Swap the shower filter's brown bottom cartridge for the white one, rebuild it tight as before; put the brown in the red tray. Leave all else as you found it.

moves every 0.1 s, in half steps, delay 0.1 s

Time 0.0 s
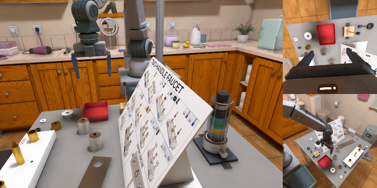C523 R454557417500600500599500517110e488454486

hold
R500496500
R500484500e500484500
R500466500e500466500
R500452500e500454502
R500446500e500454504
R500448500e502454504
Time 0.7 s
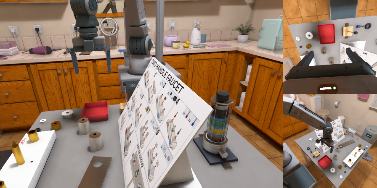C523 R454549417500600500599500517110e488446486

R500452500e500454502
R500456500e500456500
R500460500e500456498
R500458500e500456498
R500460500e500456498
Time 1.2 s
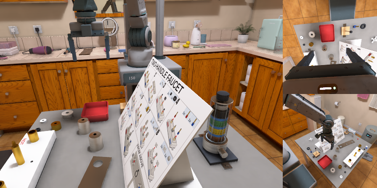C523 R454538417500600500599500517110e488435486

R500466500e497458494
Re497472494
R500496500
hold
hold
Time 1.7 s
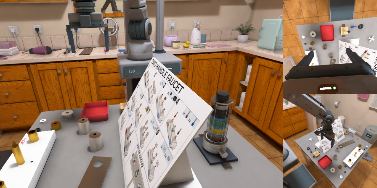C523 R454533417500600500599500517110e488429485

hold
hold
R513498494
R531498486
R559500471
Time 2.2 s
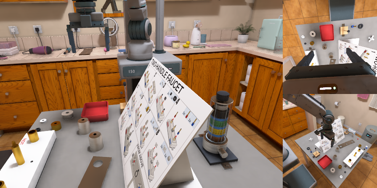C523 R456532416500600500599500517110e489429485

R584502458
R607502447500502500500
R618502442500504498500
R624502439500504498500
R624502439500504500500
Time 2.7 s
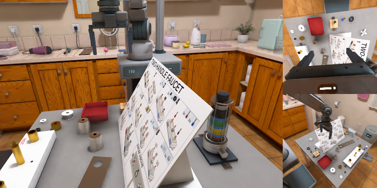C523 R482533403500600500599500514110e494431479

R624500439500504500500
R624500439500504500482
R624502439500504498500
R622502439500504498473
R624502439500506498500
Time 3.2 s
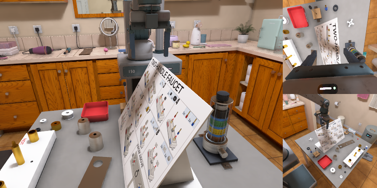C523 R510533389500600501599500511078e501435469

R624502439498504500486
R624502439498504500500
R620502440
R612502445500504500500
R599502450
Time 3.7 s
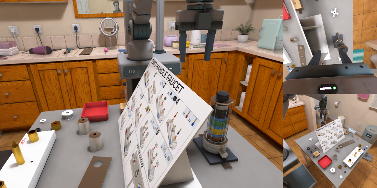C523 R544533373499600500600500507060e516448452

R570500466
R542500479
R519500490
hold
hold
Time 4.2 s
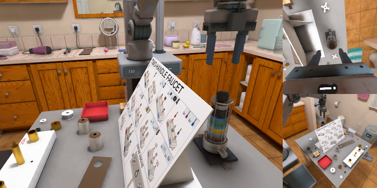C523 R555534367499600500600501507060e522455447

R500498500
hold
hold
hold
hold
R500506498500512498500
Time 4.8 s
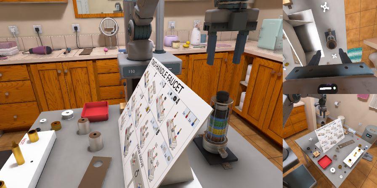C523 R555534367500600500600500507060e522455447

R502512498500530498500
R504516498500558500500
R504516498500582500500
R504516496500598500500
R502516496502606500500
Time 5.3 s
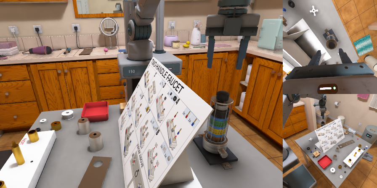C523 R555537367500600500593500463060e525456447

R504516496502608500500
R506514497500608500500
R504514498500608500500
R502514498500608500500
R502516496500608500500
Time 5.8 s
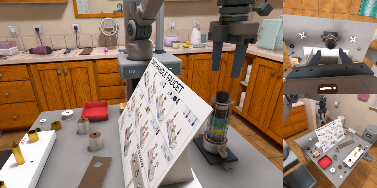C523 R556541366500600500525500403060e531458447

R504514498500608500500
R504514498500608500500
R502516498502608500500
R502516498502606500500
R502516498500602500500
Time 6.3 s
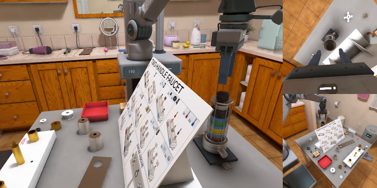C523 R557545365500600500436500423060e538462448

R502522500500582500500
R500530500500560500500
R498540498500532500500
R500546500
R500540500
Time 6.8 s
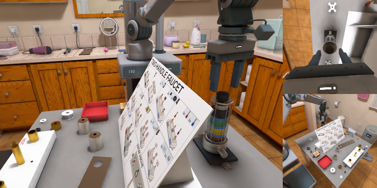C523 R557553365500600500405500468060e543466447

R500530500
R500516500
hold
R500500500
hold
hold
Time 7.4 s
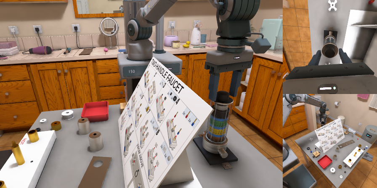C523 R557557365500600500406500467060e544468447

R500500500500500500460
hold
hold
hold
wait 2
R498500500500476500500
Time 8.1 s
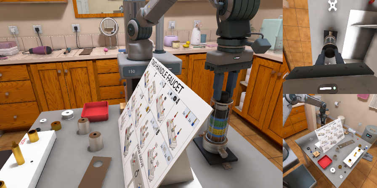C523 R557557365500600500406500467031e544468446

R498500500500432500500
R498500500500396500500
R498500500500382500500
R498500500500382500500
R498500500500382500500
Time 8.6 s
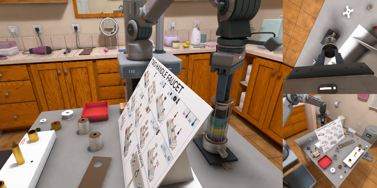C523 R557557365500600500440500420031e540467445

R498500500498382500500
R498500500498382500500
R498500500498382500500
R498500500500382500500
R498500500500382498500
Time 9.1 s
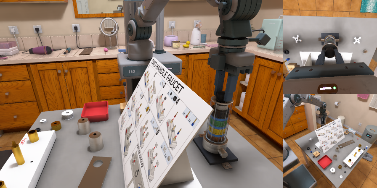C523 R557557365500600500538500407031e533465443

R498500500500382498500
R498500500500382498500
R498500500498382498500
R498500500498382498500
R500500500500382498500
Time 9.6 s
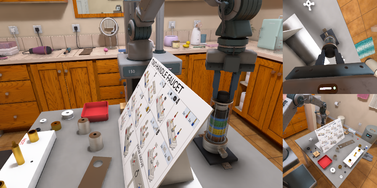C523 R557557365500600500599500485031e526465440

R500500500500382498500
R498500500500382498500
R498500500500382500500
R498500500500382500500
R498500500500382500500
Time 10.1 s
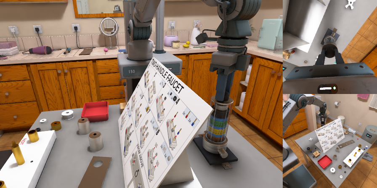C523 R557557365500600500556500583031e518466436

R498500500500382500500
R498500500500382500500
R498500500500382500500e466514486
R498500502500382500500
R498500502500382498500
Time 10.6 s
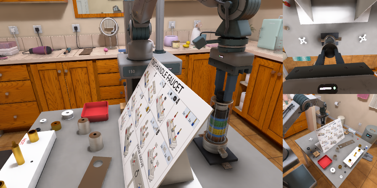C523 R557557365500600500458500591031e510469433

R498500502500382498500
R498500502500382500500
R498500502500382500500
R498500502500382500500
R498500502500380500500
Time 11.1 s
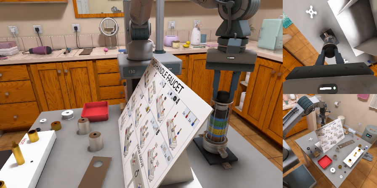C523 R557557364500600500402500521031e506471431

R498500502500380498500
R498500502500406498500
R498500502500450500500
hold
hold
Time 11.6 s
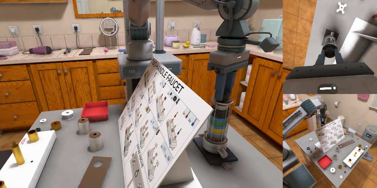C523 R557557364500600499419500442031e501475429

hold
R498500502502502500511
hold
hold
hold
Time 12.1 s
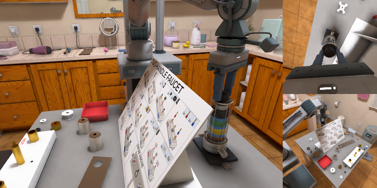C523 R557557365500600500419500441042e501475428

R502500500500524500500
R500500500500568500500
R500500500500604500500
R500500500500616500500
R500500500500618502500e519486510
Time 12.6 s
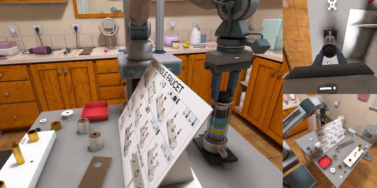C523 R557557365500600500401500488042e504472430

R500500500500618502500
R500500500500618500500
R500500500500618500500
R500498500500618500500
R500498500500618500500
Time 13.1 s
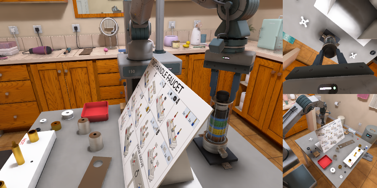C523 R557557365500600500430500572042e509469432

R500500500500618500500
R500500500502618500500
R500500500502618500500
R500500500500618500500
R500498500500618502500
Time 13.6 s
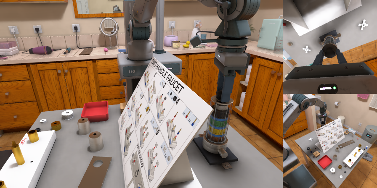C523 R557557365500600500525500597042e516466435

R500498500500618500500
R500500500502618500500
R498500500500618500500
R500500500500618500500
R502500500500616500500
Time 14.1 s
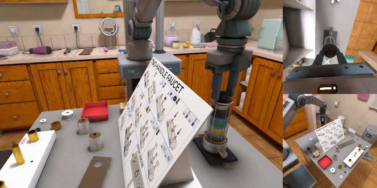C523 R557557365500600500596500528042e523465439

R500500500502616500500
R498500500502618500500
R500500500500618500500
R500500500500618500500
R500500500500618500500
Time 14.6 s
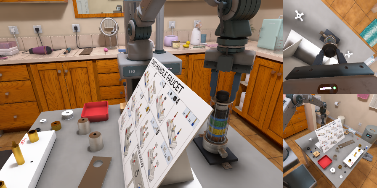C523 R557557365500600500574500433042e530465441

R500500500500618500500
R500500500500618500500e521504508
R500500500502618500500
R498500500502618500500
R500500500500618500500
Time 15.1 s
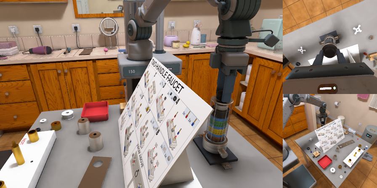C523 R557557364500600500470500405042e538466444

R502500500500618500500
R500500500500618500500
R498500500500592500500
R500500500500548500500
R500498500500514500500
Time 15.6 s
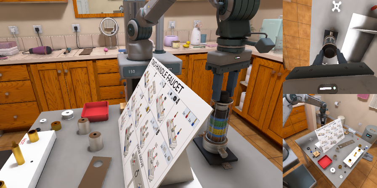C523 R557557365500600500406500465042e544468446

hold
hold
R500500500500500500479
hold
hold
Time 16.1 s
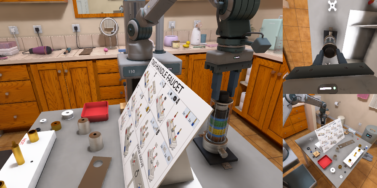C523 R557557365500600500405500467033e544468446

hold
R498500500500492500500
R498500500500454500500
R498500500500412500500
R498500500500388500500
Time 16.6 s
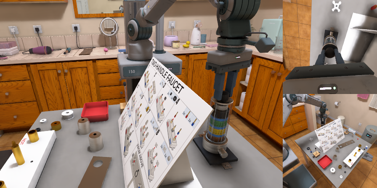C523 R557557365500600500419500441031e542467446

R498500500498382500500
R498500500498380500500
R498500498498380500500
R498500498498382500500
R498500498498382500500
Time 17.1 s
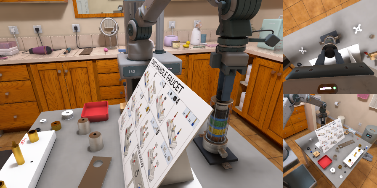C523 R557557365500600501508501400031e535465443

R498500498498382500500
R498500498498382500500
R498500498498382498500
R498500498498382498500
R498500496498380498500
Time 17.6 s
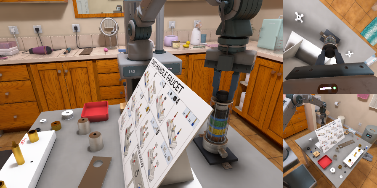C523 R557557365500600501584501446031e530465441

R500500496498380498500
R500500496500382498500
R500500496500382498500
R500500496500382498500
R500500496500382498500
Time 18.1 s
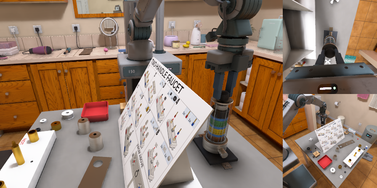C523 R557557365499600500584501554031e521465438

R500500496500382498500
R500500498500382498500
R500502498500380498500
R500502498500380498500
R500502498500382498500
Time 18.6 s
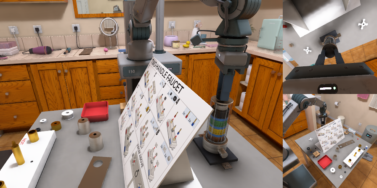C523 R557557365499600500508500600031e516466436

R500502498500382498500
R500502498500382500500
R500502498500382500500
R500502498500382500500e468520484
R500502500500382500500
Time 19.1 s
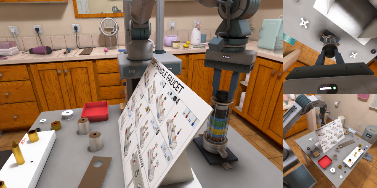C523 R557557364500600500413500550031e508470432

R500502500500382500500
R500502500500382500500
R500502500500382500500
R500502500500388500500
R498502500500426500500
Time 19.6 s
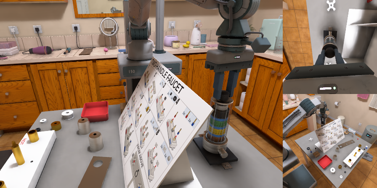C523 R557557364500600500412500453031e502475429

hold
hold
hold
R500502500500500500511
hold
hold
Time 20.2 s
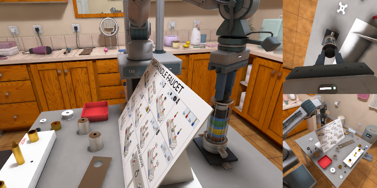C523 R557557364500600500419500441042e501475428

R500500500
R500500500500526500500
R500500500500568500500
R502498502500604500500
R500498502500616500500
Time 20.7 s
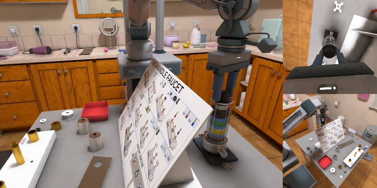C523 R557557364500600500405500467042e503473429

R500498500500618500500
R498500500502618500500
R500500500500618500500
R500500500500618500500
R500498500500618500500e521490508
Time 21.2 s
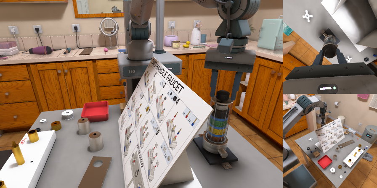C523 R557557364500600500423500564042e510469433

R500500500500618500500
R498500500500618500500
R500498500500618500500
R500498500502618500500
R500502500502618500500
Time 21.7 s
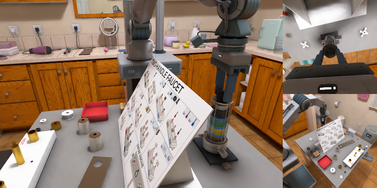C523 R557557364500600499505501600042e514467435

R500500500502618500500
R500498500500618500500
R500498500500618502500
R500502500500618502500
R500502500500618500500
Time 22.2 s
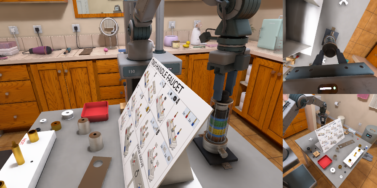C523 R557557364500600500593500538042e523465438

R500500500500618500500
R498498500500618500500
R500500500502616500500
R500500500500616500500
R500500500500618500500
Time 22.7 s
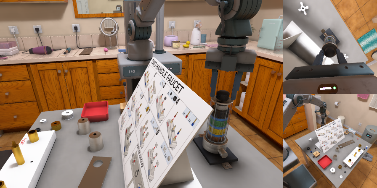C523 R557557364500600500581500441042e530465441

R500500500500618500500
R500500500500618500500
R498500500500618500500
R500500502500618500500
R500500500500618500500
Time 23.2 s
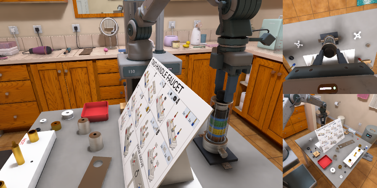C523 R557557364500600500501500400042e536465444

R500500500500618500500
R500500500500618500500
R500500500500618500500
R500500500500592500500
R500500500500548500500
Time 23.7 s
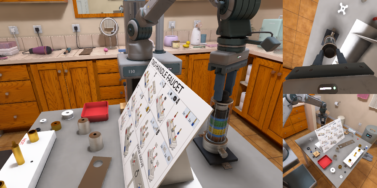C523 R557557364500600500415500448042e543468446

R498498500500514500500
hold
hold
R500500500500500500479
hold
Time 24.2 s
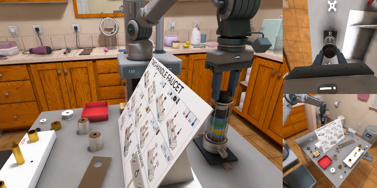C523 R557557364500600500405500467042e545468447

R498500500
hold
R498500500500492500500
R498500500500454500500
R498500500500412500500
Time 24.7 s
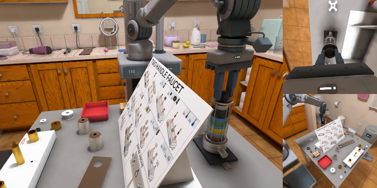C523 R557557364500600500410500457031e544468446

R498500500500388500500
R498500500500382500500
R498500500500382500500
R498500498498382500500e464490488
R498500498498382500500
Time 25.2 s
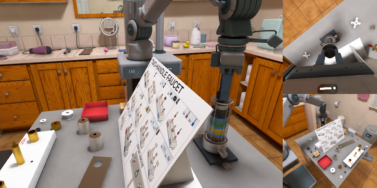C523 R558557365500600500488500401031e537466444

R498500498498382500500
R498500498498382500500
R498500496498382500500
R498500496498382498500
R498500496498382498500
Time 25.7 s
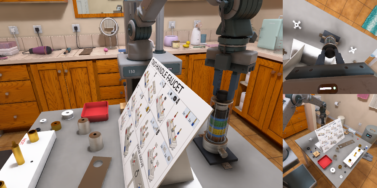C523 R557557365500600500572501430031e531465442

R498500496498382498500
R498500496498382498500
R500500496500382498500
R500500496500382498500
R500500496500382498500
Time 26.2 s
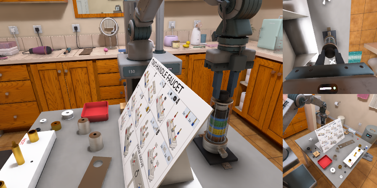C523 R557557365499600501597501525031e524465439

R500500496500382498500
R500500496500382498500
R500500496500382498500
R502500496500382498500
R502500496500382498500
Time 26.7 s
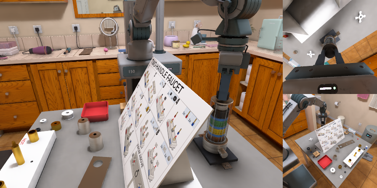C523 R557557365499600500528500596031e517466436

R502500498500382498500
R502500498500382498500
R502500498500382498500
R500500498500382498500
R500500500500382498500
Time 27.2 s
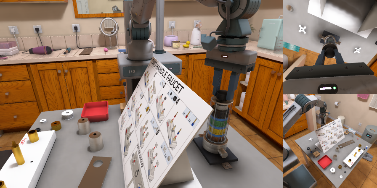C523 R557557364500600500433500574031e511469433

R500500500500380498500
R500500500500380500500e470522483
R500500500500382500500
R500500500500382498500
R500500500500390500500
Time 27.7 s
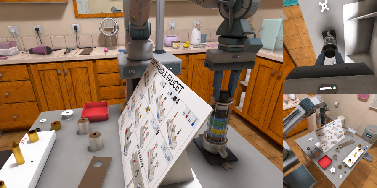C523 R557557364500600500402500480031e504473430

R498500500500428500500
R498502500500470500500
hold
hold
R498502500502500500511
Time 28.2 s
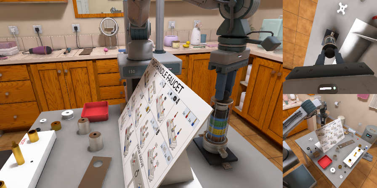C523 R557557364500600499419500441031e501475428

hold
hold
hold
R502498502500508500500
R500500500500546500500
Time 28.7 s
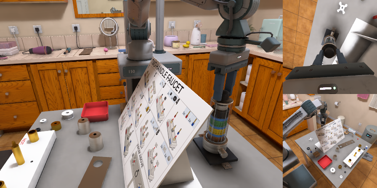C523 R557557364500600500419500441042e501476428

R500500500500588500500
R500500500500614500500
R500498500500618500500
R500498500500618500500
R500498500500618502500
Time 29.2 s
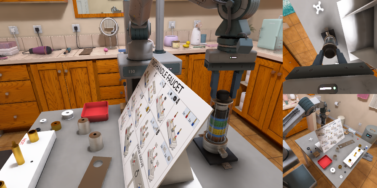C523 R557557364500600500404500528042e506471431

R500500500500618502500
R500500500500618500500
R498500500500618500500
R500498500500618500500
R500500500500618500500
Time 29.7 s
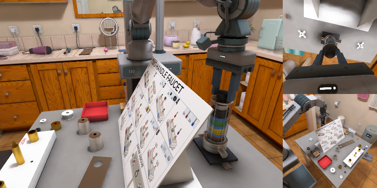C523 R557557364500600500465500594042e511468433

R500500500500618500500e521492510
R500500502502618500500
R500498500502618500500
R500498500500618500500
R500500500500618500500
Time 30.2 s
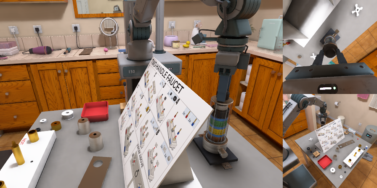C523 R557557364500600500570500572042e519465437

R498500500500618500500
R500500500502618500500
R500500500502618500500
R500500500500616500500
R500500500500616500500
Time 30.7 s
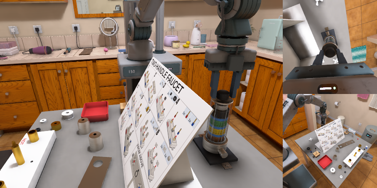C523 R557557364500600500597500478042e526465440

R500498500500618500500
R500500500502618500500
R500500500502618500500
R500500500500618500500
R500500500500618500500
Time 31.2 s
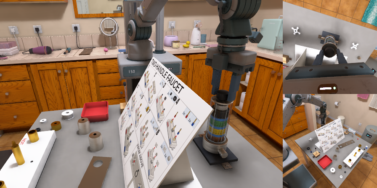C523 R557557364500600500541500409042e532465442

R498500502500618500500
R498500500502618500500
R500500500502618500500
R500500500500618500500
R500500500500618502500
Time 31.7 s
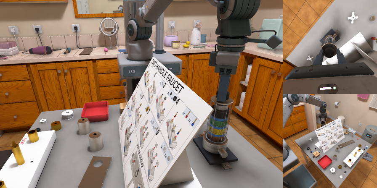C523 R557557364500600500443500418042e539466445

R500500500500610500500
R500500500500572500500
hold
hold
hold
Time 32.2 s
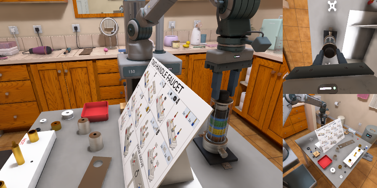C523 R557557365500600500405500467042e544468447

R500500500500500500479
hold
hold
hold
R498500498500476500500
R498500498500432500500
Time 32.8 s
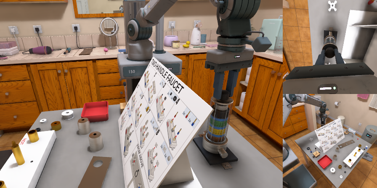C523 R557557365500600500406500467031e544468447

R498500498500396500500
R498500498500384500500
R498500498498382500500
R498498498498382500500
R498498498498380500500
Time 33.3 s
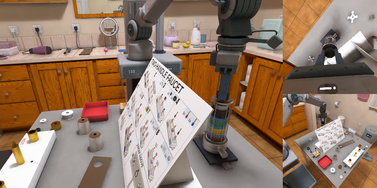C523 R557557365500600500458500409031e539466445

R498498498498380500500
R498498498498382500500
R498498498498382500500e464494486
R498498498498382498500
R498498496498382498500
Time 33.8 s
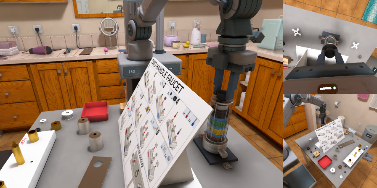C523 R557557365500600500556501417031e532465442

R498498496498382498500
R498498496498382498500
R498498496498382498500
R498498496498382498500
R500498496500382498500
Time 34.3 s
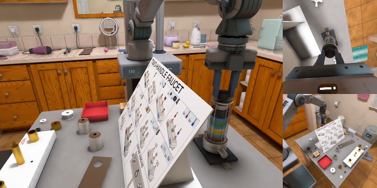C523 R557557365499600500600501505031e524465439

R500498496500382498500
R500498496500382498500
R500498496500382498500
R500498498500382498500
R500498498500382498500
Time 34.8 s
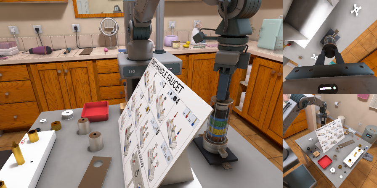C523 R557556365499600500547500588031e517466436

R500498498500382498500
R500498498500380498500
R500498498500380498500
R500498498500382498500
R500498498500382498500
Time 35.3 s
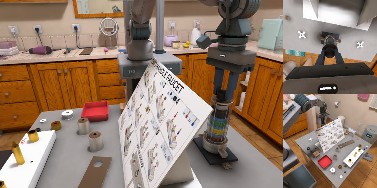C523 R557556364500600500449500586031e511468433

R500500498500382498500
R500498500500382498500
R500498500500382498500
R500498500500382500500
R500498500498382500500e474520487
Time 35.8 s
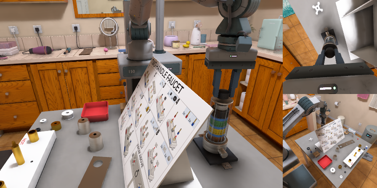C523 R557556364500600500400500500031e505472430

R500496500498406500500
R498494500500450500500
hold
R500496500
hold
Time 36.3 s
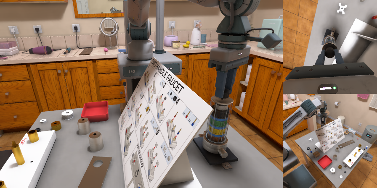C523 R557555364500600500419500441031e501475429

hold
R500486500
R501474506500502500500
R508476535500514500500
R520490568500530500500
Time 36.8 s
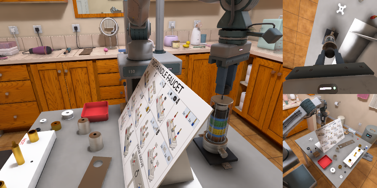C523 R557552365500600500418500442031e501474429

R529508591500558500500
R530524599500584500500
R527550591502600500500
R523570580502604500500
R517590558502606500500
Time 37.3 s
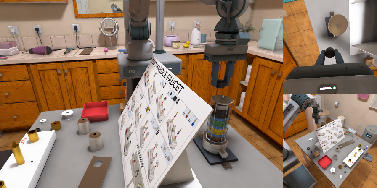C523 R564558387500600500400500502031e503461438

R511598543500606500500
R507606527500606500500
R506608519500602500500
R503608512500588502500
R501602508500568502500
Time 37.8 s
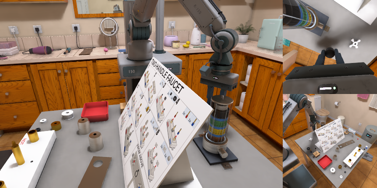C523 R567587396500600500445500583031e520466437

R500584504500538500500
R500562500498516500500
R500540498
R500526500
R500518500
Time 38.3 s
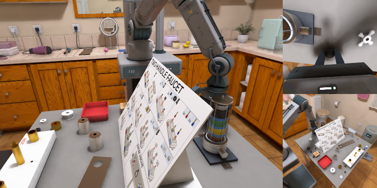C523 R567601397500600500460500592031e526474434

R500514500
hold
hold
hold
R500500500500500498517
hold
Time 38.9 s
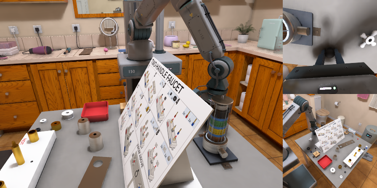C523 R567603397500600500460500592036e526475433

hold
hold
R500496502
R500484502
R500468500500502500515
R500440498500516500500
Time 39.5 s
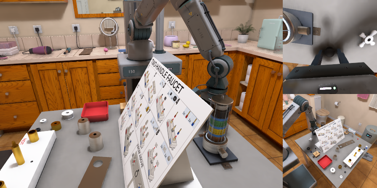C523 R567600397500600500461500592056e525473434

R500418498500536500523
R498404496500566500500
R497404494502592500506
R497404488502606500500
R496406482502608500500
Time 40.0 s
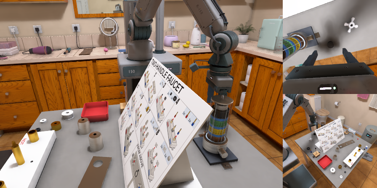C523 R567580396501600500511500599085e524461442

R493406475500606500500
R490408465500598500500
R483412444502568500500
R475418420502534500500
R466440395500512502500
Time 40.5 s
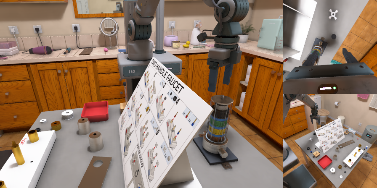C523 R564557386501600500577500564085e525452451

R465468389
R473510410
R483540442
R493556475
R497554492
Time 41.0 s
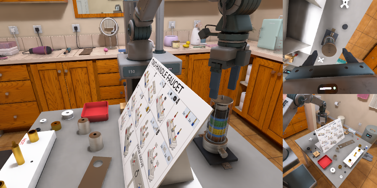C523 R557557365500600500579500562085e524465439

R498544498
R498532500
R500518500
hold
R500502500
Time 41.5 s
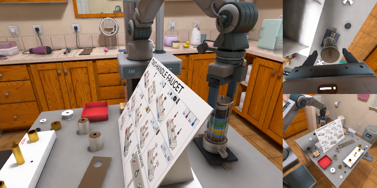C523 R557565365500600500579500562085e524468437

hold
hold
R500500500500500500468
hold
hold
hold
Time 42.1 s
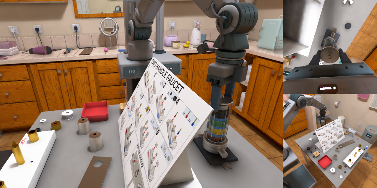C523 R557565365499600500579501562058e524468437

hold
R500500500500500498493
R500492500500500498504
R500478500
R500456500
R500432500
R500416500
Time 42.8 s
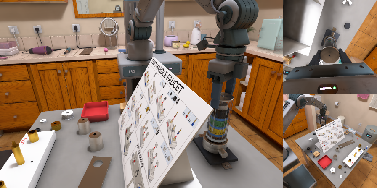C523 R557561365500600500579500562058e524466438

R500410502
R500410502
R500410500
R500412500
R500412500
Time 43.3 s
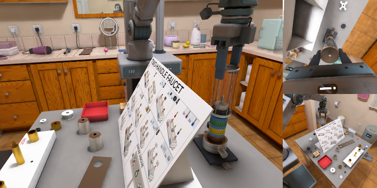C523 R557539365500600500579500562058e522459443

R493424513502502500500
R482446532500508500500
R467476560500532500500
R454502586500564500500
R449528597502590500500
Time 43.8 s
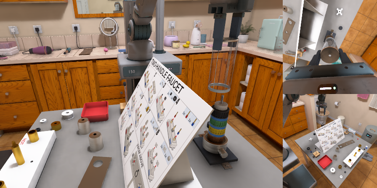C523 R553523373500600499587500549058e518446455

R450550592502602502500
R459572577502606502500
R469592560502606500500
R479606543502608500500
R485612528502608500500
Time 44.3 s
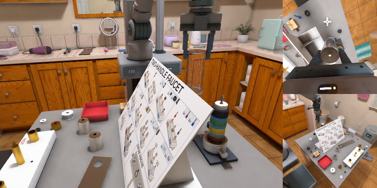C523 R543537392500600500596500472058e518439466

R490614517500600502500
R493614511500584500500
R497600506500560500500
R498578502500530500500
R498554502500510500500
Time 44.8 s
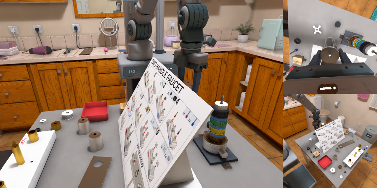C523 R541566396500600500549500413058e526446459

R500536502
R500522500
R500516498
R500510498
hold
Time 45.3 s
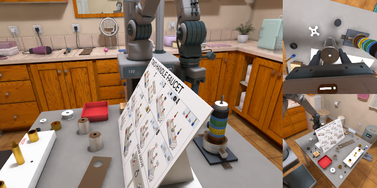C523 R541576396500600500545500411058e529451454

hold
R500500500
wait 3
R500500500500500500517
hold
hold
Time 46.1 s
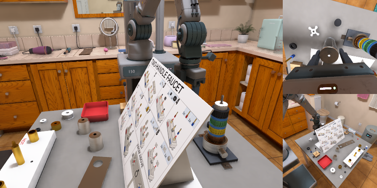C523 R541576396500600500545500411075e529451454

hold
R500494500
R500484500
R502468498498504500500
R507450487498510500500
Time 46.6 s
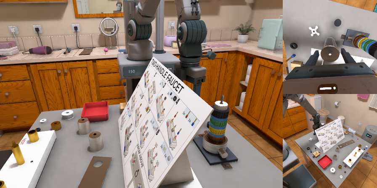C523 R541573396500600500544500410075e528450455

R513442474500528500500
R521452459502560500500
R526464449502588500500
R530474444500602500500
R532476444500604500494
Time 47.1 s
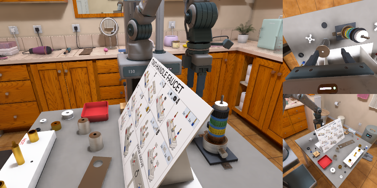C523 R545562387500600501499501400075e532450457

R530478444500606500500
R530480444500606500491
R529482442500606500500
R531484442500600500500
R533494440500584500500
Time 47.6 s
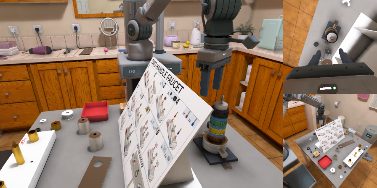C523 R554556372500600500415500447062e545463452

R528508448500560500500
R514530468500532500500
R503540490
R498536500
R500524500
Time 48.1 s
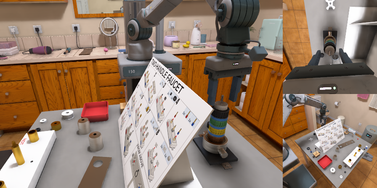C523 R557562365500600501404500473062e548472446

R500514500
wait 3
R500500500
hold
hold
R500500500500500500461
hold
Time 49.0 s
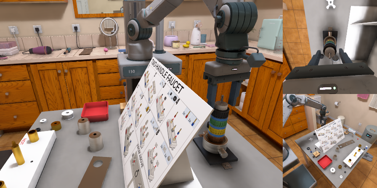C523 R557565365500600500404500472062e548473446

hold
hold
hold
hold
R500500500500484500500
R500500500498442500500
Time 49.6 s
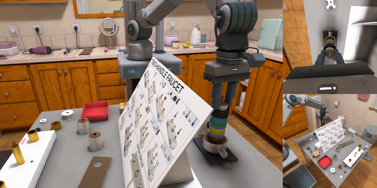C523 R557565365500600500405500470033e548473446

R500500500498400500500
R500500500500382500500
R500500500500380500500
R498500500500382500500
R498500500500382500500
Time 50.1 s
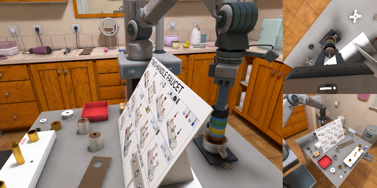C523 R557565365500600500460500409033e543470444

R498500500500382500500
R498500498500380500500
R500500498500380498500
R500500498500382498500
R500500498498382498500
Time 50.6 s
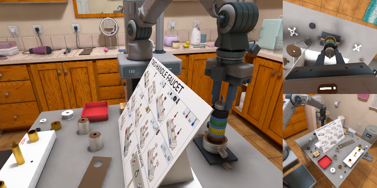C523 R557564365500600500558500419033e536468441

R500500498498382500500
R500500498498380498500
R500500498498382498500
R500500496498382498500
R502500496500382498500
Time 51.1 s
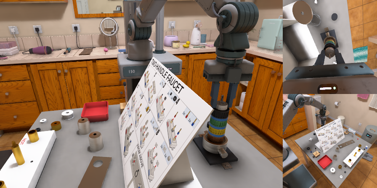C523 R557564365499600500598501518033e527467438

R502500496500380498500
R502500498500380498500
R502500498500382498500
R502500498500382498500
R502500498500380498500
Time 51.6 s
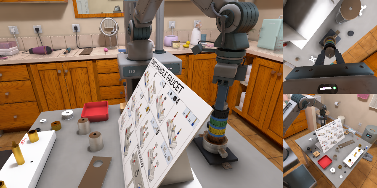C523 R557564365499600500545500590033e521468436

R502500498500380498500
R502500498500382498500
R502500500500382498500
R502500500500382498500
R502500500502380498500
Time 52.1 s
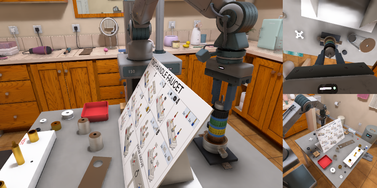C523 R557564364499600500446500584033e514470433

R502500500502380498500
R502500500500382498500
R502500500500382500500
R502500500500380498500
R502500500500380498500
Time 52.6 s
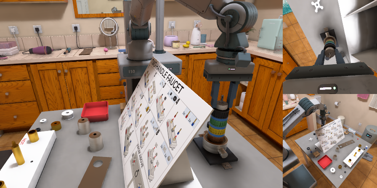C523 R557564364500600500401500486033e506475429

R500500500500398498500
R500500500500442498500
R500500500500480498500
hold
hold
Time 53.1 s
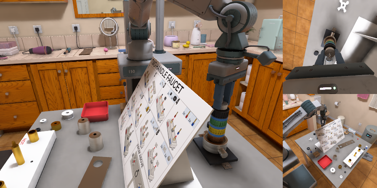C523 R557564364500600500418500442033e504477428

R500500500500500500512
hold
hold
hold
R500500502500518498500
R500500502500560500500
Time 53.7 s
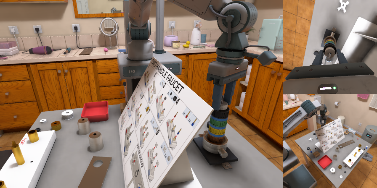C523 R557564364500600500418500443045e504476428

R500500500500598500500
R502500500500616500500e519488508
R500500500500618500500
R498500500500618500500
R500498500500618500500
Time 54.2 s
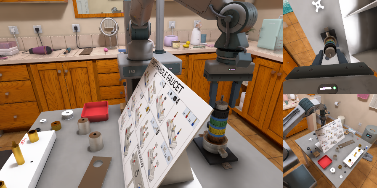C523 R557564364500600500401500516045e507474430

R500498500500620500500
R500498500502620500500
R500500500502618500500
R500500500500618500500
R500500500500618502500
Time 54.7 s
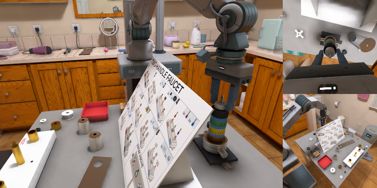C523 R557564364500600500473500596045e515470433

R498500500500618500500
R500500500500618500500
R500498500500620500500
R500498500502620500500
R500500500502618500500
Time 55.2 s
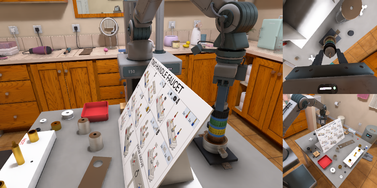C523 R557564364500600500569500572045e523468437

R498502500502618500500
R500500500500618500500
R500500500500618500500
R500500500500618500500
R500500500502618500500
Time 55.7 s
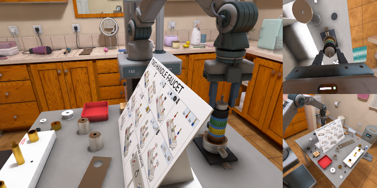C523 R557564364500600500599500488045e529467439

R500500500502618500500
R500500500500618502500
R500500502500620502500
R500500502500620500500
R498500500500618500500
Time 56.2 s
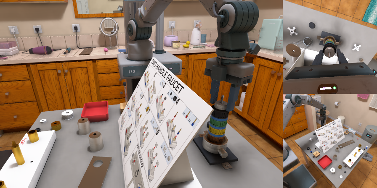C523 R557564365500600500531500405045e538469442

R498500500500618500500
R500498500500618500500
R500500500500618500500
R500500500500618500500
R500500500500620500500
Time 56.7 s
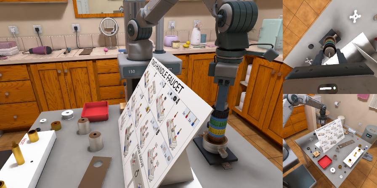C523 R557564365500600500442500418045e544470445

R500498500500602500500
R500500500500558500500
R500500500500520500500
hold
hold
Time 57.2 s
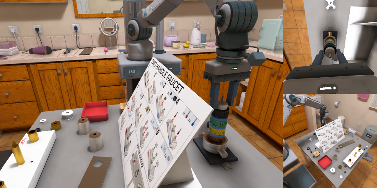C523 R557564365500600500404500473045e549473446

R500500500500500500478
hold
hold
hold
R500500500500496500500
R500500500500462500500
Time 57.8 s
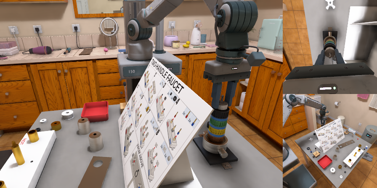C523 R557564365500600500404500473032e549473446

R498500500500418500500
R498500500500390500500
R498500500500382500500
R498500500500382500500
R498500500500380500500
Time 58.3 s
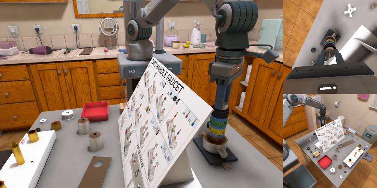C523 R557564365500600500441500419032e544470445

R498500500500380500500
R498500500500382500500
R498500498500382500500
R498500498500382498500
R498500498500380498500
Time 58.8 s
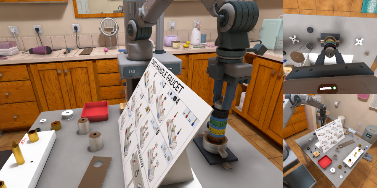C523 R557564365500600500540500408032e537468442

R500500498500382498500
R500500498498382498500
R500500498498382498500
R500500498498380498500
R500500498500380498500
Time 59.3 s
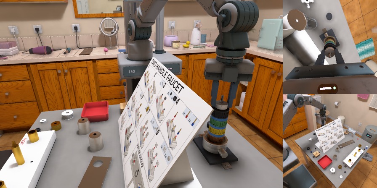C523 R557564365500600500599501487032e529467439

R500500498500382498500
R500500498500382498500
R500500498500382498500
R500500498500380498500
R500500498500380498500
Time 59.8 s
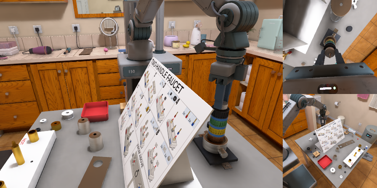C523 R557564365500600500562500579032e522468436

R500500498500382498500
R500500498500382498500
R500500498500382500500
R500500500500380500500
R500500500500380498500
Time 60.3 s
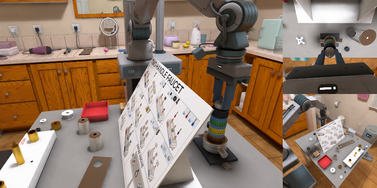C523 R557564365500600500455500589032e513470432

R500500500500380498500
R500500500500382498500
R500500500500382498500
R500500500500382498500
R500500500500380498500
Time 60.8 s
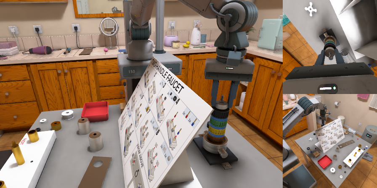C523 R557564364500600500401500517032e508473430

R500500500500384498500
R500500500500418498500
R500502500500462498500
hold
hold
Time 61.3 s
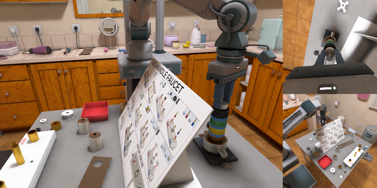C523 R557564364500600500418500442032e503476428

R498502500500500500512
hold
R500500500
hold
R502500502500504500500
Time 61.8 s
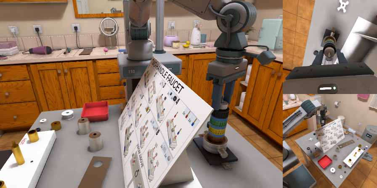C523 R557564364500600500418500442044e503476428

R500500500500536500500
R500500500500580500500e509492505
R500498500500608500500
R500500500500614500500
R500498500500614500500
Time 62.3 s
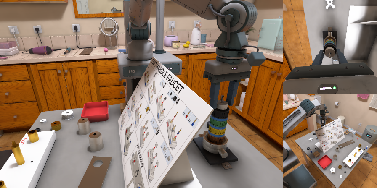C523 R557564364500600500400500494044e506474429

R500500500500616500500
R500500500500616500500
R500500500500614500500
R500498502500614500500
R498498500500616500500
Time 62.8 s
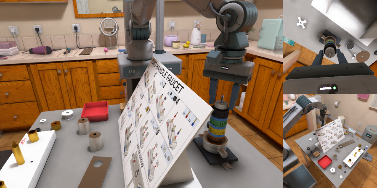C523 R557564364500600500433500574044e512471432

R500498500502616500500
R500500500502614500500
R500500500500614500500
R500500500500614500500
R500500500500614500500
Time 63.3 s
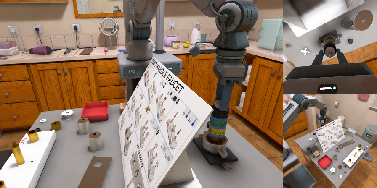C523 R557564364500600500526500596044e518468435

R500500500502614500500
R500500500502616500500
R500500500500616500500
R500500500500614502500
R500500500500614500500
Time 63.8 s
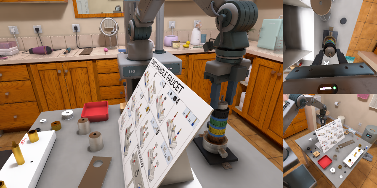C523 R557564364500600500596500530044e526467438

R500500500500616500500
R498500500502616500500
R500498500502614500500
R500500500500614500500
R500500502500614500500
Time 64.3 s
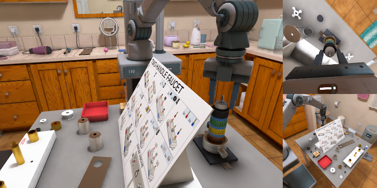C523 R557564364500600500570500428044e535468441

R500500502500614500500
R498500500500614500500
R498500500502616500500
R500500500502616500500
R500500498500614500500
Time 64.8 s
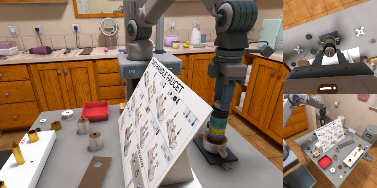C523 R557564365500600500487500401044e540469443

R500500500500614500500
R500500500500612500500
R500500500500580500500
R500500500500536500500
hold
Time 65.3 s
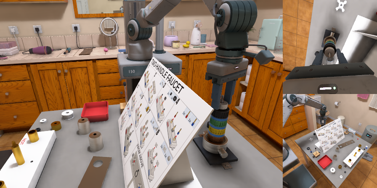C523 R557564365500600500413500451044e547472446

hold
R500500500500500500478
hold
hold
hold
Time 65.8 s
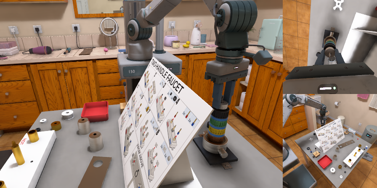C523 R557564365500600500411500454032e547472446

R498500500500496500500
R498500500500464500500
R498500500500422500500
R498500500500392500500
R498498500498384500500
R498498498498384500500
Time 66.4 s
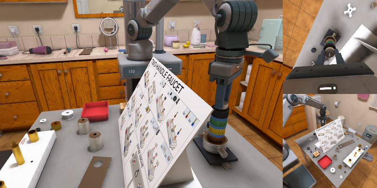C523 R557564365500600500440501420032e544470445

R498498498498386500500
R498498498498386500500
R498498498498386500500
R498498498498384500500
R498498498498384500500
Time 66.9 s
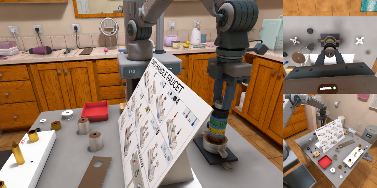C523 R557564365500600501535501406032e537468442

R500498498498384500500
R500498498498386498500
R500498498498386498500
R500498498498386498500
R500498498498384498500
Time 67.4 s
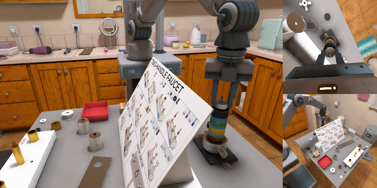C523 R557564365500600501598501479032e530467439

R500498498498384498500
R500498498500384498500
R500498498500386498500
R500498498500386498500
R500498498500384498500
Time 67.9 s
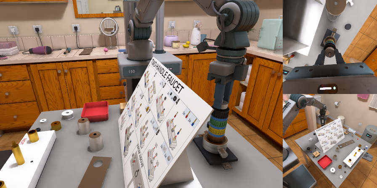C523 R557563365499600500570500571032e523468436

R500498498500384498500
R500498498500384498500
R500498498500386498500
R500498498500386498500
R500498498500384500500
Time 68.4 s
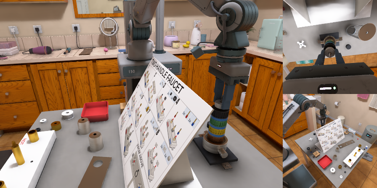C523 R557563365500600500468500595032e514470433

R500498500500384500500
R500498500500384500500
R500498500500386500500
R500498500500386498500
R500496500500384498500
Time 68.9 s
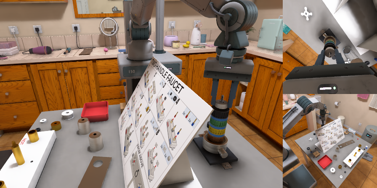C523 R557563364500600500403500524032e508473430

R500496500500384500500
R498496500500388500500
R500498500500422500500
R500494500500464500500
R500494500500492500500
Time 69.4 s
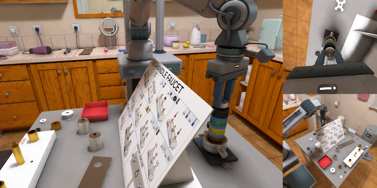C523 R557562364500600500416500445032e504476428

hold
hold
R500486500
R500472500e493492505
R500452500
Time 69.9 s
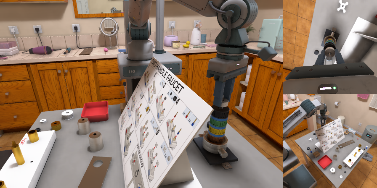C523 R557561364500600500418500442032e503475428

R500444504
R505458526
R510486553500502500500
R515524579500506500500
R517552597500510500500
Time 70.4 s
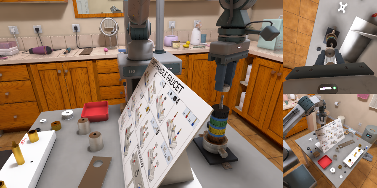C523 R558552369500600500418500443032e502469432

R520572606502514500500
R520576606502516500500
R520582602500516500500
R520586598500516500500
R519590594500516500500
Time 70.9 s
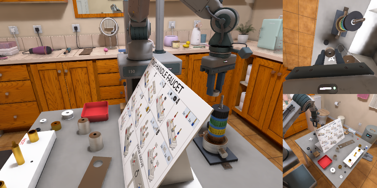C523 R564571397500600500411500454032e505461437

R516594587500514500500
R514598571500510500500
R510594553500508500500
R506578532
R502560514500502500500
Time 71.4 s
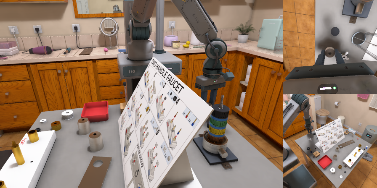C523 R567592414500600500407500462032e515466436

R500540502
R500528498
R500518498
R500514500
hold
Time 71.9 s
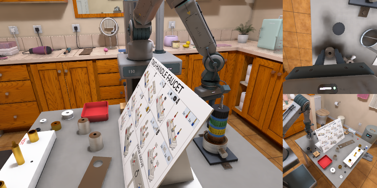C523 R568603416500600500407500463032e521472433

R500504500
hold
hold
R500502500
R500502500500500500518
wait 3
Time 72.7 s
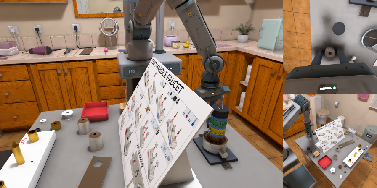C523 R568604416500600500407500463050e521472433

R500496500
R500484500
R498466500500500500511
R498434496
R499406490500500500520
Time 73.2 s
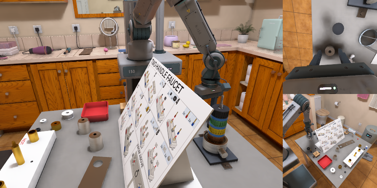C523 R568597416500600500407500463061e518468435

R495386472
R492382453
R487398421496508498500
R486420397489518495500
R482452383471544493500
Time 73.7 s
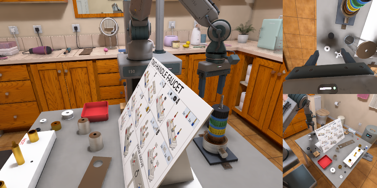C523 R565571401501600496405500469075e507458441

R482474379453570493500
R480494382441586499500
R479508386438588505500
R474530396438588517500e647546513
R474546412440586523500e648586495
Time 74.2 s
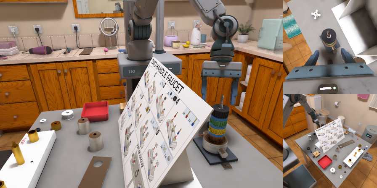C523 R560569374487590459404499529075e522455446

R479562438453570526500e629608483
R486570465466552522500
R490560487482528514500
R498540496
R498518498
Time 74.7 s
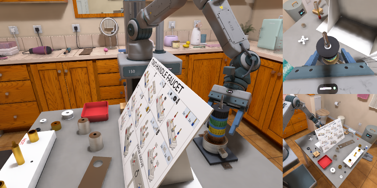C523 R556584363451571449428500569075e549477443

R498510500
R500504502500500500500
hold
R500500500
hold
hold
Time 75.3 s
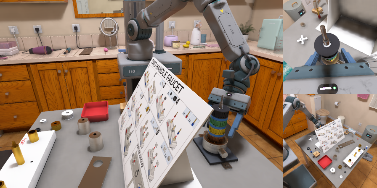C523 R556585363451571449428500569075e550480443

hold
R500496500
R502494500
hold
hold
R500500500500500500466
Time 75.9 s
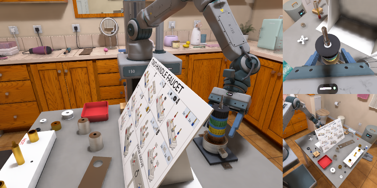C523 R556585363451571449428500569075e550479443

hold
hold
hold
hold
R500492500500500500492
R500480500
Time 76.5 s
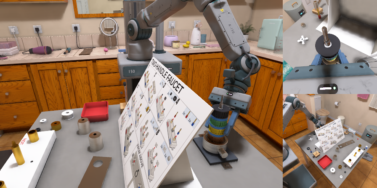C523 R556585363451571449428500569047e550479443

R498460500
R498446500
R500436500
R500434502
R500434502
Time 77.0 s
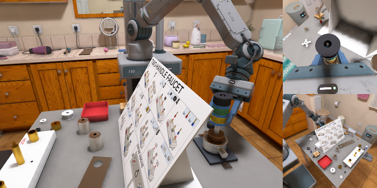C523 R556571363451571449428500569047e546471446

R500434500
R500436500
R498440500
R500454500
R500470500
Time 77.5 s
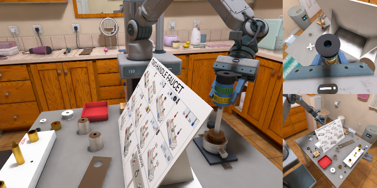C523 R556557363451571449428500569047e543463449

hold
R500494500
hold
hold
hold
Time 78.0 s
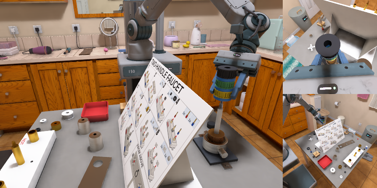C523 R556555363451571449428500569047e542462450

R500492500
R500484500
R500472502
R499466508
R497474527
R497490547
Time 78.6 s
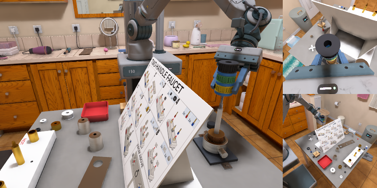C523 R556549364451571449428500569047e540458453

R499506563500502500500
R498516571
R497526575
R497530575500502500500
R499532575500504500500
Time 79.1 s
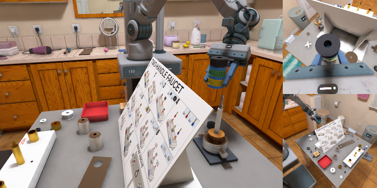C523 R556552379451571449428500570047e541453459

R498532573
R496532573500504500500
R496534571
R496534571
R498536571502502502500
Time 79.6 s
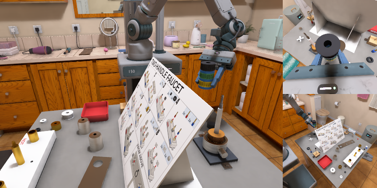C523 R555560397450571450430501572047e544451465

R498536571502504502500
R498538571500504500500
R496538571500504500500
R496538571
R498540569500502500500
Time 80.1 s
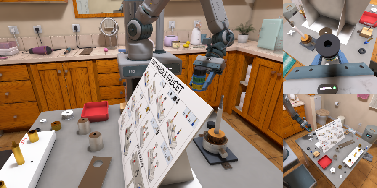C523 R555571417448571452432500573047e551452470

R498542567500502500500
R497544565500504500500
R497546563
R499550559
R499554557500502500500
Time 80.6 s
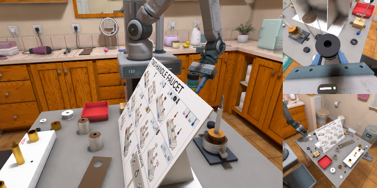C523 R554582433447571453433500575047e560458473

R498558549
R498560538
R499556522
R501548510e525542487
R500536502e514532486
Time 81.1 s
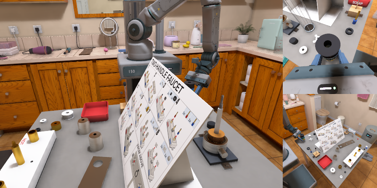C523 R554596443447570453434500575047e570469473

R500526500e511524491
R500518500e508516497
R500512500e506512499
Re504506500
R500504500
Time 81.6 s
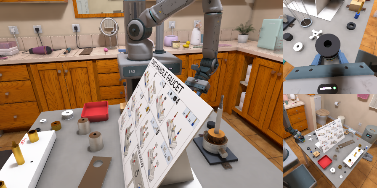C523 R554602443447571453434500575047e572473472

hold
hold
hold
R500502500500500500528
hold
hold
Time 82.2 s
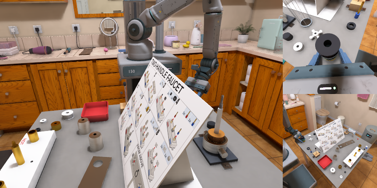C523 R554602443447571453434500575073e572473472

hold
R498496500
R498484500
R500466500
R500434500
R500404498
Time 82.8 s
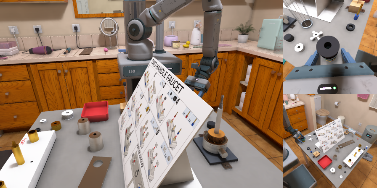C523 R554598443447571453434500575075e568467473

R499380494
R499368490
R500364486500498500500
R500364482
R499364474
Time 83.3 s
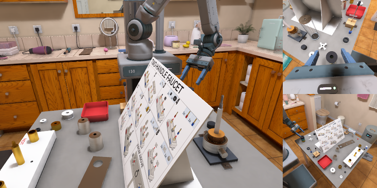C523 R554570441447571453434501575075e551447479

R500366464500498500500
R502372451
R503378437500498502500
R504394415500498502500
R504414395
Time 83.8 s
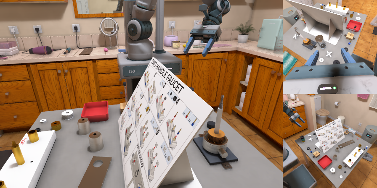C523 R555534429448571452432500573075e528432489

R504450377500498500500
R505482367500496500500
R506514364
R505536367498496500500
R503560375
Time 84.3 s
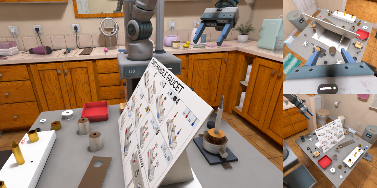C523 R555526401449571452431500572075e530436479

R504578383498496500500
R504596397
R506610411498496500500
R504622429
R504632445500496498500
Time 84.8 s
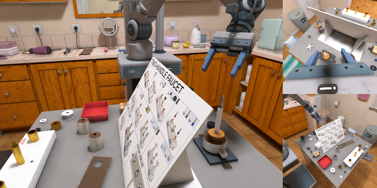C523 R556548371450570450429499571075e542457455

R504638463
R501636474
R502624486498498500500
R503604494
R502572500
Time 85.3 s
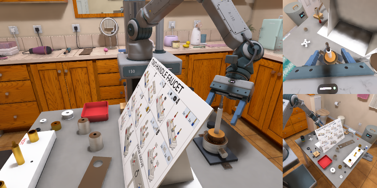C523 R556578364450571450428500570075e549475445

R500542500
R500518500
R500508500
R500502500
hold
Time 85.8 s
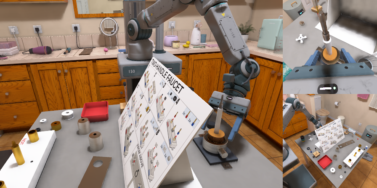C523 R557588364451570449428500570075e552482443

hold
hold
R500500500500500500467
hold
hold
hold
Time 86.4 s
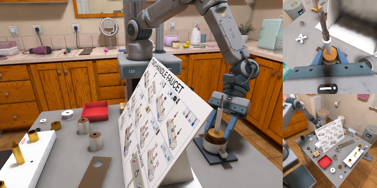C523 R557588364451570449428500569047e552482443

R500492500
R500480500500500500494
R500458500
R498440502
R498426502
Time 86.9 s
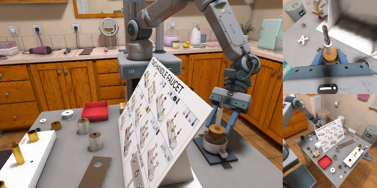C523 R557581364451570449428500569047e550477444

R500422500
R500422500
R498422500
R498422500
R500422500
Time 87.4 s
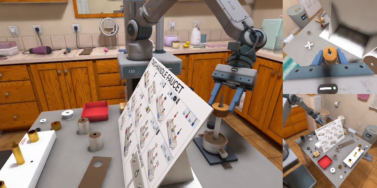C523 R556561364451570449428500569047e545465449

R500424500
R500422500
R492410503500504500500
R483394508500508500500
R462388519500518500500
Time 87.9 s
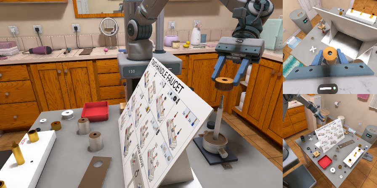C523 R555539364450570450430500571047e539455455

R437394530500530500500
R410414541502542500500
R389438551502552500500
R376464561500558500500
R370486563500562500500
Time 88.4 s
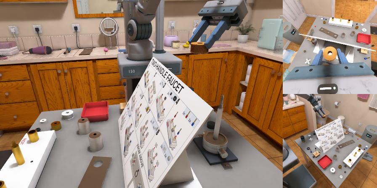C523 R532520375436571471460501592047e529444462

R372504563500562500500
R372516563502562502500
R375524565502562502500
R377530565502562500500
R380536562500560500500
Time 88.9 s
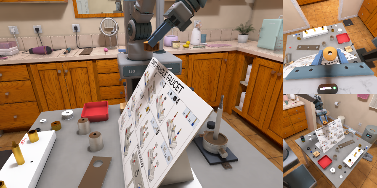C523 R501524391430571508512500599047e520442462

R384540560500560500500
R388546559500560500500
R390552559500560500500
R394560557500560500500
R400568554500560500500
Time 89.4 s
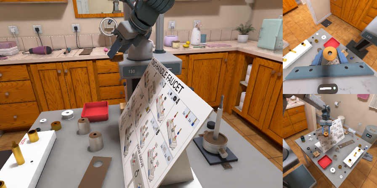C523 R475534405442571539556500583047e512444457

R407578549500560500500
R417588544500558500500
R428600539500554500500
R439610531500546500500
R456614523500534500500
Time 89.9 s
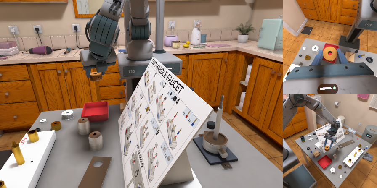C523 R452559418470571564591500542047e497459439

R472610515500522500500
R485590508500512500500
R494560503498506500500
R498532500
R500514502
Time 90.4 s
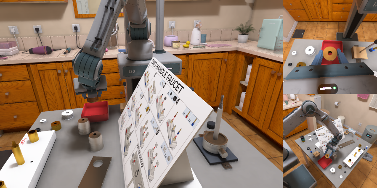C523 R448579420478571567595500531047e491471431

R500506500
hold
hold
hold
R499510510
R497522523500502500500
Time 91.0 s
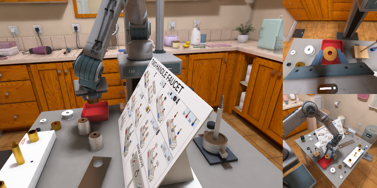C523 R448580420478571567595500531047e491472430

R492544537500506500500
R489558544500508500500
R492564533
R497556512
R502542502
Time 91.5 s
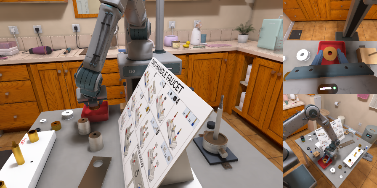C523 R446592428481571568596500527047e488477428

R502530500
R500520500
R500516498500502500500
hold
hold
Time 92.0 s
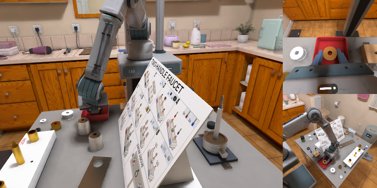C523 R447598428481570568596500527047e488483425

R498504500
hold
hold
hold
R498502500500500500511
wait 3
R500496502
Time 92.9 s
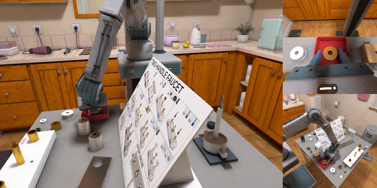C523 R447599428481570568596500527058e487483425

R500484500
R498470498500498500506
R489454495
R474448487498500500508
R438464467
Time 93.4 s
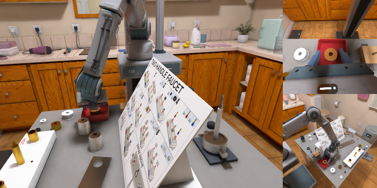C523 R446593428480570568596500528064e488479427

R406486451
R391502444
R399506449
R427506464500500500500
R455506477
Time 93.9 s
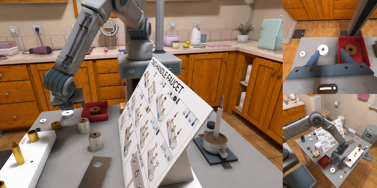C523 R425589417481571568596500527070e476486426

R479502488
R491500495
hold
hold
hold
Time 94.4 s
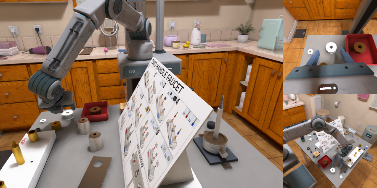C523 R418590413481571568596500527070e471491426

R498506514
R495516529
R495530541
R495540543
R496540531
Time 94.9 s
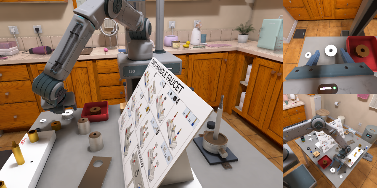C523 R418594419481571568596500527070e471490426

R496532517
R498518504
hold
hold
R500500500500500500472
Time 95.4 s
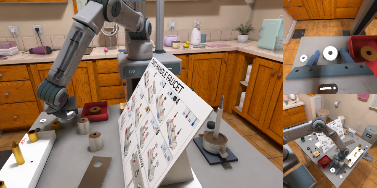C523 R417599422481571568596500527070e470493426

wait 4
R500500500500500500495
hold
hold
R500486500
R502470500
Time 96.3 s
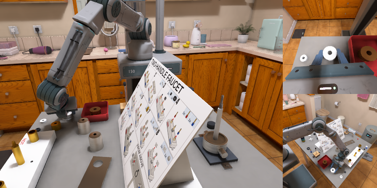C523 R417600422481571568596500527046e470493426

R502442500500498500500
R506420499500496500500
R513394492500490500500
R525380489502482500500
R539376485502474500500
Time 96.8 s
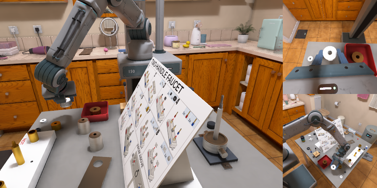C523 R419581421478571567595500531046e473481429

R550380480500466500500
R563390472500458500500
R575398467502452500500
R586410462502448500500
R594420459500448500500
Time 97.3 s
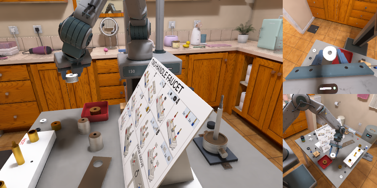C523 R434552415456571555578500562046e490457441

R602430456500448500500
R608438455500448502500
R611446453500448500500
R615454450500450500500
R617460448500450500500
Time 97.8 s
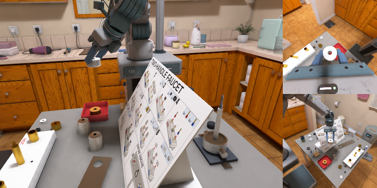C523 R461536403436571530543500590046e506443456

R619466448500448500500
R621470448500448500500
R623474447500448500500
R625478447500448500500
R627482447500448500500
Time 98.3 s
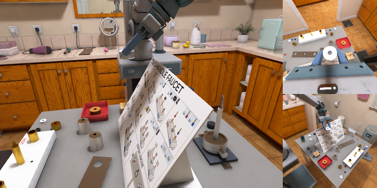C523 R491528390429571499499500600046e516440463

R627484447500448500500
R629488447500448500500
R629494447500448500500
R631502446500448498500
R629512449500452498500
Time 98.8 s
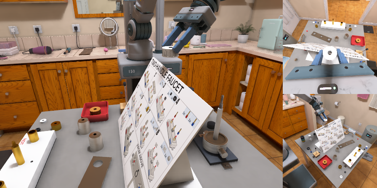C523 R524525377437571469455499589046e524441464

R627524449498456500500
R619546454498464500500
R604566462500474500500
R571582474500484498500
R540584483500492498500
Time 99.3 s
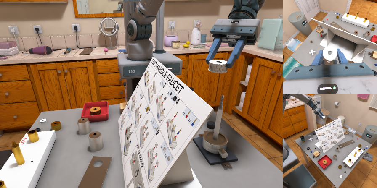C523 R553535365449571451430499571046e535451458

R515566492
R504544498
R498520500
hold
hold
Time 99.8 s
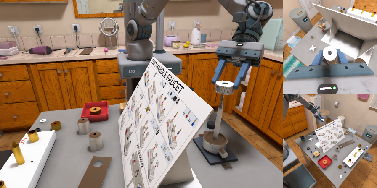C523 R557548364451571449428500570046e541458453

hold
R500506500
R500514500
R500526500
R500532500
R500536502
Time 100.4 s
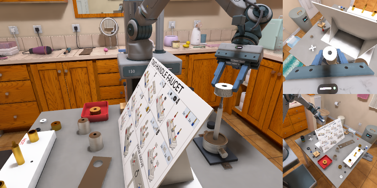C523 R557551364451571449428500570046e542460451

R500536502
R500536500
R500536500498498500500
R498536500
R498536500
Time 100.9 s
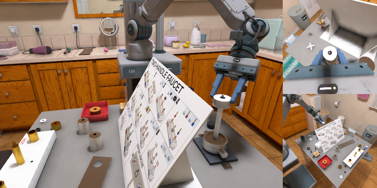C523 R557560364451571449428500569046e544464450

R500542500
R500548500
R500554500
R500560500
R500562500
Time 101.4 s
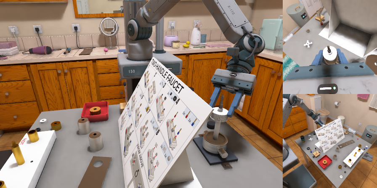C523 R557571364451571449428500569046e547470447

R500560500
R500554500
R500544500
R500530500
R500522500
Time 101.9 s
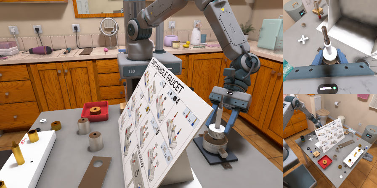C523 R557586364451571449428500569046e551480443

R500516500
R500514500
hold
hold
R498504500
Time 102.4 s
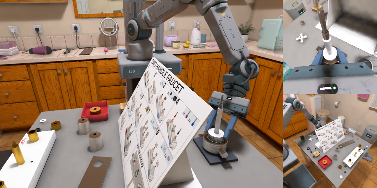C523 R557589364451571448428500569046e552482443

R498500500500500500524
hold
hold
hold
R500498500
R500488502
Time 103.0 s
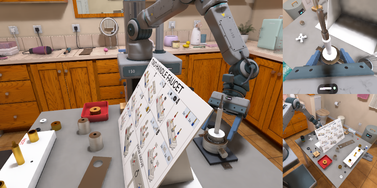C523 R557589364451571448427500569070e552482443

R500472504
R502446516500502500503
R506428534500502500504
R511420563
R515426591502502500500
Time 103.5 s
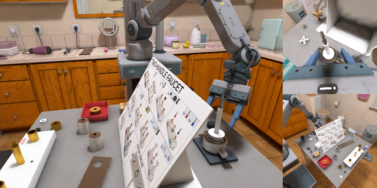C523 R558575370451570449428501569074e550470449

R517438609502504500500
R516450617
R516462621500504502500
R518468623500504502500
R521474624500506500500
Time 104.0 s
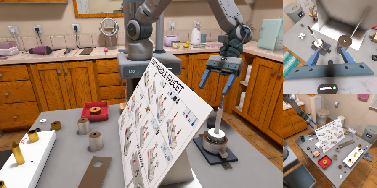C523 R562563396450571450429500571074e549456463

R519480627
R517484627500504500500
R515488627502504502500
R511496628502506502500
R507506626
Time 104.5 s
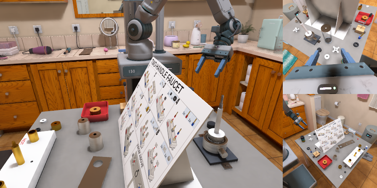C523 R566559428449571452432500573074e550447478

R499520613500504500500
R489536592
R476554555
R469564524
R474552501500502500500
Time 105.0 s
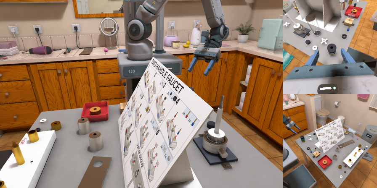C523 R564567450448571452433500574074e554447486

R483534494
R491516493
hold
hold
R500500500
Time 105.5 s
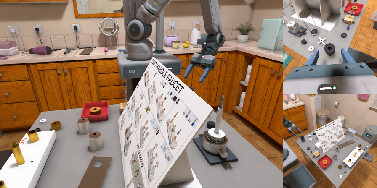C523 R560574449447571453434500575074e558451484

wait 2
R491506493
R484514484
R475530475
R473544473
R477556476
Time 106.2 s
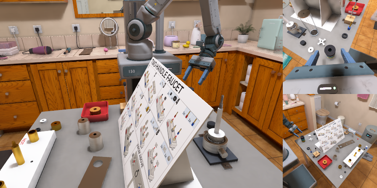C523 R558576446447571453434500575074e559452482

R486562484
R493566493
R498566498
R500562500500500500500
R500556500
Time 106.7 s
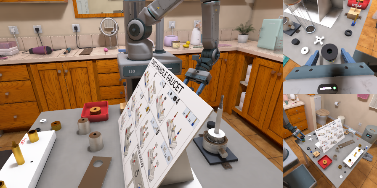C523 R554594443447571453434500575074e570467476

R498544500
R500530500
hold
R500504500
hold
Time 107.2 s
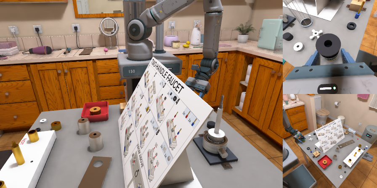C523 R554602443447571453434500575074e573473475

R500500500500500500467
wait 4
R498500500500500500492
hold
hold
R500500500
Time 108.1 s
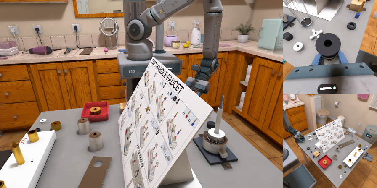C523 R554602443447571453434500575047e573473475

R500498500
R500494500
R500486500
R500472498
R499458492
R501448476
R501446460
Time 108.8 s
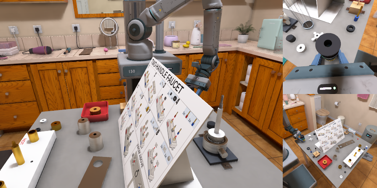C523 R554596442447571453434500575047e569466475

R500446448500500500500
R501448443500498500500
R501450441
R501452439500498500500
R501454437500498500500
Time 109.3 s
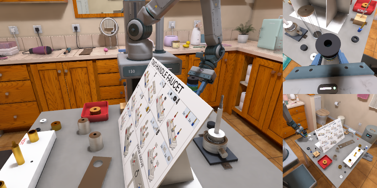C523 R555583428447571453433500574047e559458472

R503454437500496500500
R503454437
R503456435
R503458435500498500500
R501458436
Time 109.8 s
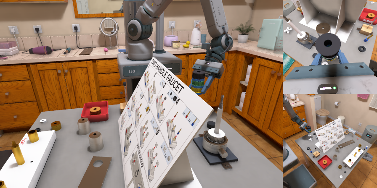C523 R555571412448571452432500573047e551453468

R501458436498496500500
R503458435
R502458433
R502458433500498500500
R502458433500496500500
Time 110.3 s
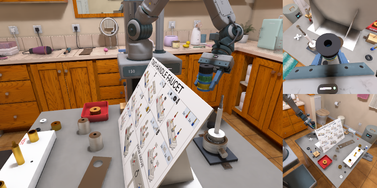C523 R556562397449571451430500572047e547452466

R502460433
R502462433500496500500
R502464433
R502462433
R502464431498498500500
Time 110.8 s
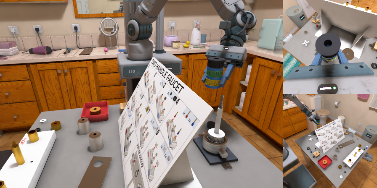C523 R556551379450571450429499570047e542453459

R502472433
R503482439
R501498454
R501514472
R500520486
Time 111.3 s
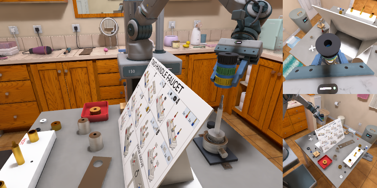C523 R556547365450571449428499570047e541457454

R502518496
R500508500
hold
hold
hold
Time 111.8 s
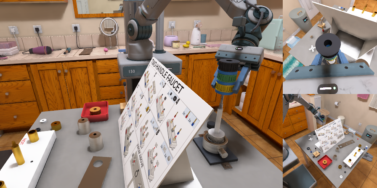C523 R557550363451570449428500569047e542460452

R500506500
R500512500
R498520500
R498522500
R500522500
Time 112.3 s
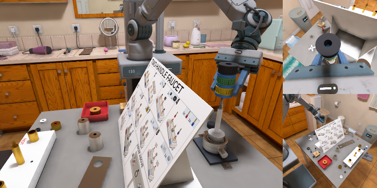C523 R556553363450570449428500569047e543461452

R500522500
R500522502
R498524502
R500524500
R500522500
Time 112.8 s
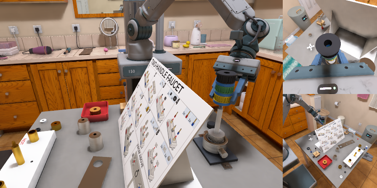C523 R556559363450570449428500570047e545464450

R500522500
R500522502
R500524500
R500524500
R500526500
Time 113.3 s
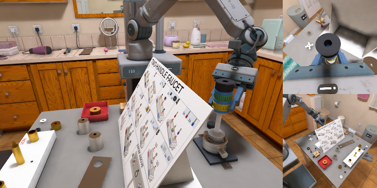C523 R556566363451570449428500569047e547468448

R500530500
R500536500
R500540500
R500542500
R500540498
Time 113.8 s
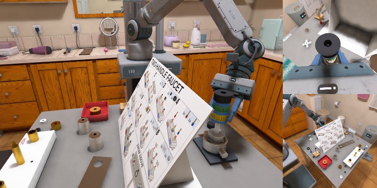C523 R556574363451570449428500570047e549472447

R500540500
R500538500
R500532500
R500522500
R500518500
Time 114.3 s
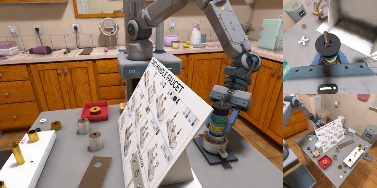C523 R556583363451570449428500569047e551478445

R500514500
R500508500
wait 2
R500504500
R500502500500500500528
hold
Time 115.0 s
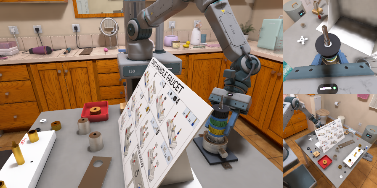C523 R556585363451570449428500569047e552480444

hold
R500498500
R500496500502498498500
R500486502502496498500
R501472506504492496500
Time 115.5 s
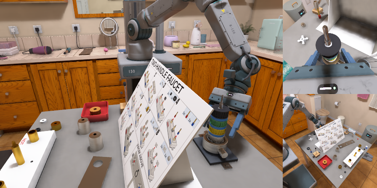C523 R557585363452571449427500569075e552480444

R508464519515470488500
R516466536530446480500
R519478556544426477500
R522496570552416480500
R523510576555412488500
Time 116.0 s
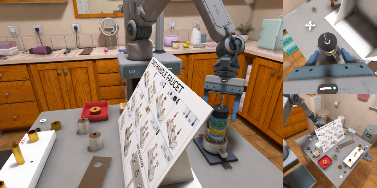C523 R560578372482587454406499535075e538464446

R519514578556412493500
R515518581557414501500
R514520583553418508489
R515528595539440508500
R517538609523466505496
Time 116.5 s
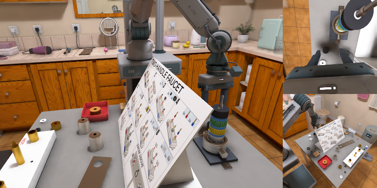C523 R564583394501600496409499460064e508467434

R515544611510486503500
R514544601
R508538570
R505528540
R502516516
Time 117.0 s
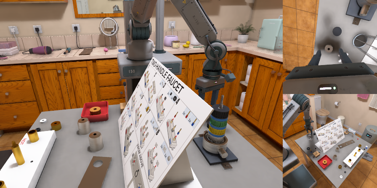C523 R567592415500600500411500454060e514466435

R501510506
R500504502
hold
hold
R500508500
R500520500
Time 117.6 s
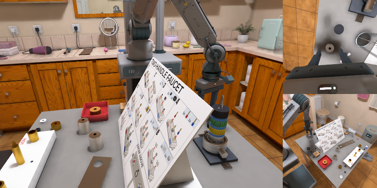C523 R568594416500600500411500454060e516467435

R502534500
R502540498
R500536500
R500524500
R498512500
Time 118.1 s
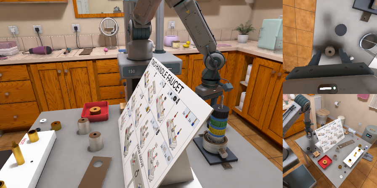C523 R568602416500600500411500454060e519472433

hold
hold
R500498500500500500466
hold
hold
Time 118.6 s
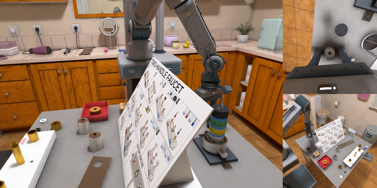C523 R568603416500600500411500454059e519473432

hold
hold
R500500500500500500491
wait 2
R500488500
R500472500
R499450494
R496434484
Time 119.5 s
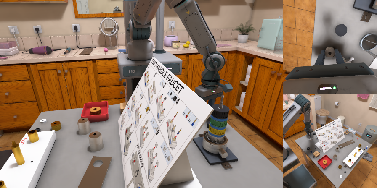C523 R568600416500600500411500454032e517470434

R494414464500498500500
R488402445
R485400427500496500500
R485404419
R484410413500496500500
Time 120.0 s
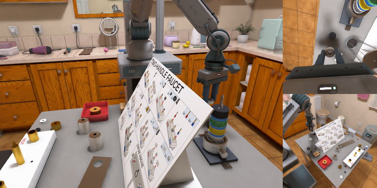C523 R566579405500600500412500453032e508462437

R481412410500496500500
R481416406500496500500
R481420404500496500500
R481426404
R481434408500498500500
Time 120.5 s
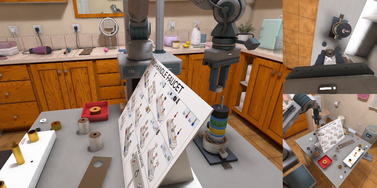C523 R561555380500600500414500450032e501464435

R485458421
R489486439498498500500
R494510464
R496520486
R500516498500500500500
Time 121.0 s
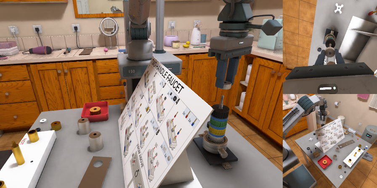C523 R557549365500600500414500449032e503471431

R500508500
hold
hold
hold
R500500500
R500504500
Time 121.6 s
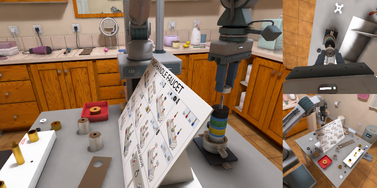C523 R557551364500600500414500449032e503471431

R500508500
R500510500
R500510500
R500510502
R500512502
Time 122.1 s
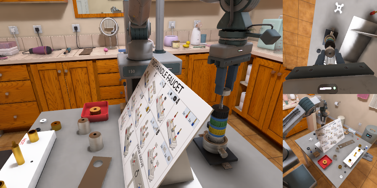C523 R557553364500600500414500449032e503472430

R500512500
R500512500
R500512500
R500512500
R500510500
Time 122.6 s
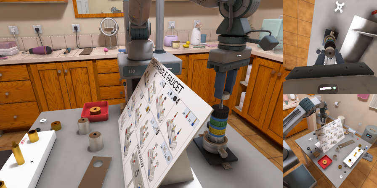C523 R557557365500600500414500449032e503473429

R500510500
R500510500
R500512500
R500512500
R500512500
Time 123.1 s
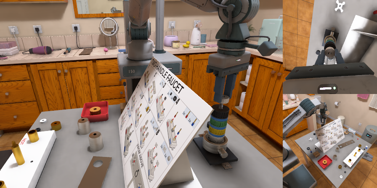C523 R557560364500600500414500449032e504474429

R498510500
R498512500
R498512500
R500512500
R500510500
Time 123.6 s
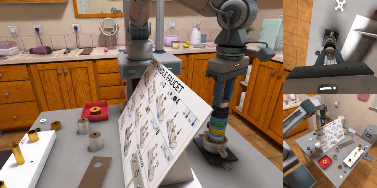C523 R557562364500600500414500449032e504475428

R500510500
R500508500
R500510500
hold
R500500500
hold
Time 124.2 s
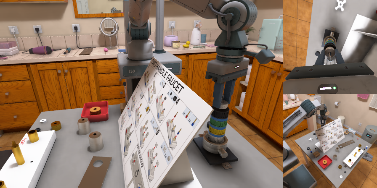C523 R557563364500600500414500449032e504476428

hold
hold
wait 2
R500502500500546500500
R500502500500592500500
R500502500500616500500
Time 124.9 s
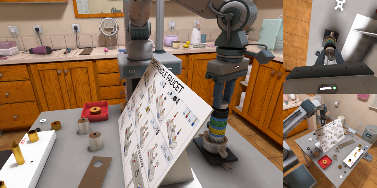C523 R557563364500600500410500457032e504475428

R500502500500618500500
R500502500500618500500
R500502500500618502500
R500502500500618502500
R500502500500620500500
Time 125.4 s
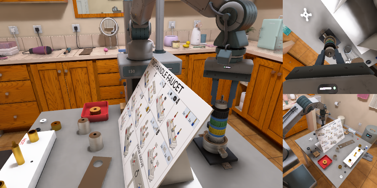C523 R557563365500600500422500563032e512470432

R500502500502620500500
R500502498502618500500
R500502498500618500500
R500502498500618500500
R500502498502618500500
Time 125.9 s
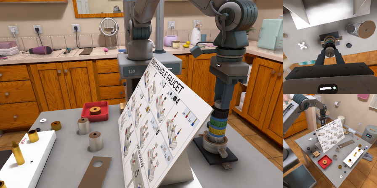C523 R557563365500600500504500600032e518468435

R500502498502618500500
R500500498502620500500
R500500498502620500500
R500500498502618500500
R500500498500618500500
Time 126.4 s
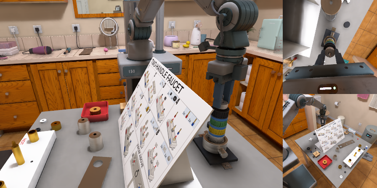C523 R557563365500600500592500538032e527467438

R500500498500618500500
R500500498500618500500
R500500498500618500500
R500500498500618498500
R500500498500620498500
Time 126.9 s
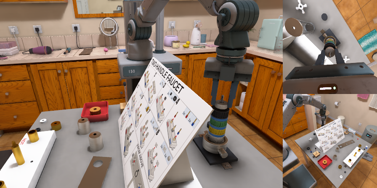C523 R557563365500600500581500441032e534467441

R500500498500620500500
R500500498500618500500
R500500500500618500500
R500500500500618500500
R500500500500618500500
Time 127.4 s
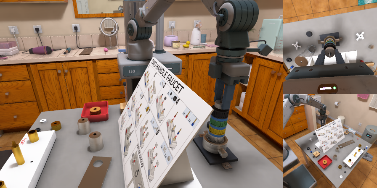C523 R557563365500600500501500400032e540469443

R500500500500618500500
R500500500500618500500
R500500500500618500500
R500500500500610500500
R500500500500572500500
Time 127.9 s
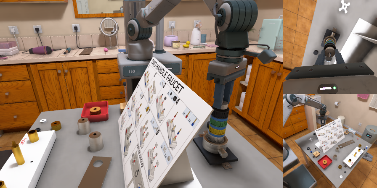C523 R557564365500600500415500448032e547472446

R500500500500530500500
R500500500500506500500
hold
hold
R500500500500500500512
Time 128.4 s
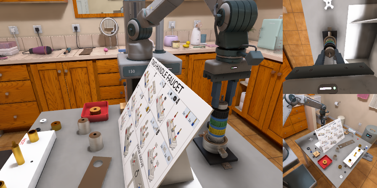C523 R557564365500600500403500478032e549473447

hold
hold
hold
R500500500500476500500
R500500500500432500500
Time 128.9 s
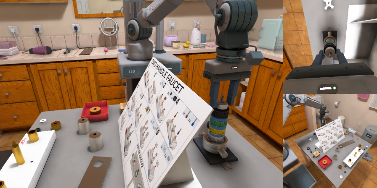C523 R557564365500600500403500477044e549473447

R498500500500396500500
R498498500500382500500
R498500500500380500500
R500500500500380500500
R500500500500380500500
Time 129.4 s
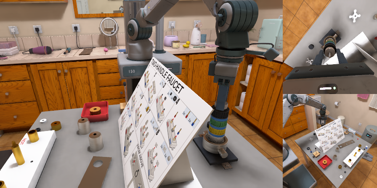C523 R557564365500600500459500409044e544470445

R500500500500380500500
R500500500500380500500
R500500500500382500500
R500498500500382498500
R498500500500382498500
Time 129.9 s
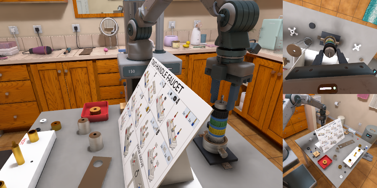C523 R557564365500600500566500425044e535468441

R498500500500380500500
R500500500500380500500
R502500500500380500500
R498500500500382500500
R498500500500382500500
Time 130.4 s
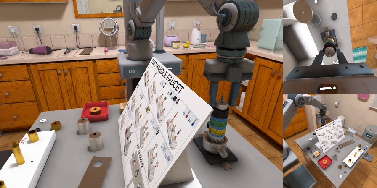C523 R557564364500600500600500509044e529467439

R500500500500380500500
R500500500500380500500
R500500500500380500500
R500500502500382500500
R500500500500382498500
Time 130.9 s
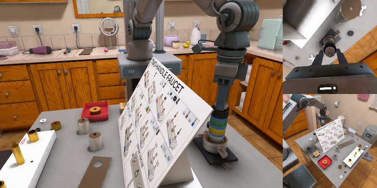C523 R557564364500600500543500590044e521468436

R500500500500380498500
R498500500500380500500
R500500500498380500500
R500500500500382500500
R500500500500382500500
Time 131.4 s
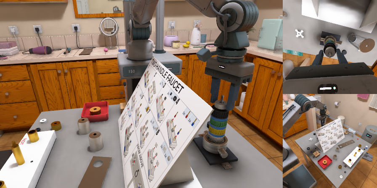C523 R557564364500600500436500577044e513470432

R500500500500380500500
R500500502500380498500
R498500500500380498500
R500500500500380500500
R500500500500380500500
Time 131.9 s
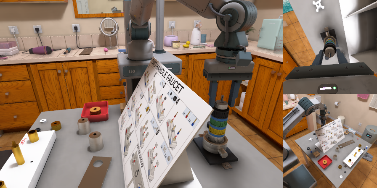C523 R557563364500600500401500483044e506474429

R500502500500406500500
R500500498500450498500
R500500500
hold
hold
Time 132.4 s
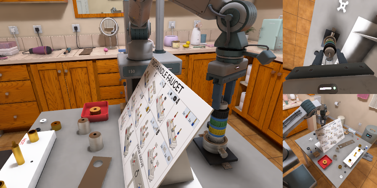C523 R557564364500600500418500443044e504476428

R500500500500502500479
hold
hold
hold
R498500500500508500500
R498500500500546502500
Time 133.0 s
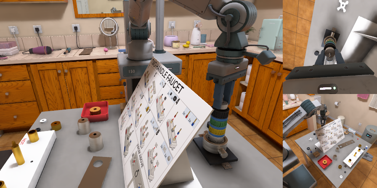C523 R557564364500600500417500444032e504476428

R500500500500588502500
R500500500500614502500
R500500500500620502500e521486510
R500500500500620502500
R500500500500618502500
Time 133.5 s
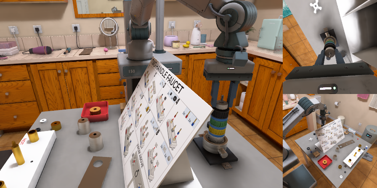C523 R557564364500600500405500532032e509472430

R500500500500620502500
R500500500500620502500
R500500500502620500500
R500500500502620500500
R500500500502620500500
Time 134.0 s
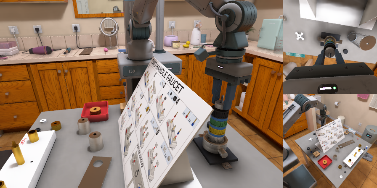C523 R557564365500600499470501595032e514469433

R502500500502620502500
R502500500502620500500
R502500498502620500500
R502500498500618500500
R502500498500618500500
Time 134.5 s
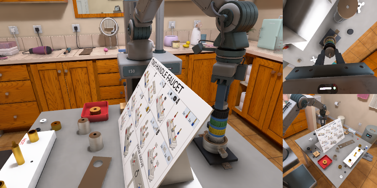C523 R557564365500600500567500574032e522467436

R502500498500620500500
R500500498500620500500
R500500498500620500500
R500500498500620500500
R500500498500620500500
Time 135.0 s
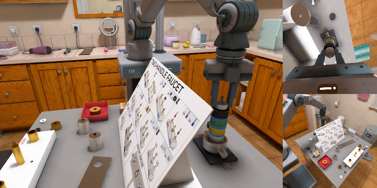C523 R557564365500600500598500480032e529467439

R500498498500620500500
R500498498500620500500
R500498498500620500500
R500498498500620500500
R500498498500620500500
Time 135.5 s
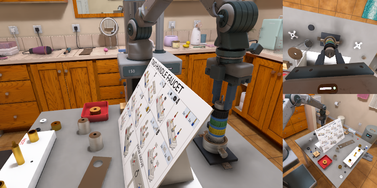C523 R557564365500600500532500405032e537468442

R498498498500620500500
R498498498500618500500
R498498498502618500500
R498498500502620500500
R500498500502620500500
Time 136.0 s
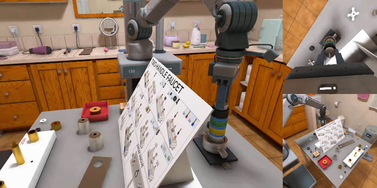C523 R557564365500600500427500432032e546471445

R500498500502612500500
R500498500500574500500
hold
hold
R500498500500500500500
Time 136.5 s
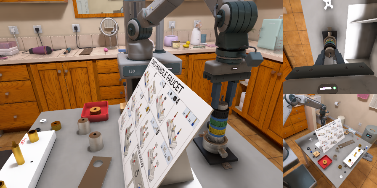C523 R557564365500600500402500479032e549473446

hold
hold
R500498500500500500512
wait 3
R498502500500474500500
R498502500500430500500
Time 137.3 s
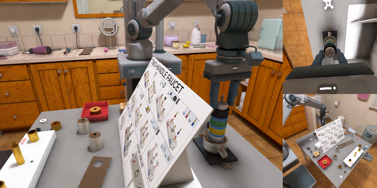C523 R557564365500600500402500479044e549473446

R498500500500396500500
R500498500500382500500
R500500500500380500500
R500500500500380500500
R500500500500382500500
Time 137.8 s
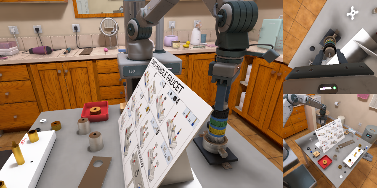C523 R557564365500600500449500414044e544470444

R500498500500382500500
R500500500500380500500
R498500500500380498500
R498500502500380498500
R498500500500380500500
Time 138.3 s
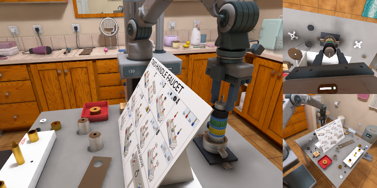C523 R557564364500600500549500413044e536468442

R500500500498380500500
R500500500500382500500
R500500502500382500500
R500500500500380500500
R500500500500380500500
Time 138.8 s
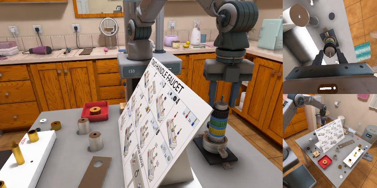C523 R557564365500600500600500508044e527467438

R500500500500380500500
R500500500500380500500
R500500500500380500500
R500500500500382500500
R500500500500382500500
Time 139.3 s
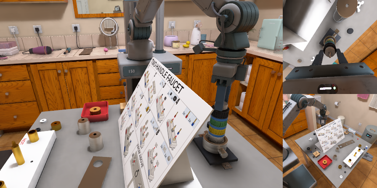C523 R557564364500600500552500585044e521468435

R500500500500380500500
R500500500500380498500
R498500500500380498500
R498500500500380500500
R500500500498380500500
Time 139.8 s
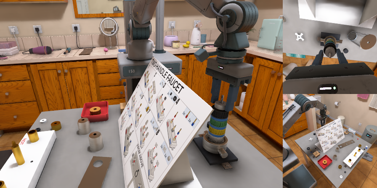C523 R557564364500600500444500583044e512471432

R502500500500382500500
R500500502500382500500
R498500500500380500500
R500500500500380498500
R500500500500380498500
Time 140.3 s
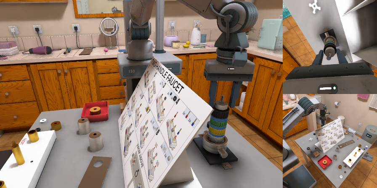C523 R557564364500600500400500504044e507473430

R500500500500406500500
R500500500500450500500
hold
hold
hold
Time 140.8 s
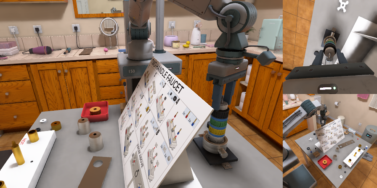C523 R557564364500600500418500443044e504476428

R500498502500500500478
hold
hold
hold
R500500500500524500500
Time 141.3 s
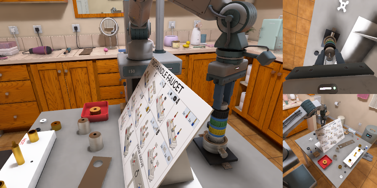C523 R557564364500600500418500443033e504476428

R500500500500568500500
R500500500500602500500
R500500500500616500500
R500500500500616500500
R500500500500618500500
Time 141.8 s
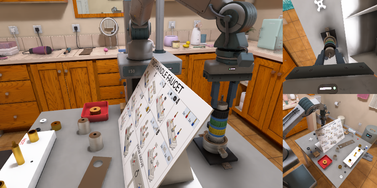C523 R557564364500600500400500510033e507473429

R500500500500618500500e521490510
R500500500500618500500
R500500500502616500500
R500500500502616500500
R500500500502616500500
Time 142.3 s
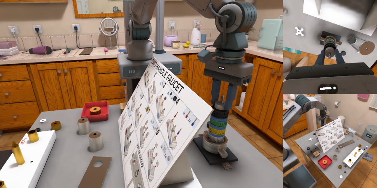C523 R557564365500600500465501594033e514470433

R500500500502618502500
R500500500502618502500
R502500500502618500500
R502500498502616500500
R502500498502616500500
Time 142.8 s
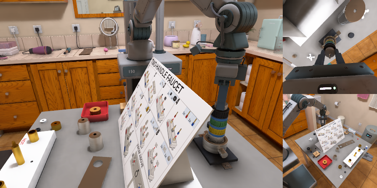C523 R557564365500600500562500579033e522468436

R502500498502616500500
R500500498500618500500
R500500498500618500500
R500500498500618500500
R500498498500616500500
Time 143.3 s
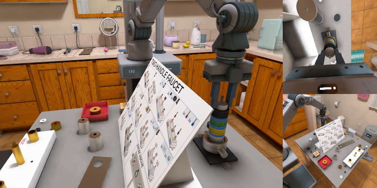C523 R557564365500600500600500499033e528467438

R500498498500616500500
R500498498500616500500
R500498498500618500500
R500498498500618500500
R500498498500618500500
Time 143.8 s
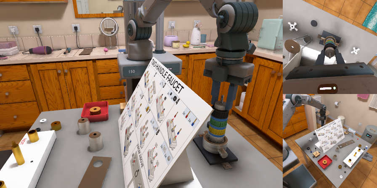C523 R557564365500600500542500409033e537468442

R500498498500616500500
R500498498500616500500
R498498498500616500500
R498498498500618500500
R498498500502594500500
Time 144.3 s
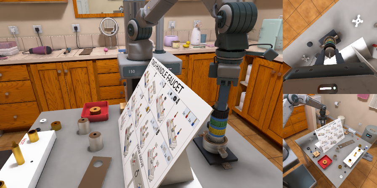C523 R557565365500600500454500411033e543470444

R500498500502550500500
hold
hold
hold
R500498500500510500500
R500498500500522500500
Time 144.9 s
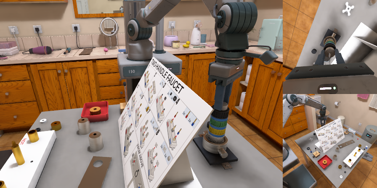C523 R557565365500600500428500431033e546471445

R500498500502528500500
R500498500502528500500
R500498500500528500500
R500498500500526500500
R500498500500518500500
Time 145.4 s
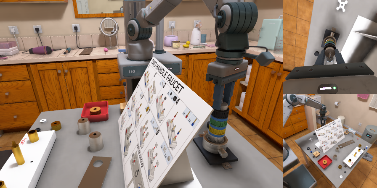C523 R557565365500600500415500447033e547472446

hold
hold
R500498500500500500511
hold
hold
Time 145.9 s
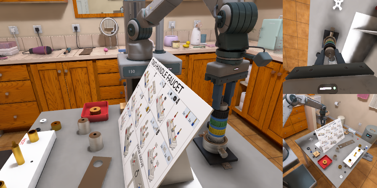C523 R557564365500600500411500454044e548472446

hold
R498500500500492500500
R498500500500456500500
R500500500500414500500
R498500500500390500500
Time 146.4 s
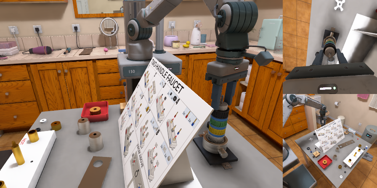C523 R557564365500600500421500438044e546471445

R500500500500386500500
R498500500500386500500
R500500500500386500500
R500500500500386500500
R500500500500392500500
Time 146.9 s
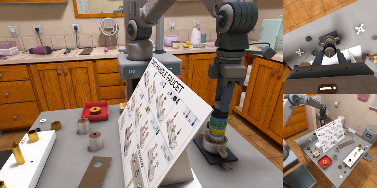C523 R557564365500600500509500400044e539469443

R500498500500430500500
R500498500500470500500
R500500500
hold
R500500500500502500479
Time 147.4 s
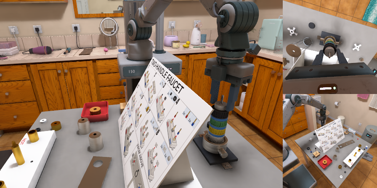C523 R557564364500600500549500413044e536468442

hold
hold
R500500500500500498500
R500500500500502498500
R500500500500512500500
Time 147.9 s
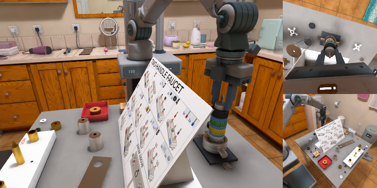C523 R557564365500600500548500412033e536468442

R500500498500522500500
R500500498500528500500
R500500498500528500500
R500500498500528500500
R500500498500528500500
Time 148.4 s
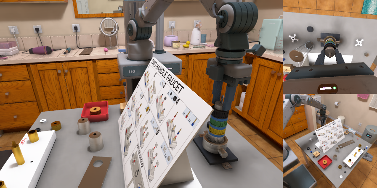C523 R557564365500600500531500405033e537469442

R500500498500530500500
R502500498500530500500
R500500500500494500500
hold
hold
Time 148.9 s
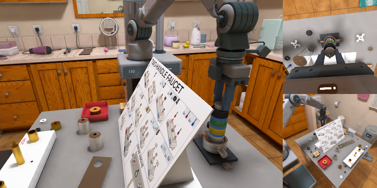C523 R557564365500600500521500402033e538469442

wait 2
R500500498500506500500
R500500498500516500500
R500500498500526500500
R500500498500526500500
R500500498500518500500
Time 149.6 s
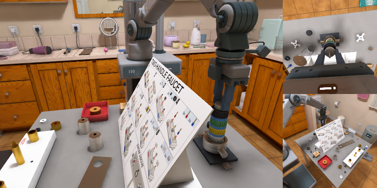C523 R557564365500600501514501401033e539469442

R502500498500510500500
R502500498
hold
hold
R502500498498514500500
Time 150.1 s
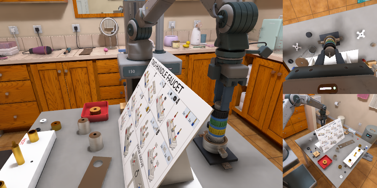C523 R557564365500600501506501400033e539469443

R502500498498522500500
R502500498500518500500
hold
hold
R500500500500500500500
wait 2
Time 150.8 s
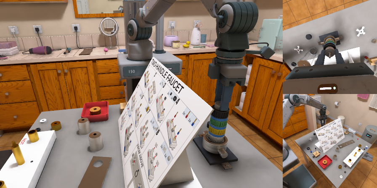C523 R557564365499600501497501400032e540469443

hold
R500500498500502500518
R500498498
R500488498500502500500
R500472502498500500521
R495448511498494500500
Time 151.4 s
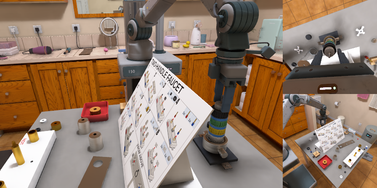C523 R557564364499600500496500400050e540469443

R487434526500486500514
R468444554500474500500
R455470582500462500500
R444498603500452500500
R442518605502450500500
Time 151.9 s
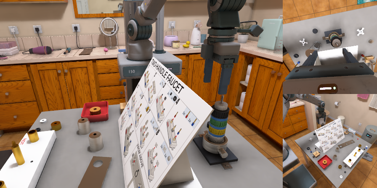C523 R552552374500600499513499401085e535455453

R447538595502456500500
R458548575502466500500
R475544547500480500500
R488532521500492500500
R496518504
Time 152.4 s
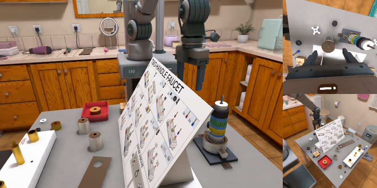C523 R540560395500600500545499411085e527444462

hold
R500502500
hold
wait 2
R500514500
R502530502
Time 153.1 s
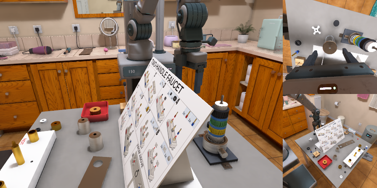C523 R540563396500600500546499411085e528445460

R502548502
R502554500
R500548500
R500534500500500500500
R500516502
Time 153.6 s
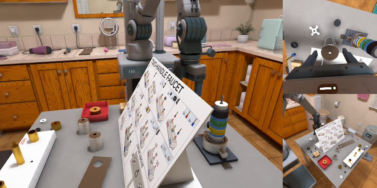C523 R541573396500600500546500411085e530450455

hold
R500500500
R500500500500500500468
hold
hold
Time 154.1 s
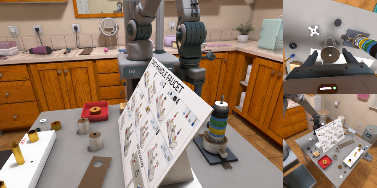C523 R541576396500600500546500411070e530451454

hold
hold
R500500500500500500493
R500500500500500500504
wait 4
R500488500
R500472500
R500450498500494500500
R502430498500484500500
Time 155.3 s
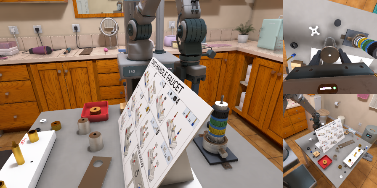C523 R541571396500600500547500412058e529449457

R504408496500458500500
R505392493500432500500
R507388487500414500500
R510390479500406500500
R514394468500402500500
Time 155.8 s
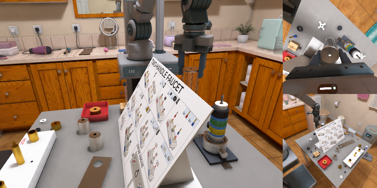C523 R542545394500600500588500452058e521440465

R521400459500402500500
R530412446500402500500
R536426431500402500500
R545442416500404500500
R548458410500412500500
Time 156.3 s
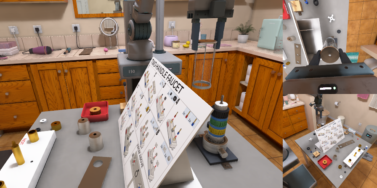C523 R549525381500600500596500526058e518442462

R545478416498436498500
R536492429498462498500
R521508457
R510518483
R502516500500500500500
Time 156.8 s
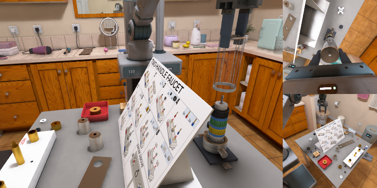C523 R557523364500600500578500562058e523457445

hold
hold
hold
R500508500
R500518500
R500536500
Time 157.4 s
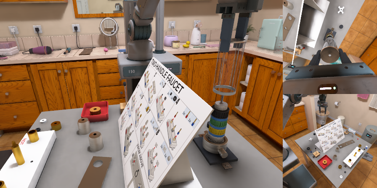C523 R557524364500600500578500562058e523457445

R500546500498500502500
R500550502
R500544502
R498538500
R498536498
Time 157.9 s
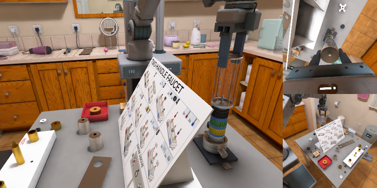C523 R558536365499600500578501562058e524459444

R500542500
R500550500
R500558502
R498558500
R498558500
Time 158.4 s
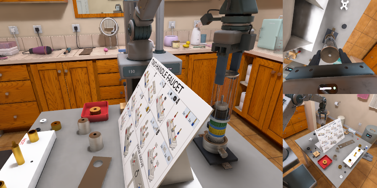C523 R558547365499600500578501562058e524461442

R500552498
R500542500
R500526500
R500512500
hold
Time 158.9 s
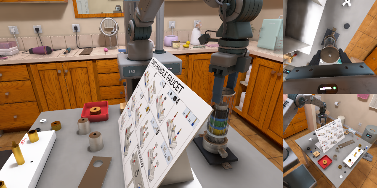C523 R557559364499600500578501562058e525465439

hold
hold
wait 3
R498500502502500500500
R498502502
R498506500
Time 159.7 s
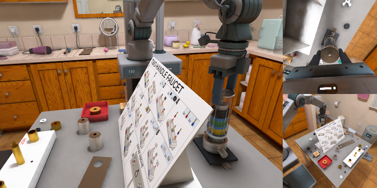C523 R557559365499600501578501562058e525466439

R500506500
R500508500
R500508500
R500510500
R500510500
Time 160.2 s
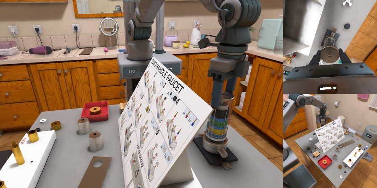C523 R557562365499600501578500562058e525467438

R500510500
R500510500
R500510500
R500510502
R500510502
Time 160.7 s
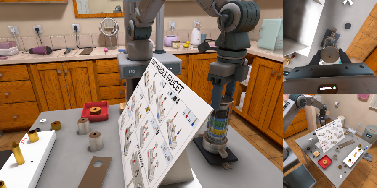C523 R557564365499600501578500562058e526468437

R498508500
R500498500
hold
hold
hold
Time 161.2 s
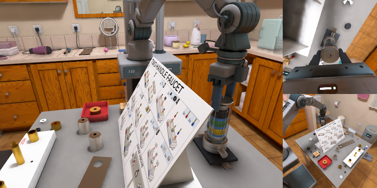C523 R558565365499600501578500562058e526468437

hold
hold
R498500500500500500517
R498498500
R498488500
R500472502
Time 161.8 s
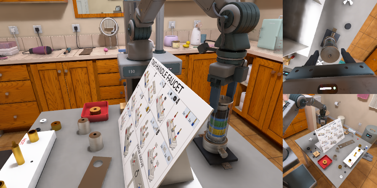C523 R557564365499600501578500562075e526468437

R503450506500498500500
R506438517500494498500
R516446552500474498500
R524466588500452500500
R531494607500432500500
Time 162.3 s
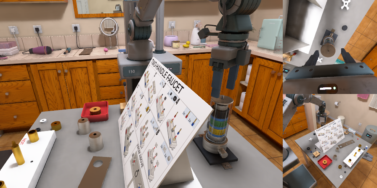C523 R559553371500600500570500571075e524457445

R530524603500424500495
R524564586500418500500
R520596566500414500487
R514618547502410500500
R507624529502412500500
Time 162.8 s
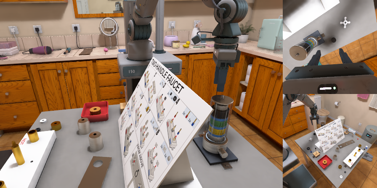C523 R566563392499600500516501599062e523453449

R504618516500428500500
R501602508500448498500
R502572504500472498500
R500544502500488500497
R500520500
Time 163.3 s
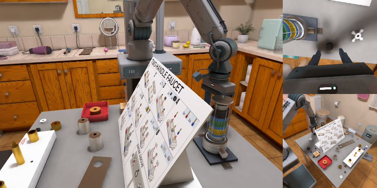C523 R567590397500600501462500592062e524466438

R500508500
hold
hold
R500500500
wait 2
R500510500
R500524500
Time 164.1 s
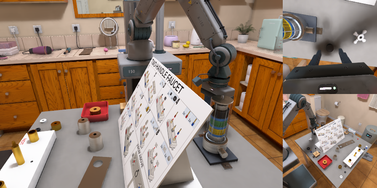C523 R567593397500600500460500592059e525468437

R500540500
R500548500
R500542500
R500530500
hold
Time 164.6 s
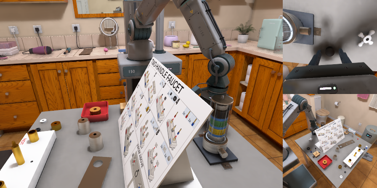C523 R567602396500600501461499592059e528475434

R500504500
hold
R500500500500500498466
hold
R500500500500500500500
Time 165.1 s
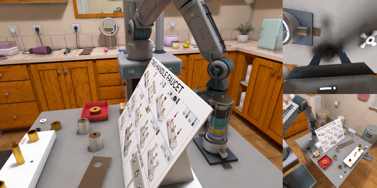C523 R567604396500600500460500592041e528475434

hold
hold
R500500500500500500492
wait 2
R500486500
R500468500500498500500
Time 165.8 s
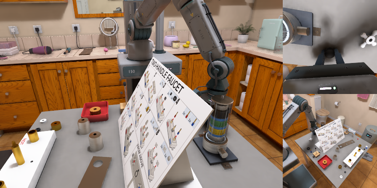C523 R567604396500600500460500592031e528475434

R498440500500490500500
R498418498500476500500
R497394494500446500500
R497380488500416500500
R493376479500398500500
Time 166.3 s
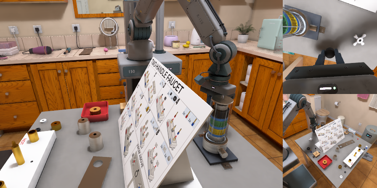C523 R567584396500600500438500578031e519463439

R490380469500392500500
R485388453500392500500
R481398438500392500500
R474418418502392500500
R473440403502396500500
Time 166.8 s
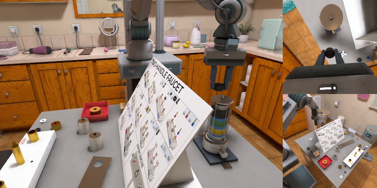C523 R563555385500600499400500497031e504460438

R470464399500420500500
R473482408500448498500
R483504444500476500500
R493520475
R500520496498498500500
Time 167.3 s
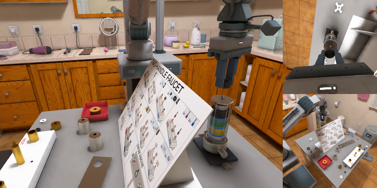C523 R557549365500600501414501449031e503471431

hold
hold
hold
hold
R500502500
R500504500
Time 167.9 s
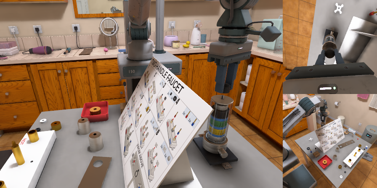C523 R557552364500600500414500448031e503472430

R502508500
R502510502
R502512502
R500512500
R500512500
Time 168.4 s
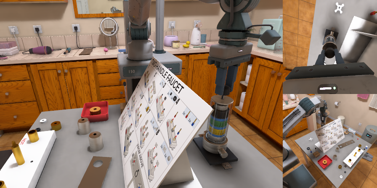C523 R558554365500600500414500448031e503473430

R500512500
R500512500
R500512500
R500512500
R500510500
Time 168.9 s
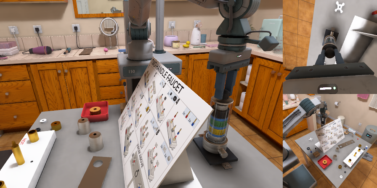C523 R557557364500600500414500448031e503474429

hold
R500500500
hold
hold
hold
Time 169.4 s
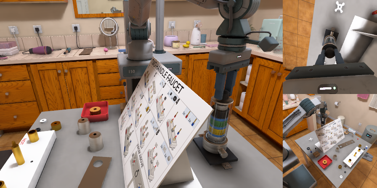C523 R557557364500600500414500448031e503474429

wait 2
R502500502500546500490
R502502502500592500500
R502502500500616500500
R502502500500616500500
R502502500500618500500
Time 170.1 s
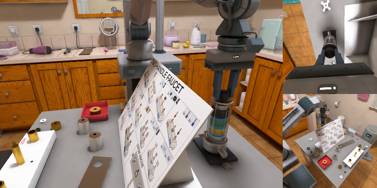C523 R557557364500600500400500496031e506471431

R502502500500618500500
R502502500502618500500
R502502500502618500500
R502502500500618500500
R502502500500618500500
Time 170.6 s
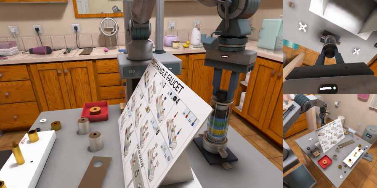C523 R557557364500600500453500588031e513467435

R502500500502618500500
R502500500502618500500
R502500498502618500500
R504500498502618500500
R502500498502618500500
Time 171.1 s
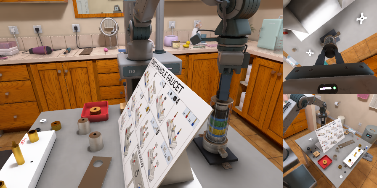C523 R557557365500600500551500586031e521465438

R502500498502618500500
R502500498502618500500
R502500498500618500500
R502500498500618500500
R502500498500618498500
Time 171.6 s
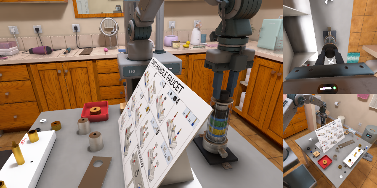C523 R557557365499600500600501501031e528464441

R502500498500618498500
R502500498500618500500
R502500498500618500500
R500500500500618500500
R500500500500618500500
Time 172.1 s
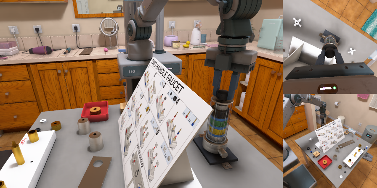C523 R557557365500600500561500421031e534465443

R500500500500618500500
R500500500500618500500
R500500500500618500500
R500500500500618500500
R502500500500618500500
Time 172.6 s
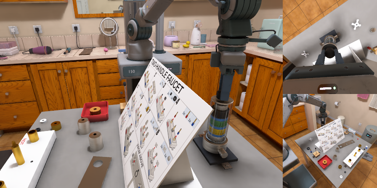C523 R557557365500600500455500411031e542467446

R502500500500618500500
R502500500500610500500
R502500500500572500500
hold
hold
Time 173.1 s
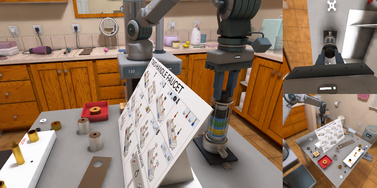C523 R557557365499600500404499472031e547469447

R502500502500500498500
hold
hold
hold
R502500502502498500511
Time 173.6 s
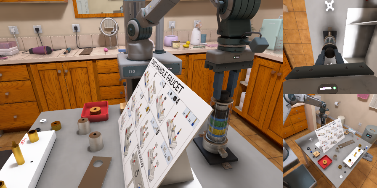C523 R557557365500600500403500475031e547469448

hold
hold
hold
R498500500500476498500
R500500500498432498500
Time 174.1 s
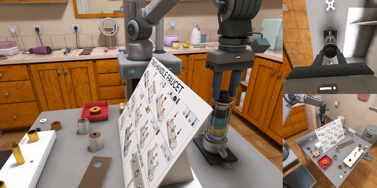C523 R558557365500600500404500473042e547470447

R498500498498396500500
R500500500498382500500
R500500500500382500500
R500498500500382500500
R498500500500382500500
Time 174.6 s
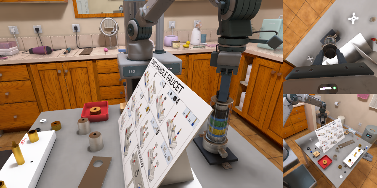C523 R558557365500600500471500404042e540466445

R500500500500382500500
R500500500500382500500
R500498500500382500500
R498500500500380500500
R498500500500380500500
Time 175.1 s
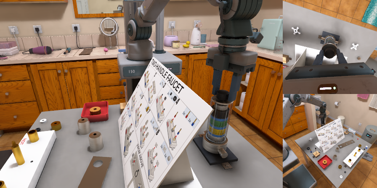C523 R558557365500600500568500426042e533465442

R500500500500382500500
R500500500500382498500
R500500500500382498500
R498500500500382500500
R500500500498382500500
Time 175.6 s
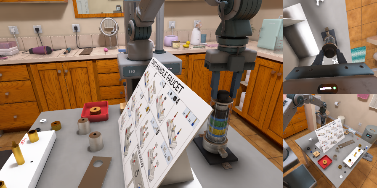C523 R558557365500600500599500510042e527465440

R500500500500382500500
R500500500500382500500
R500500500500382500500
R500500500500382500500
R500500500500382500500
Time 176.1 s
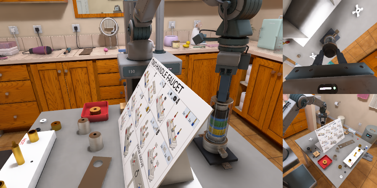C523 R558557365500600500543500591042e520465437

R498500500500382500500e464510486
R498500500500380498500
R498500500500380498500
R500500500500382500500
R502500500500382500500
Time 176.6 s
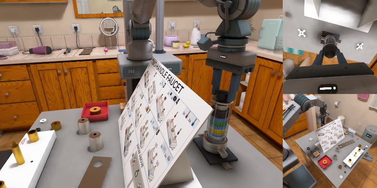C523 R557557364500600500436500576042e511469433

R500500500500382500500
R498500500500382498500
R500500502500382498500
R500500500498382498500
R500502500498382500500
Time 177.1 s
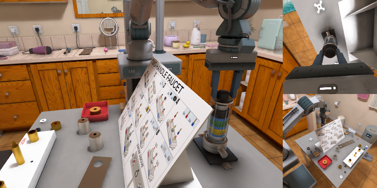C523 R557557364500600500401500484042e505472430

R500500500500406500500
R500500500500450500500
hold
R500498500500498500500
hold
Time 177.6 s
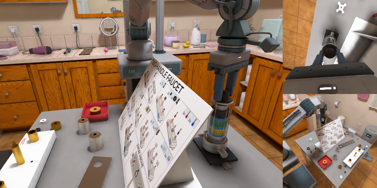C523 R557557364500600500417500444042e503474429

R500500500500500500479
hold
hold
hold
R500500500500526500500
R500500500500570500500
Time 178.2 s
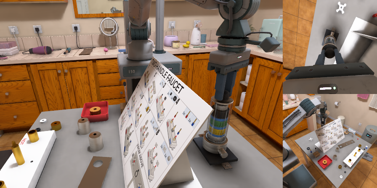C523 R557557364500600500417500444031e503474429

R500500502500604500500
R500500502500616500500
R500500502500618500500
R502500502502620500500
R502500502502620500500
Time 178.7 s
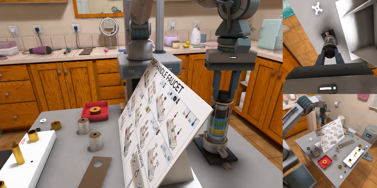C523 R557557364500600500402500522031e508470432

R502500502502618500500
R502500500500618500500
R502500500500618500500
R502500500502620500500
R502500500502620500500
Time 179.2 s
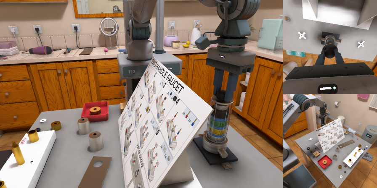C523 R557557364500600500469501595031e514467435

R504500500502618500500
R504500500502618500500e523496507
R504500500502620500500
R504500498502620500500
R504500498502618500500
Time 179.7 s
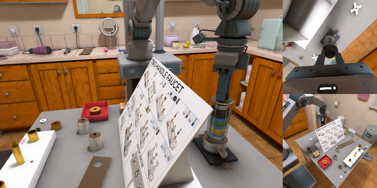C523 R557557365500600500566501575031e521465438

R504500498500618498500
R504500498500618498500
R502500498500620500500
R502500498500620500500
R502500498500618498500
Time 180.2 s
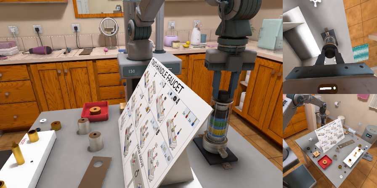C523 R557557365499600500598501482031e528464441

R502500498500618500500
R502500498500618500500
R502500498500620500500
R500500498500620500500
R500500498500618500500
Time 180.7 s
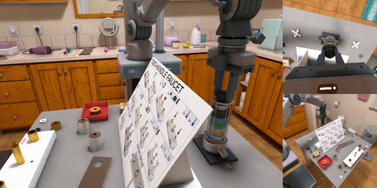C523 R558557365500600500524500403031e537466444

R500500500500618500500
R500500500500618500500
R500500500500620500500
R500500500500620500500
R500500500502618500500
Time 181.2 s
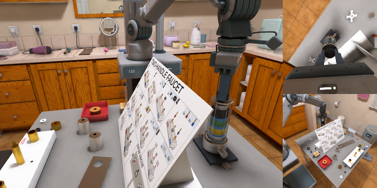C523 R557557365500600500437500422031e542467446

R500500500502594500500
R502500502500550500500
hold
hold
hold
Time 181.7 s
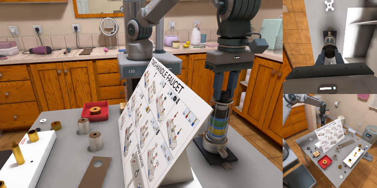C523 R557557365500600500403500475031e547469447

R500500502500500500511
hold
R500500500
hold
R500500500500474500500
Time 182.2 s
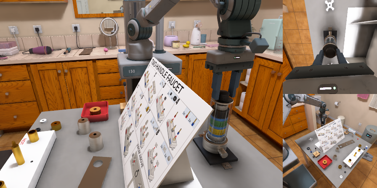C523 R558557365500600500403500475042e547469447

R500500500500430500500
R498498500500396500500
R498500498500384500500
R500500500500382500500
R500500500500380500500
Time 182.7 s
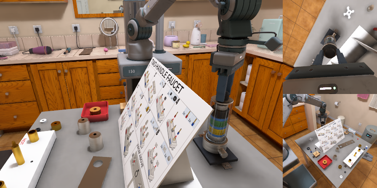C523 R558557365500600500443500418042e543467446

R498498500500380500500
R500498500500382498500
R500500500500382498500
R500500500500382500500
R498500500500380500500
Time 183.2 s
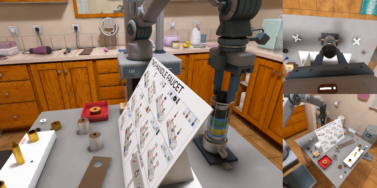C523 R558557365500600500541500409042e535465443

R500500500500380500500
R500500500500382500500
R500500500498382500500
R500500500500382500500
R498500500500382500500
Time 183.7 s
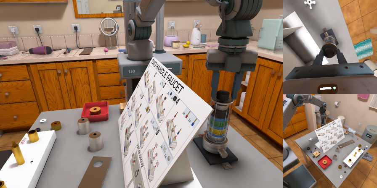C523 R558557364500600500599500489042e528465441

R500500500500382500500
R500500500500380498500
R500500502500380500500
R498500500500382500500
R500500500500382500500
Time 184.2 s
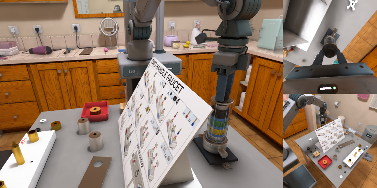C523 R558557365500600500551500586042e520465437

R500500500500382500500
R500500500500380500500
R500500500500382500500
R500500500500382498500
R500500500500382498500
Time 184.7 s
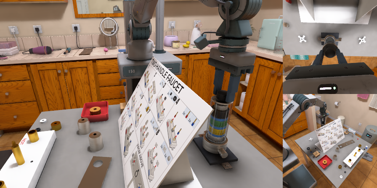C523 R558557364500600500453500588042e513468434

R498500500500380500500
R498500500498380500500
R500500500500382500500
R500500500500382498500
R500500500500382500500e470520487
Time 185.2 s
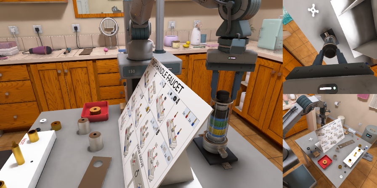C523 R557557364500600500400500504042e507471431

R500502502500380500500
R500500500500406500500
R500500500500450498500
hold
hold
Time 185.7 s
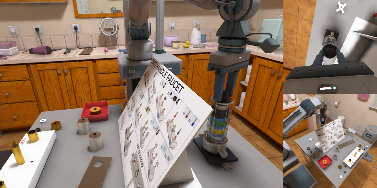C523 R558557364500600500417500444042e503474429

hold
R500500498500500500479
hold
hold
hold
R500500500500526500500
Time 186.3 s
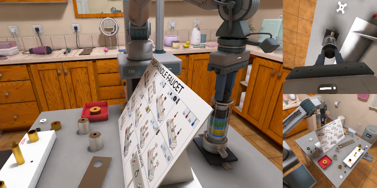C523 R557557364500600500417500444031e503474429

R500500500500570500500
R500500500500604500500
R500500500500616500500
R500500500500618500500
R502500502502618500500
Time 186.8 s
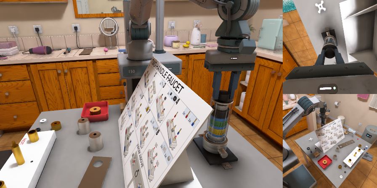C523 R557557364500600500402500522031e507470431

R502500502502620500500
R502500500502620500500
R502500500502618500500
R502500500502618502500
R502498500502618502500
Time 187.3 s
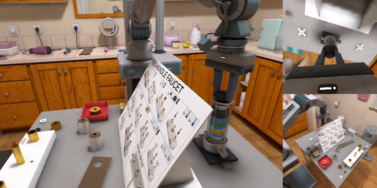C523 R557557365500600500469500595031e514467435

R502498500502620500500
R502498500502620500500
R502498500502618500500
R504498500502618500500
R504498500502618500500
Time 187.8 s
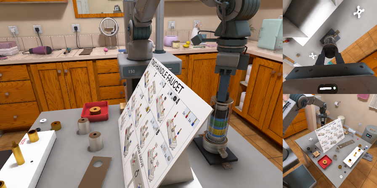C523 R557558365500600499565500576031e521465438

R504498498502620500500
R502498498502618500500
R502498498500618500500
R502498498500618500500
R502498498500620500500
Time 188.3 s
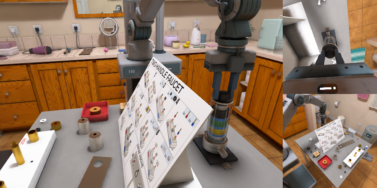C523 R557558365500600500598500483031e529465441

R502498498500620500500
R502498498500620500500
R502498498500618500500
R502498498500618500500
R502498498500618500500
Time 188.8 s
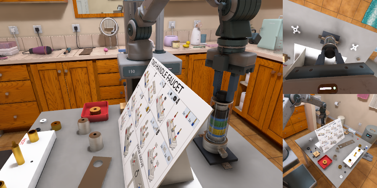C523 R557558365500600500535500406031e536465443

R500498498500618500500
R500498500500618500500
R500498500502620500500
R500498500502620500500
R500498500502618500500
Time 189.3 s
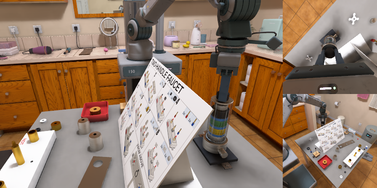C523 R557558365500600500446500416031e541467446

R502498500502618500500
R502498500502594500500
R502498500502550500500
hold
R502498500500502498500
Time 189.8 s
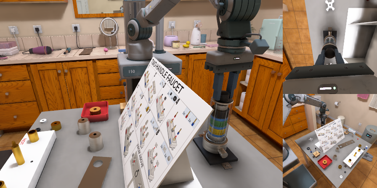C523 R557558365500600500403500474031e547470447

hold
hold
R502498500500498498511
hold
hold
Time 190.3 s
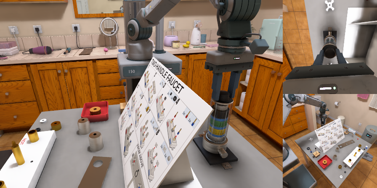C523 R558557365500600500403500474042e547470447

hold
R498500500500492500500
R498500502500454500500
R500500502500412500500
R498500500500388500500
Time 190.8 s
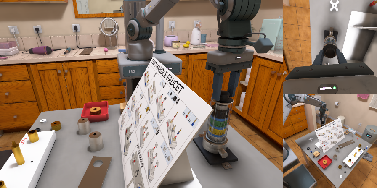C523 R558557365500600500415500447042e545468447

R498500500500382500500
R500500500498382500500
R500500500498382500500
R500500500500382500500
R500500500500380500500
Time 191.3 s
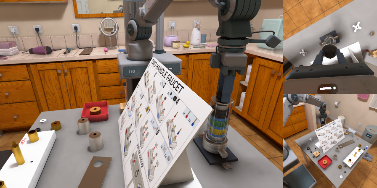C523 R558558365500600500491500400042e540466445

R500500500500380500500
R500500500500382500500
R498500500500382500500
R498500500500382500500
R500500500500382500500
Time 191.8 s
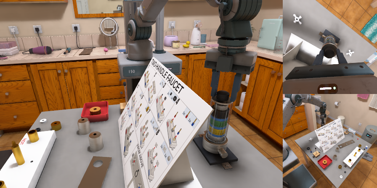C523 R558558365500600500581500442042e532465442

R500500500500382500500
R500500500500382500500
R498500500500382500500
R500500500500382500500
R500500500500382500500
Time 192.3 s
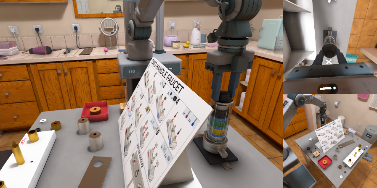C523 R557558365500600500592500540042e525465439

R500500500500380498500e464504486
R500500500500380498500
R498500500500382500500
R500500500498382500500
R500498500500382500500
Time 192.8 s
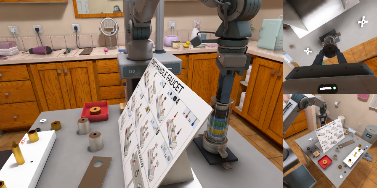C523 R557558364500600500513500599042e518466436

R500500500500382500500
R500500500500382500500
R500500502500382500500
R498498500500382500500
R500500500500382498500
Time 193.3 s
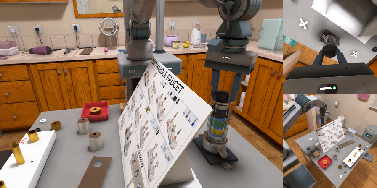C523 R558557365500600500422500562042e511469433

R500502500500382498500
R500500500500380500500
R500500500500380500500
R500500500500390498500
R500500500500428498500
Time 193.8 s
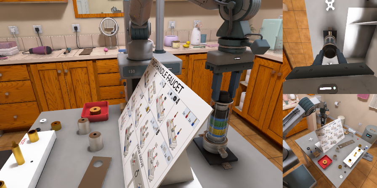C523 R558557364500600500410500456042e504473429

R498500500500470500500
hold
hold
R500500500500500500479
hold
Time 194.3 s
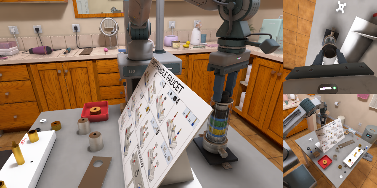C523 R557558364500600500417500445040e503474429

hold
R500500500
R500500500500508500500
R500500500500546500500
R500500500500586500500e511490507
R500500500500610500500
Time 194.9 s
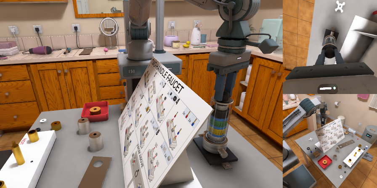C523 R557558364500600500408500462031e505473430

R500500500500616500500
R500500500500616500500
R502500500500616500500
R502500500500616502500
R502500500500616502500
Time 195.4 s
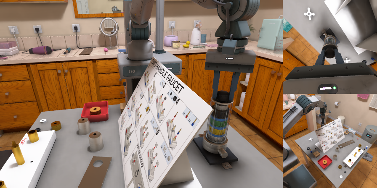C523 R557558364501600500413500549031e509470432

R502500500500614502500
R502500500502614500500
R502500500502616500500
R502500500502616500500
R502500500502616500500
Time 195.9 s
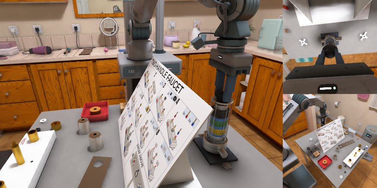C523 R557558365500600499504501600031e517466436

R502500500502616500500
R502500500502616500500
R504500500502614500500
R504500498502614500500
R504500498502616500500
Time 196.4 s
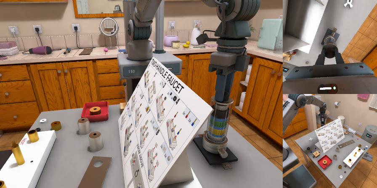C523 R557558365500600499581501558031e523465439

R502500498502616498500
R502500498502616498500
R502500498500616498500
R502500498500616498500
R502500498500616498500
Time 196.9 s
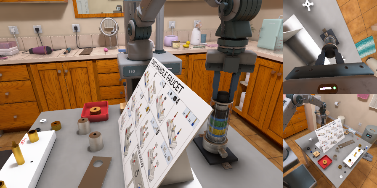C523 R557558365499600500593501463031e530465441

R502500498500616498500
R502500498500614500500
R502498498500608500500
R502498498500570500500
R500498500500530500500
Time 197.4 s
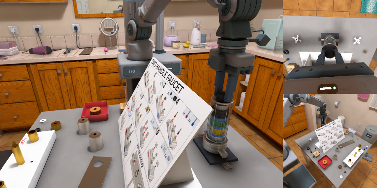C523 R557558365500600500520500402031e537466444

hold
hold
R500498500500514500500
R500498500500530500500
R500498500500538500500
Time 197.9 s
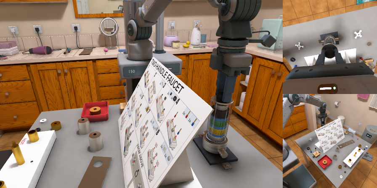C523 R557558365500600500504500400031e538466444

R500498500500536500500
R500498500500526500500
hold
hold
hold
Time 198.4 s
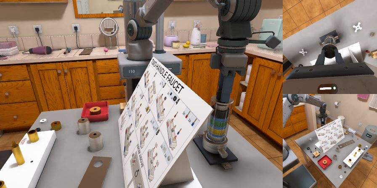C523 R558558365500600500482500402031e540467445

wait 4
R498496500500514500500
R498496500500524500500
R498498500500532500500
R500498500500532500500
R500498500500522500500
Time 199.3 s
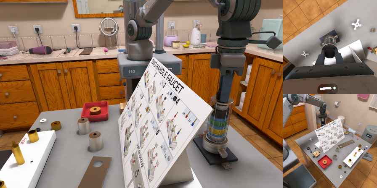C523 R557558365500600500471500404031e540467445

hold
hold
R500498500500504500517
hold
hold
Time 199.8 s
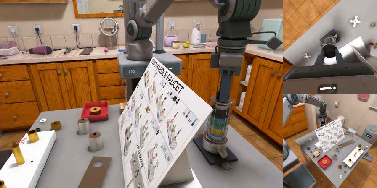C523 R557557365500600500462500407048e541467445

hold
R500498500
R498486500
R498472502500498500524
R494450515500486500500
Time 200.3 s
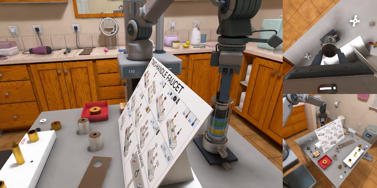C523 R557556365500600500462500408048e541467445

R489432529500468500520
R480420553500438500500
R472422568500414500500
R470428574500408500500
R472436570500418500500
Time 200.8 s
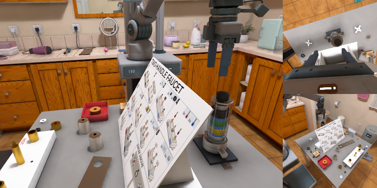C523 R552537378500600500516500401080e532449458

R478454555500446500500
R486472534500474500500
R494488515
hold
hold
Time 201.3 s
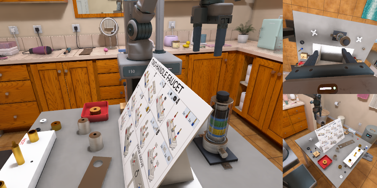C523 R549530386500600499540499408080e527441466

hold
hold
hold
hold
hold
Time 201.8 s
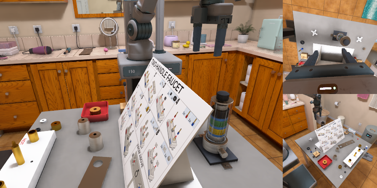C523 R549530386500600500540500408080e527441466

hold
hold
hold
hold
hold
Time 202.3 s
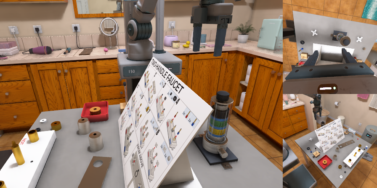C523 R549530386500600500540500408080e527441466

done
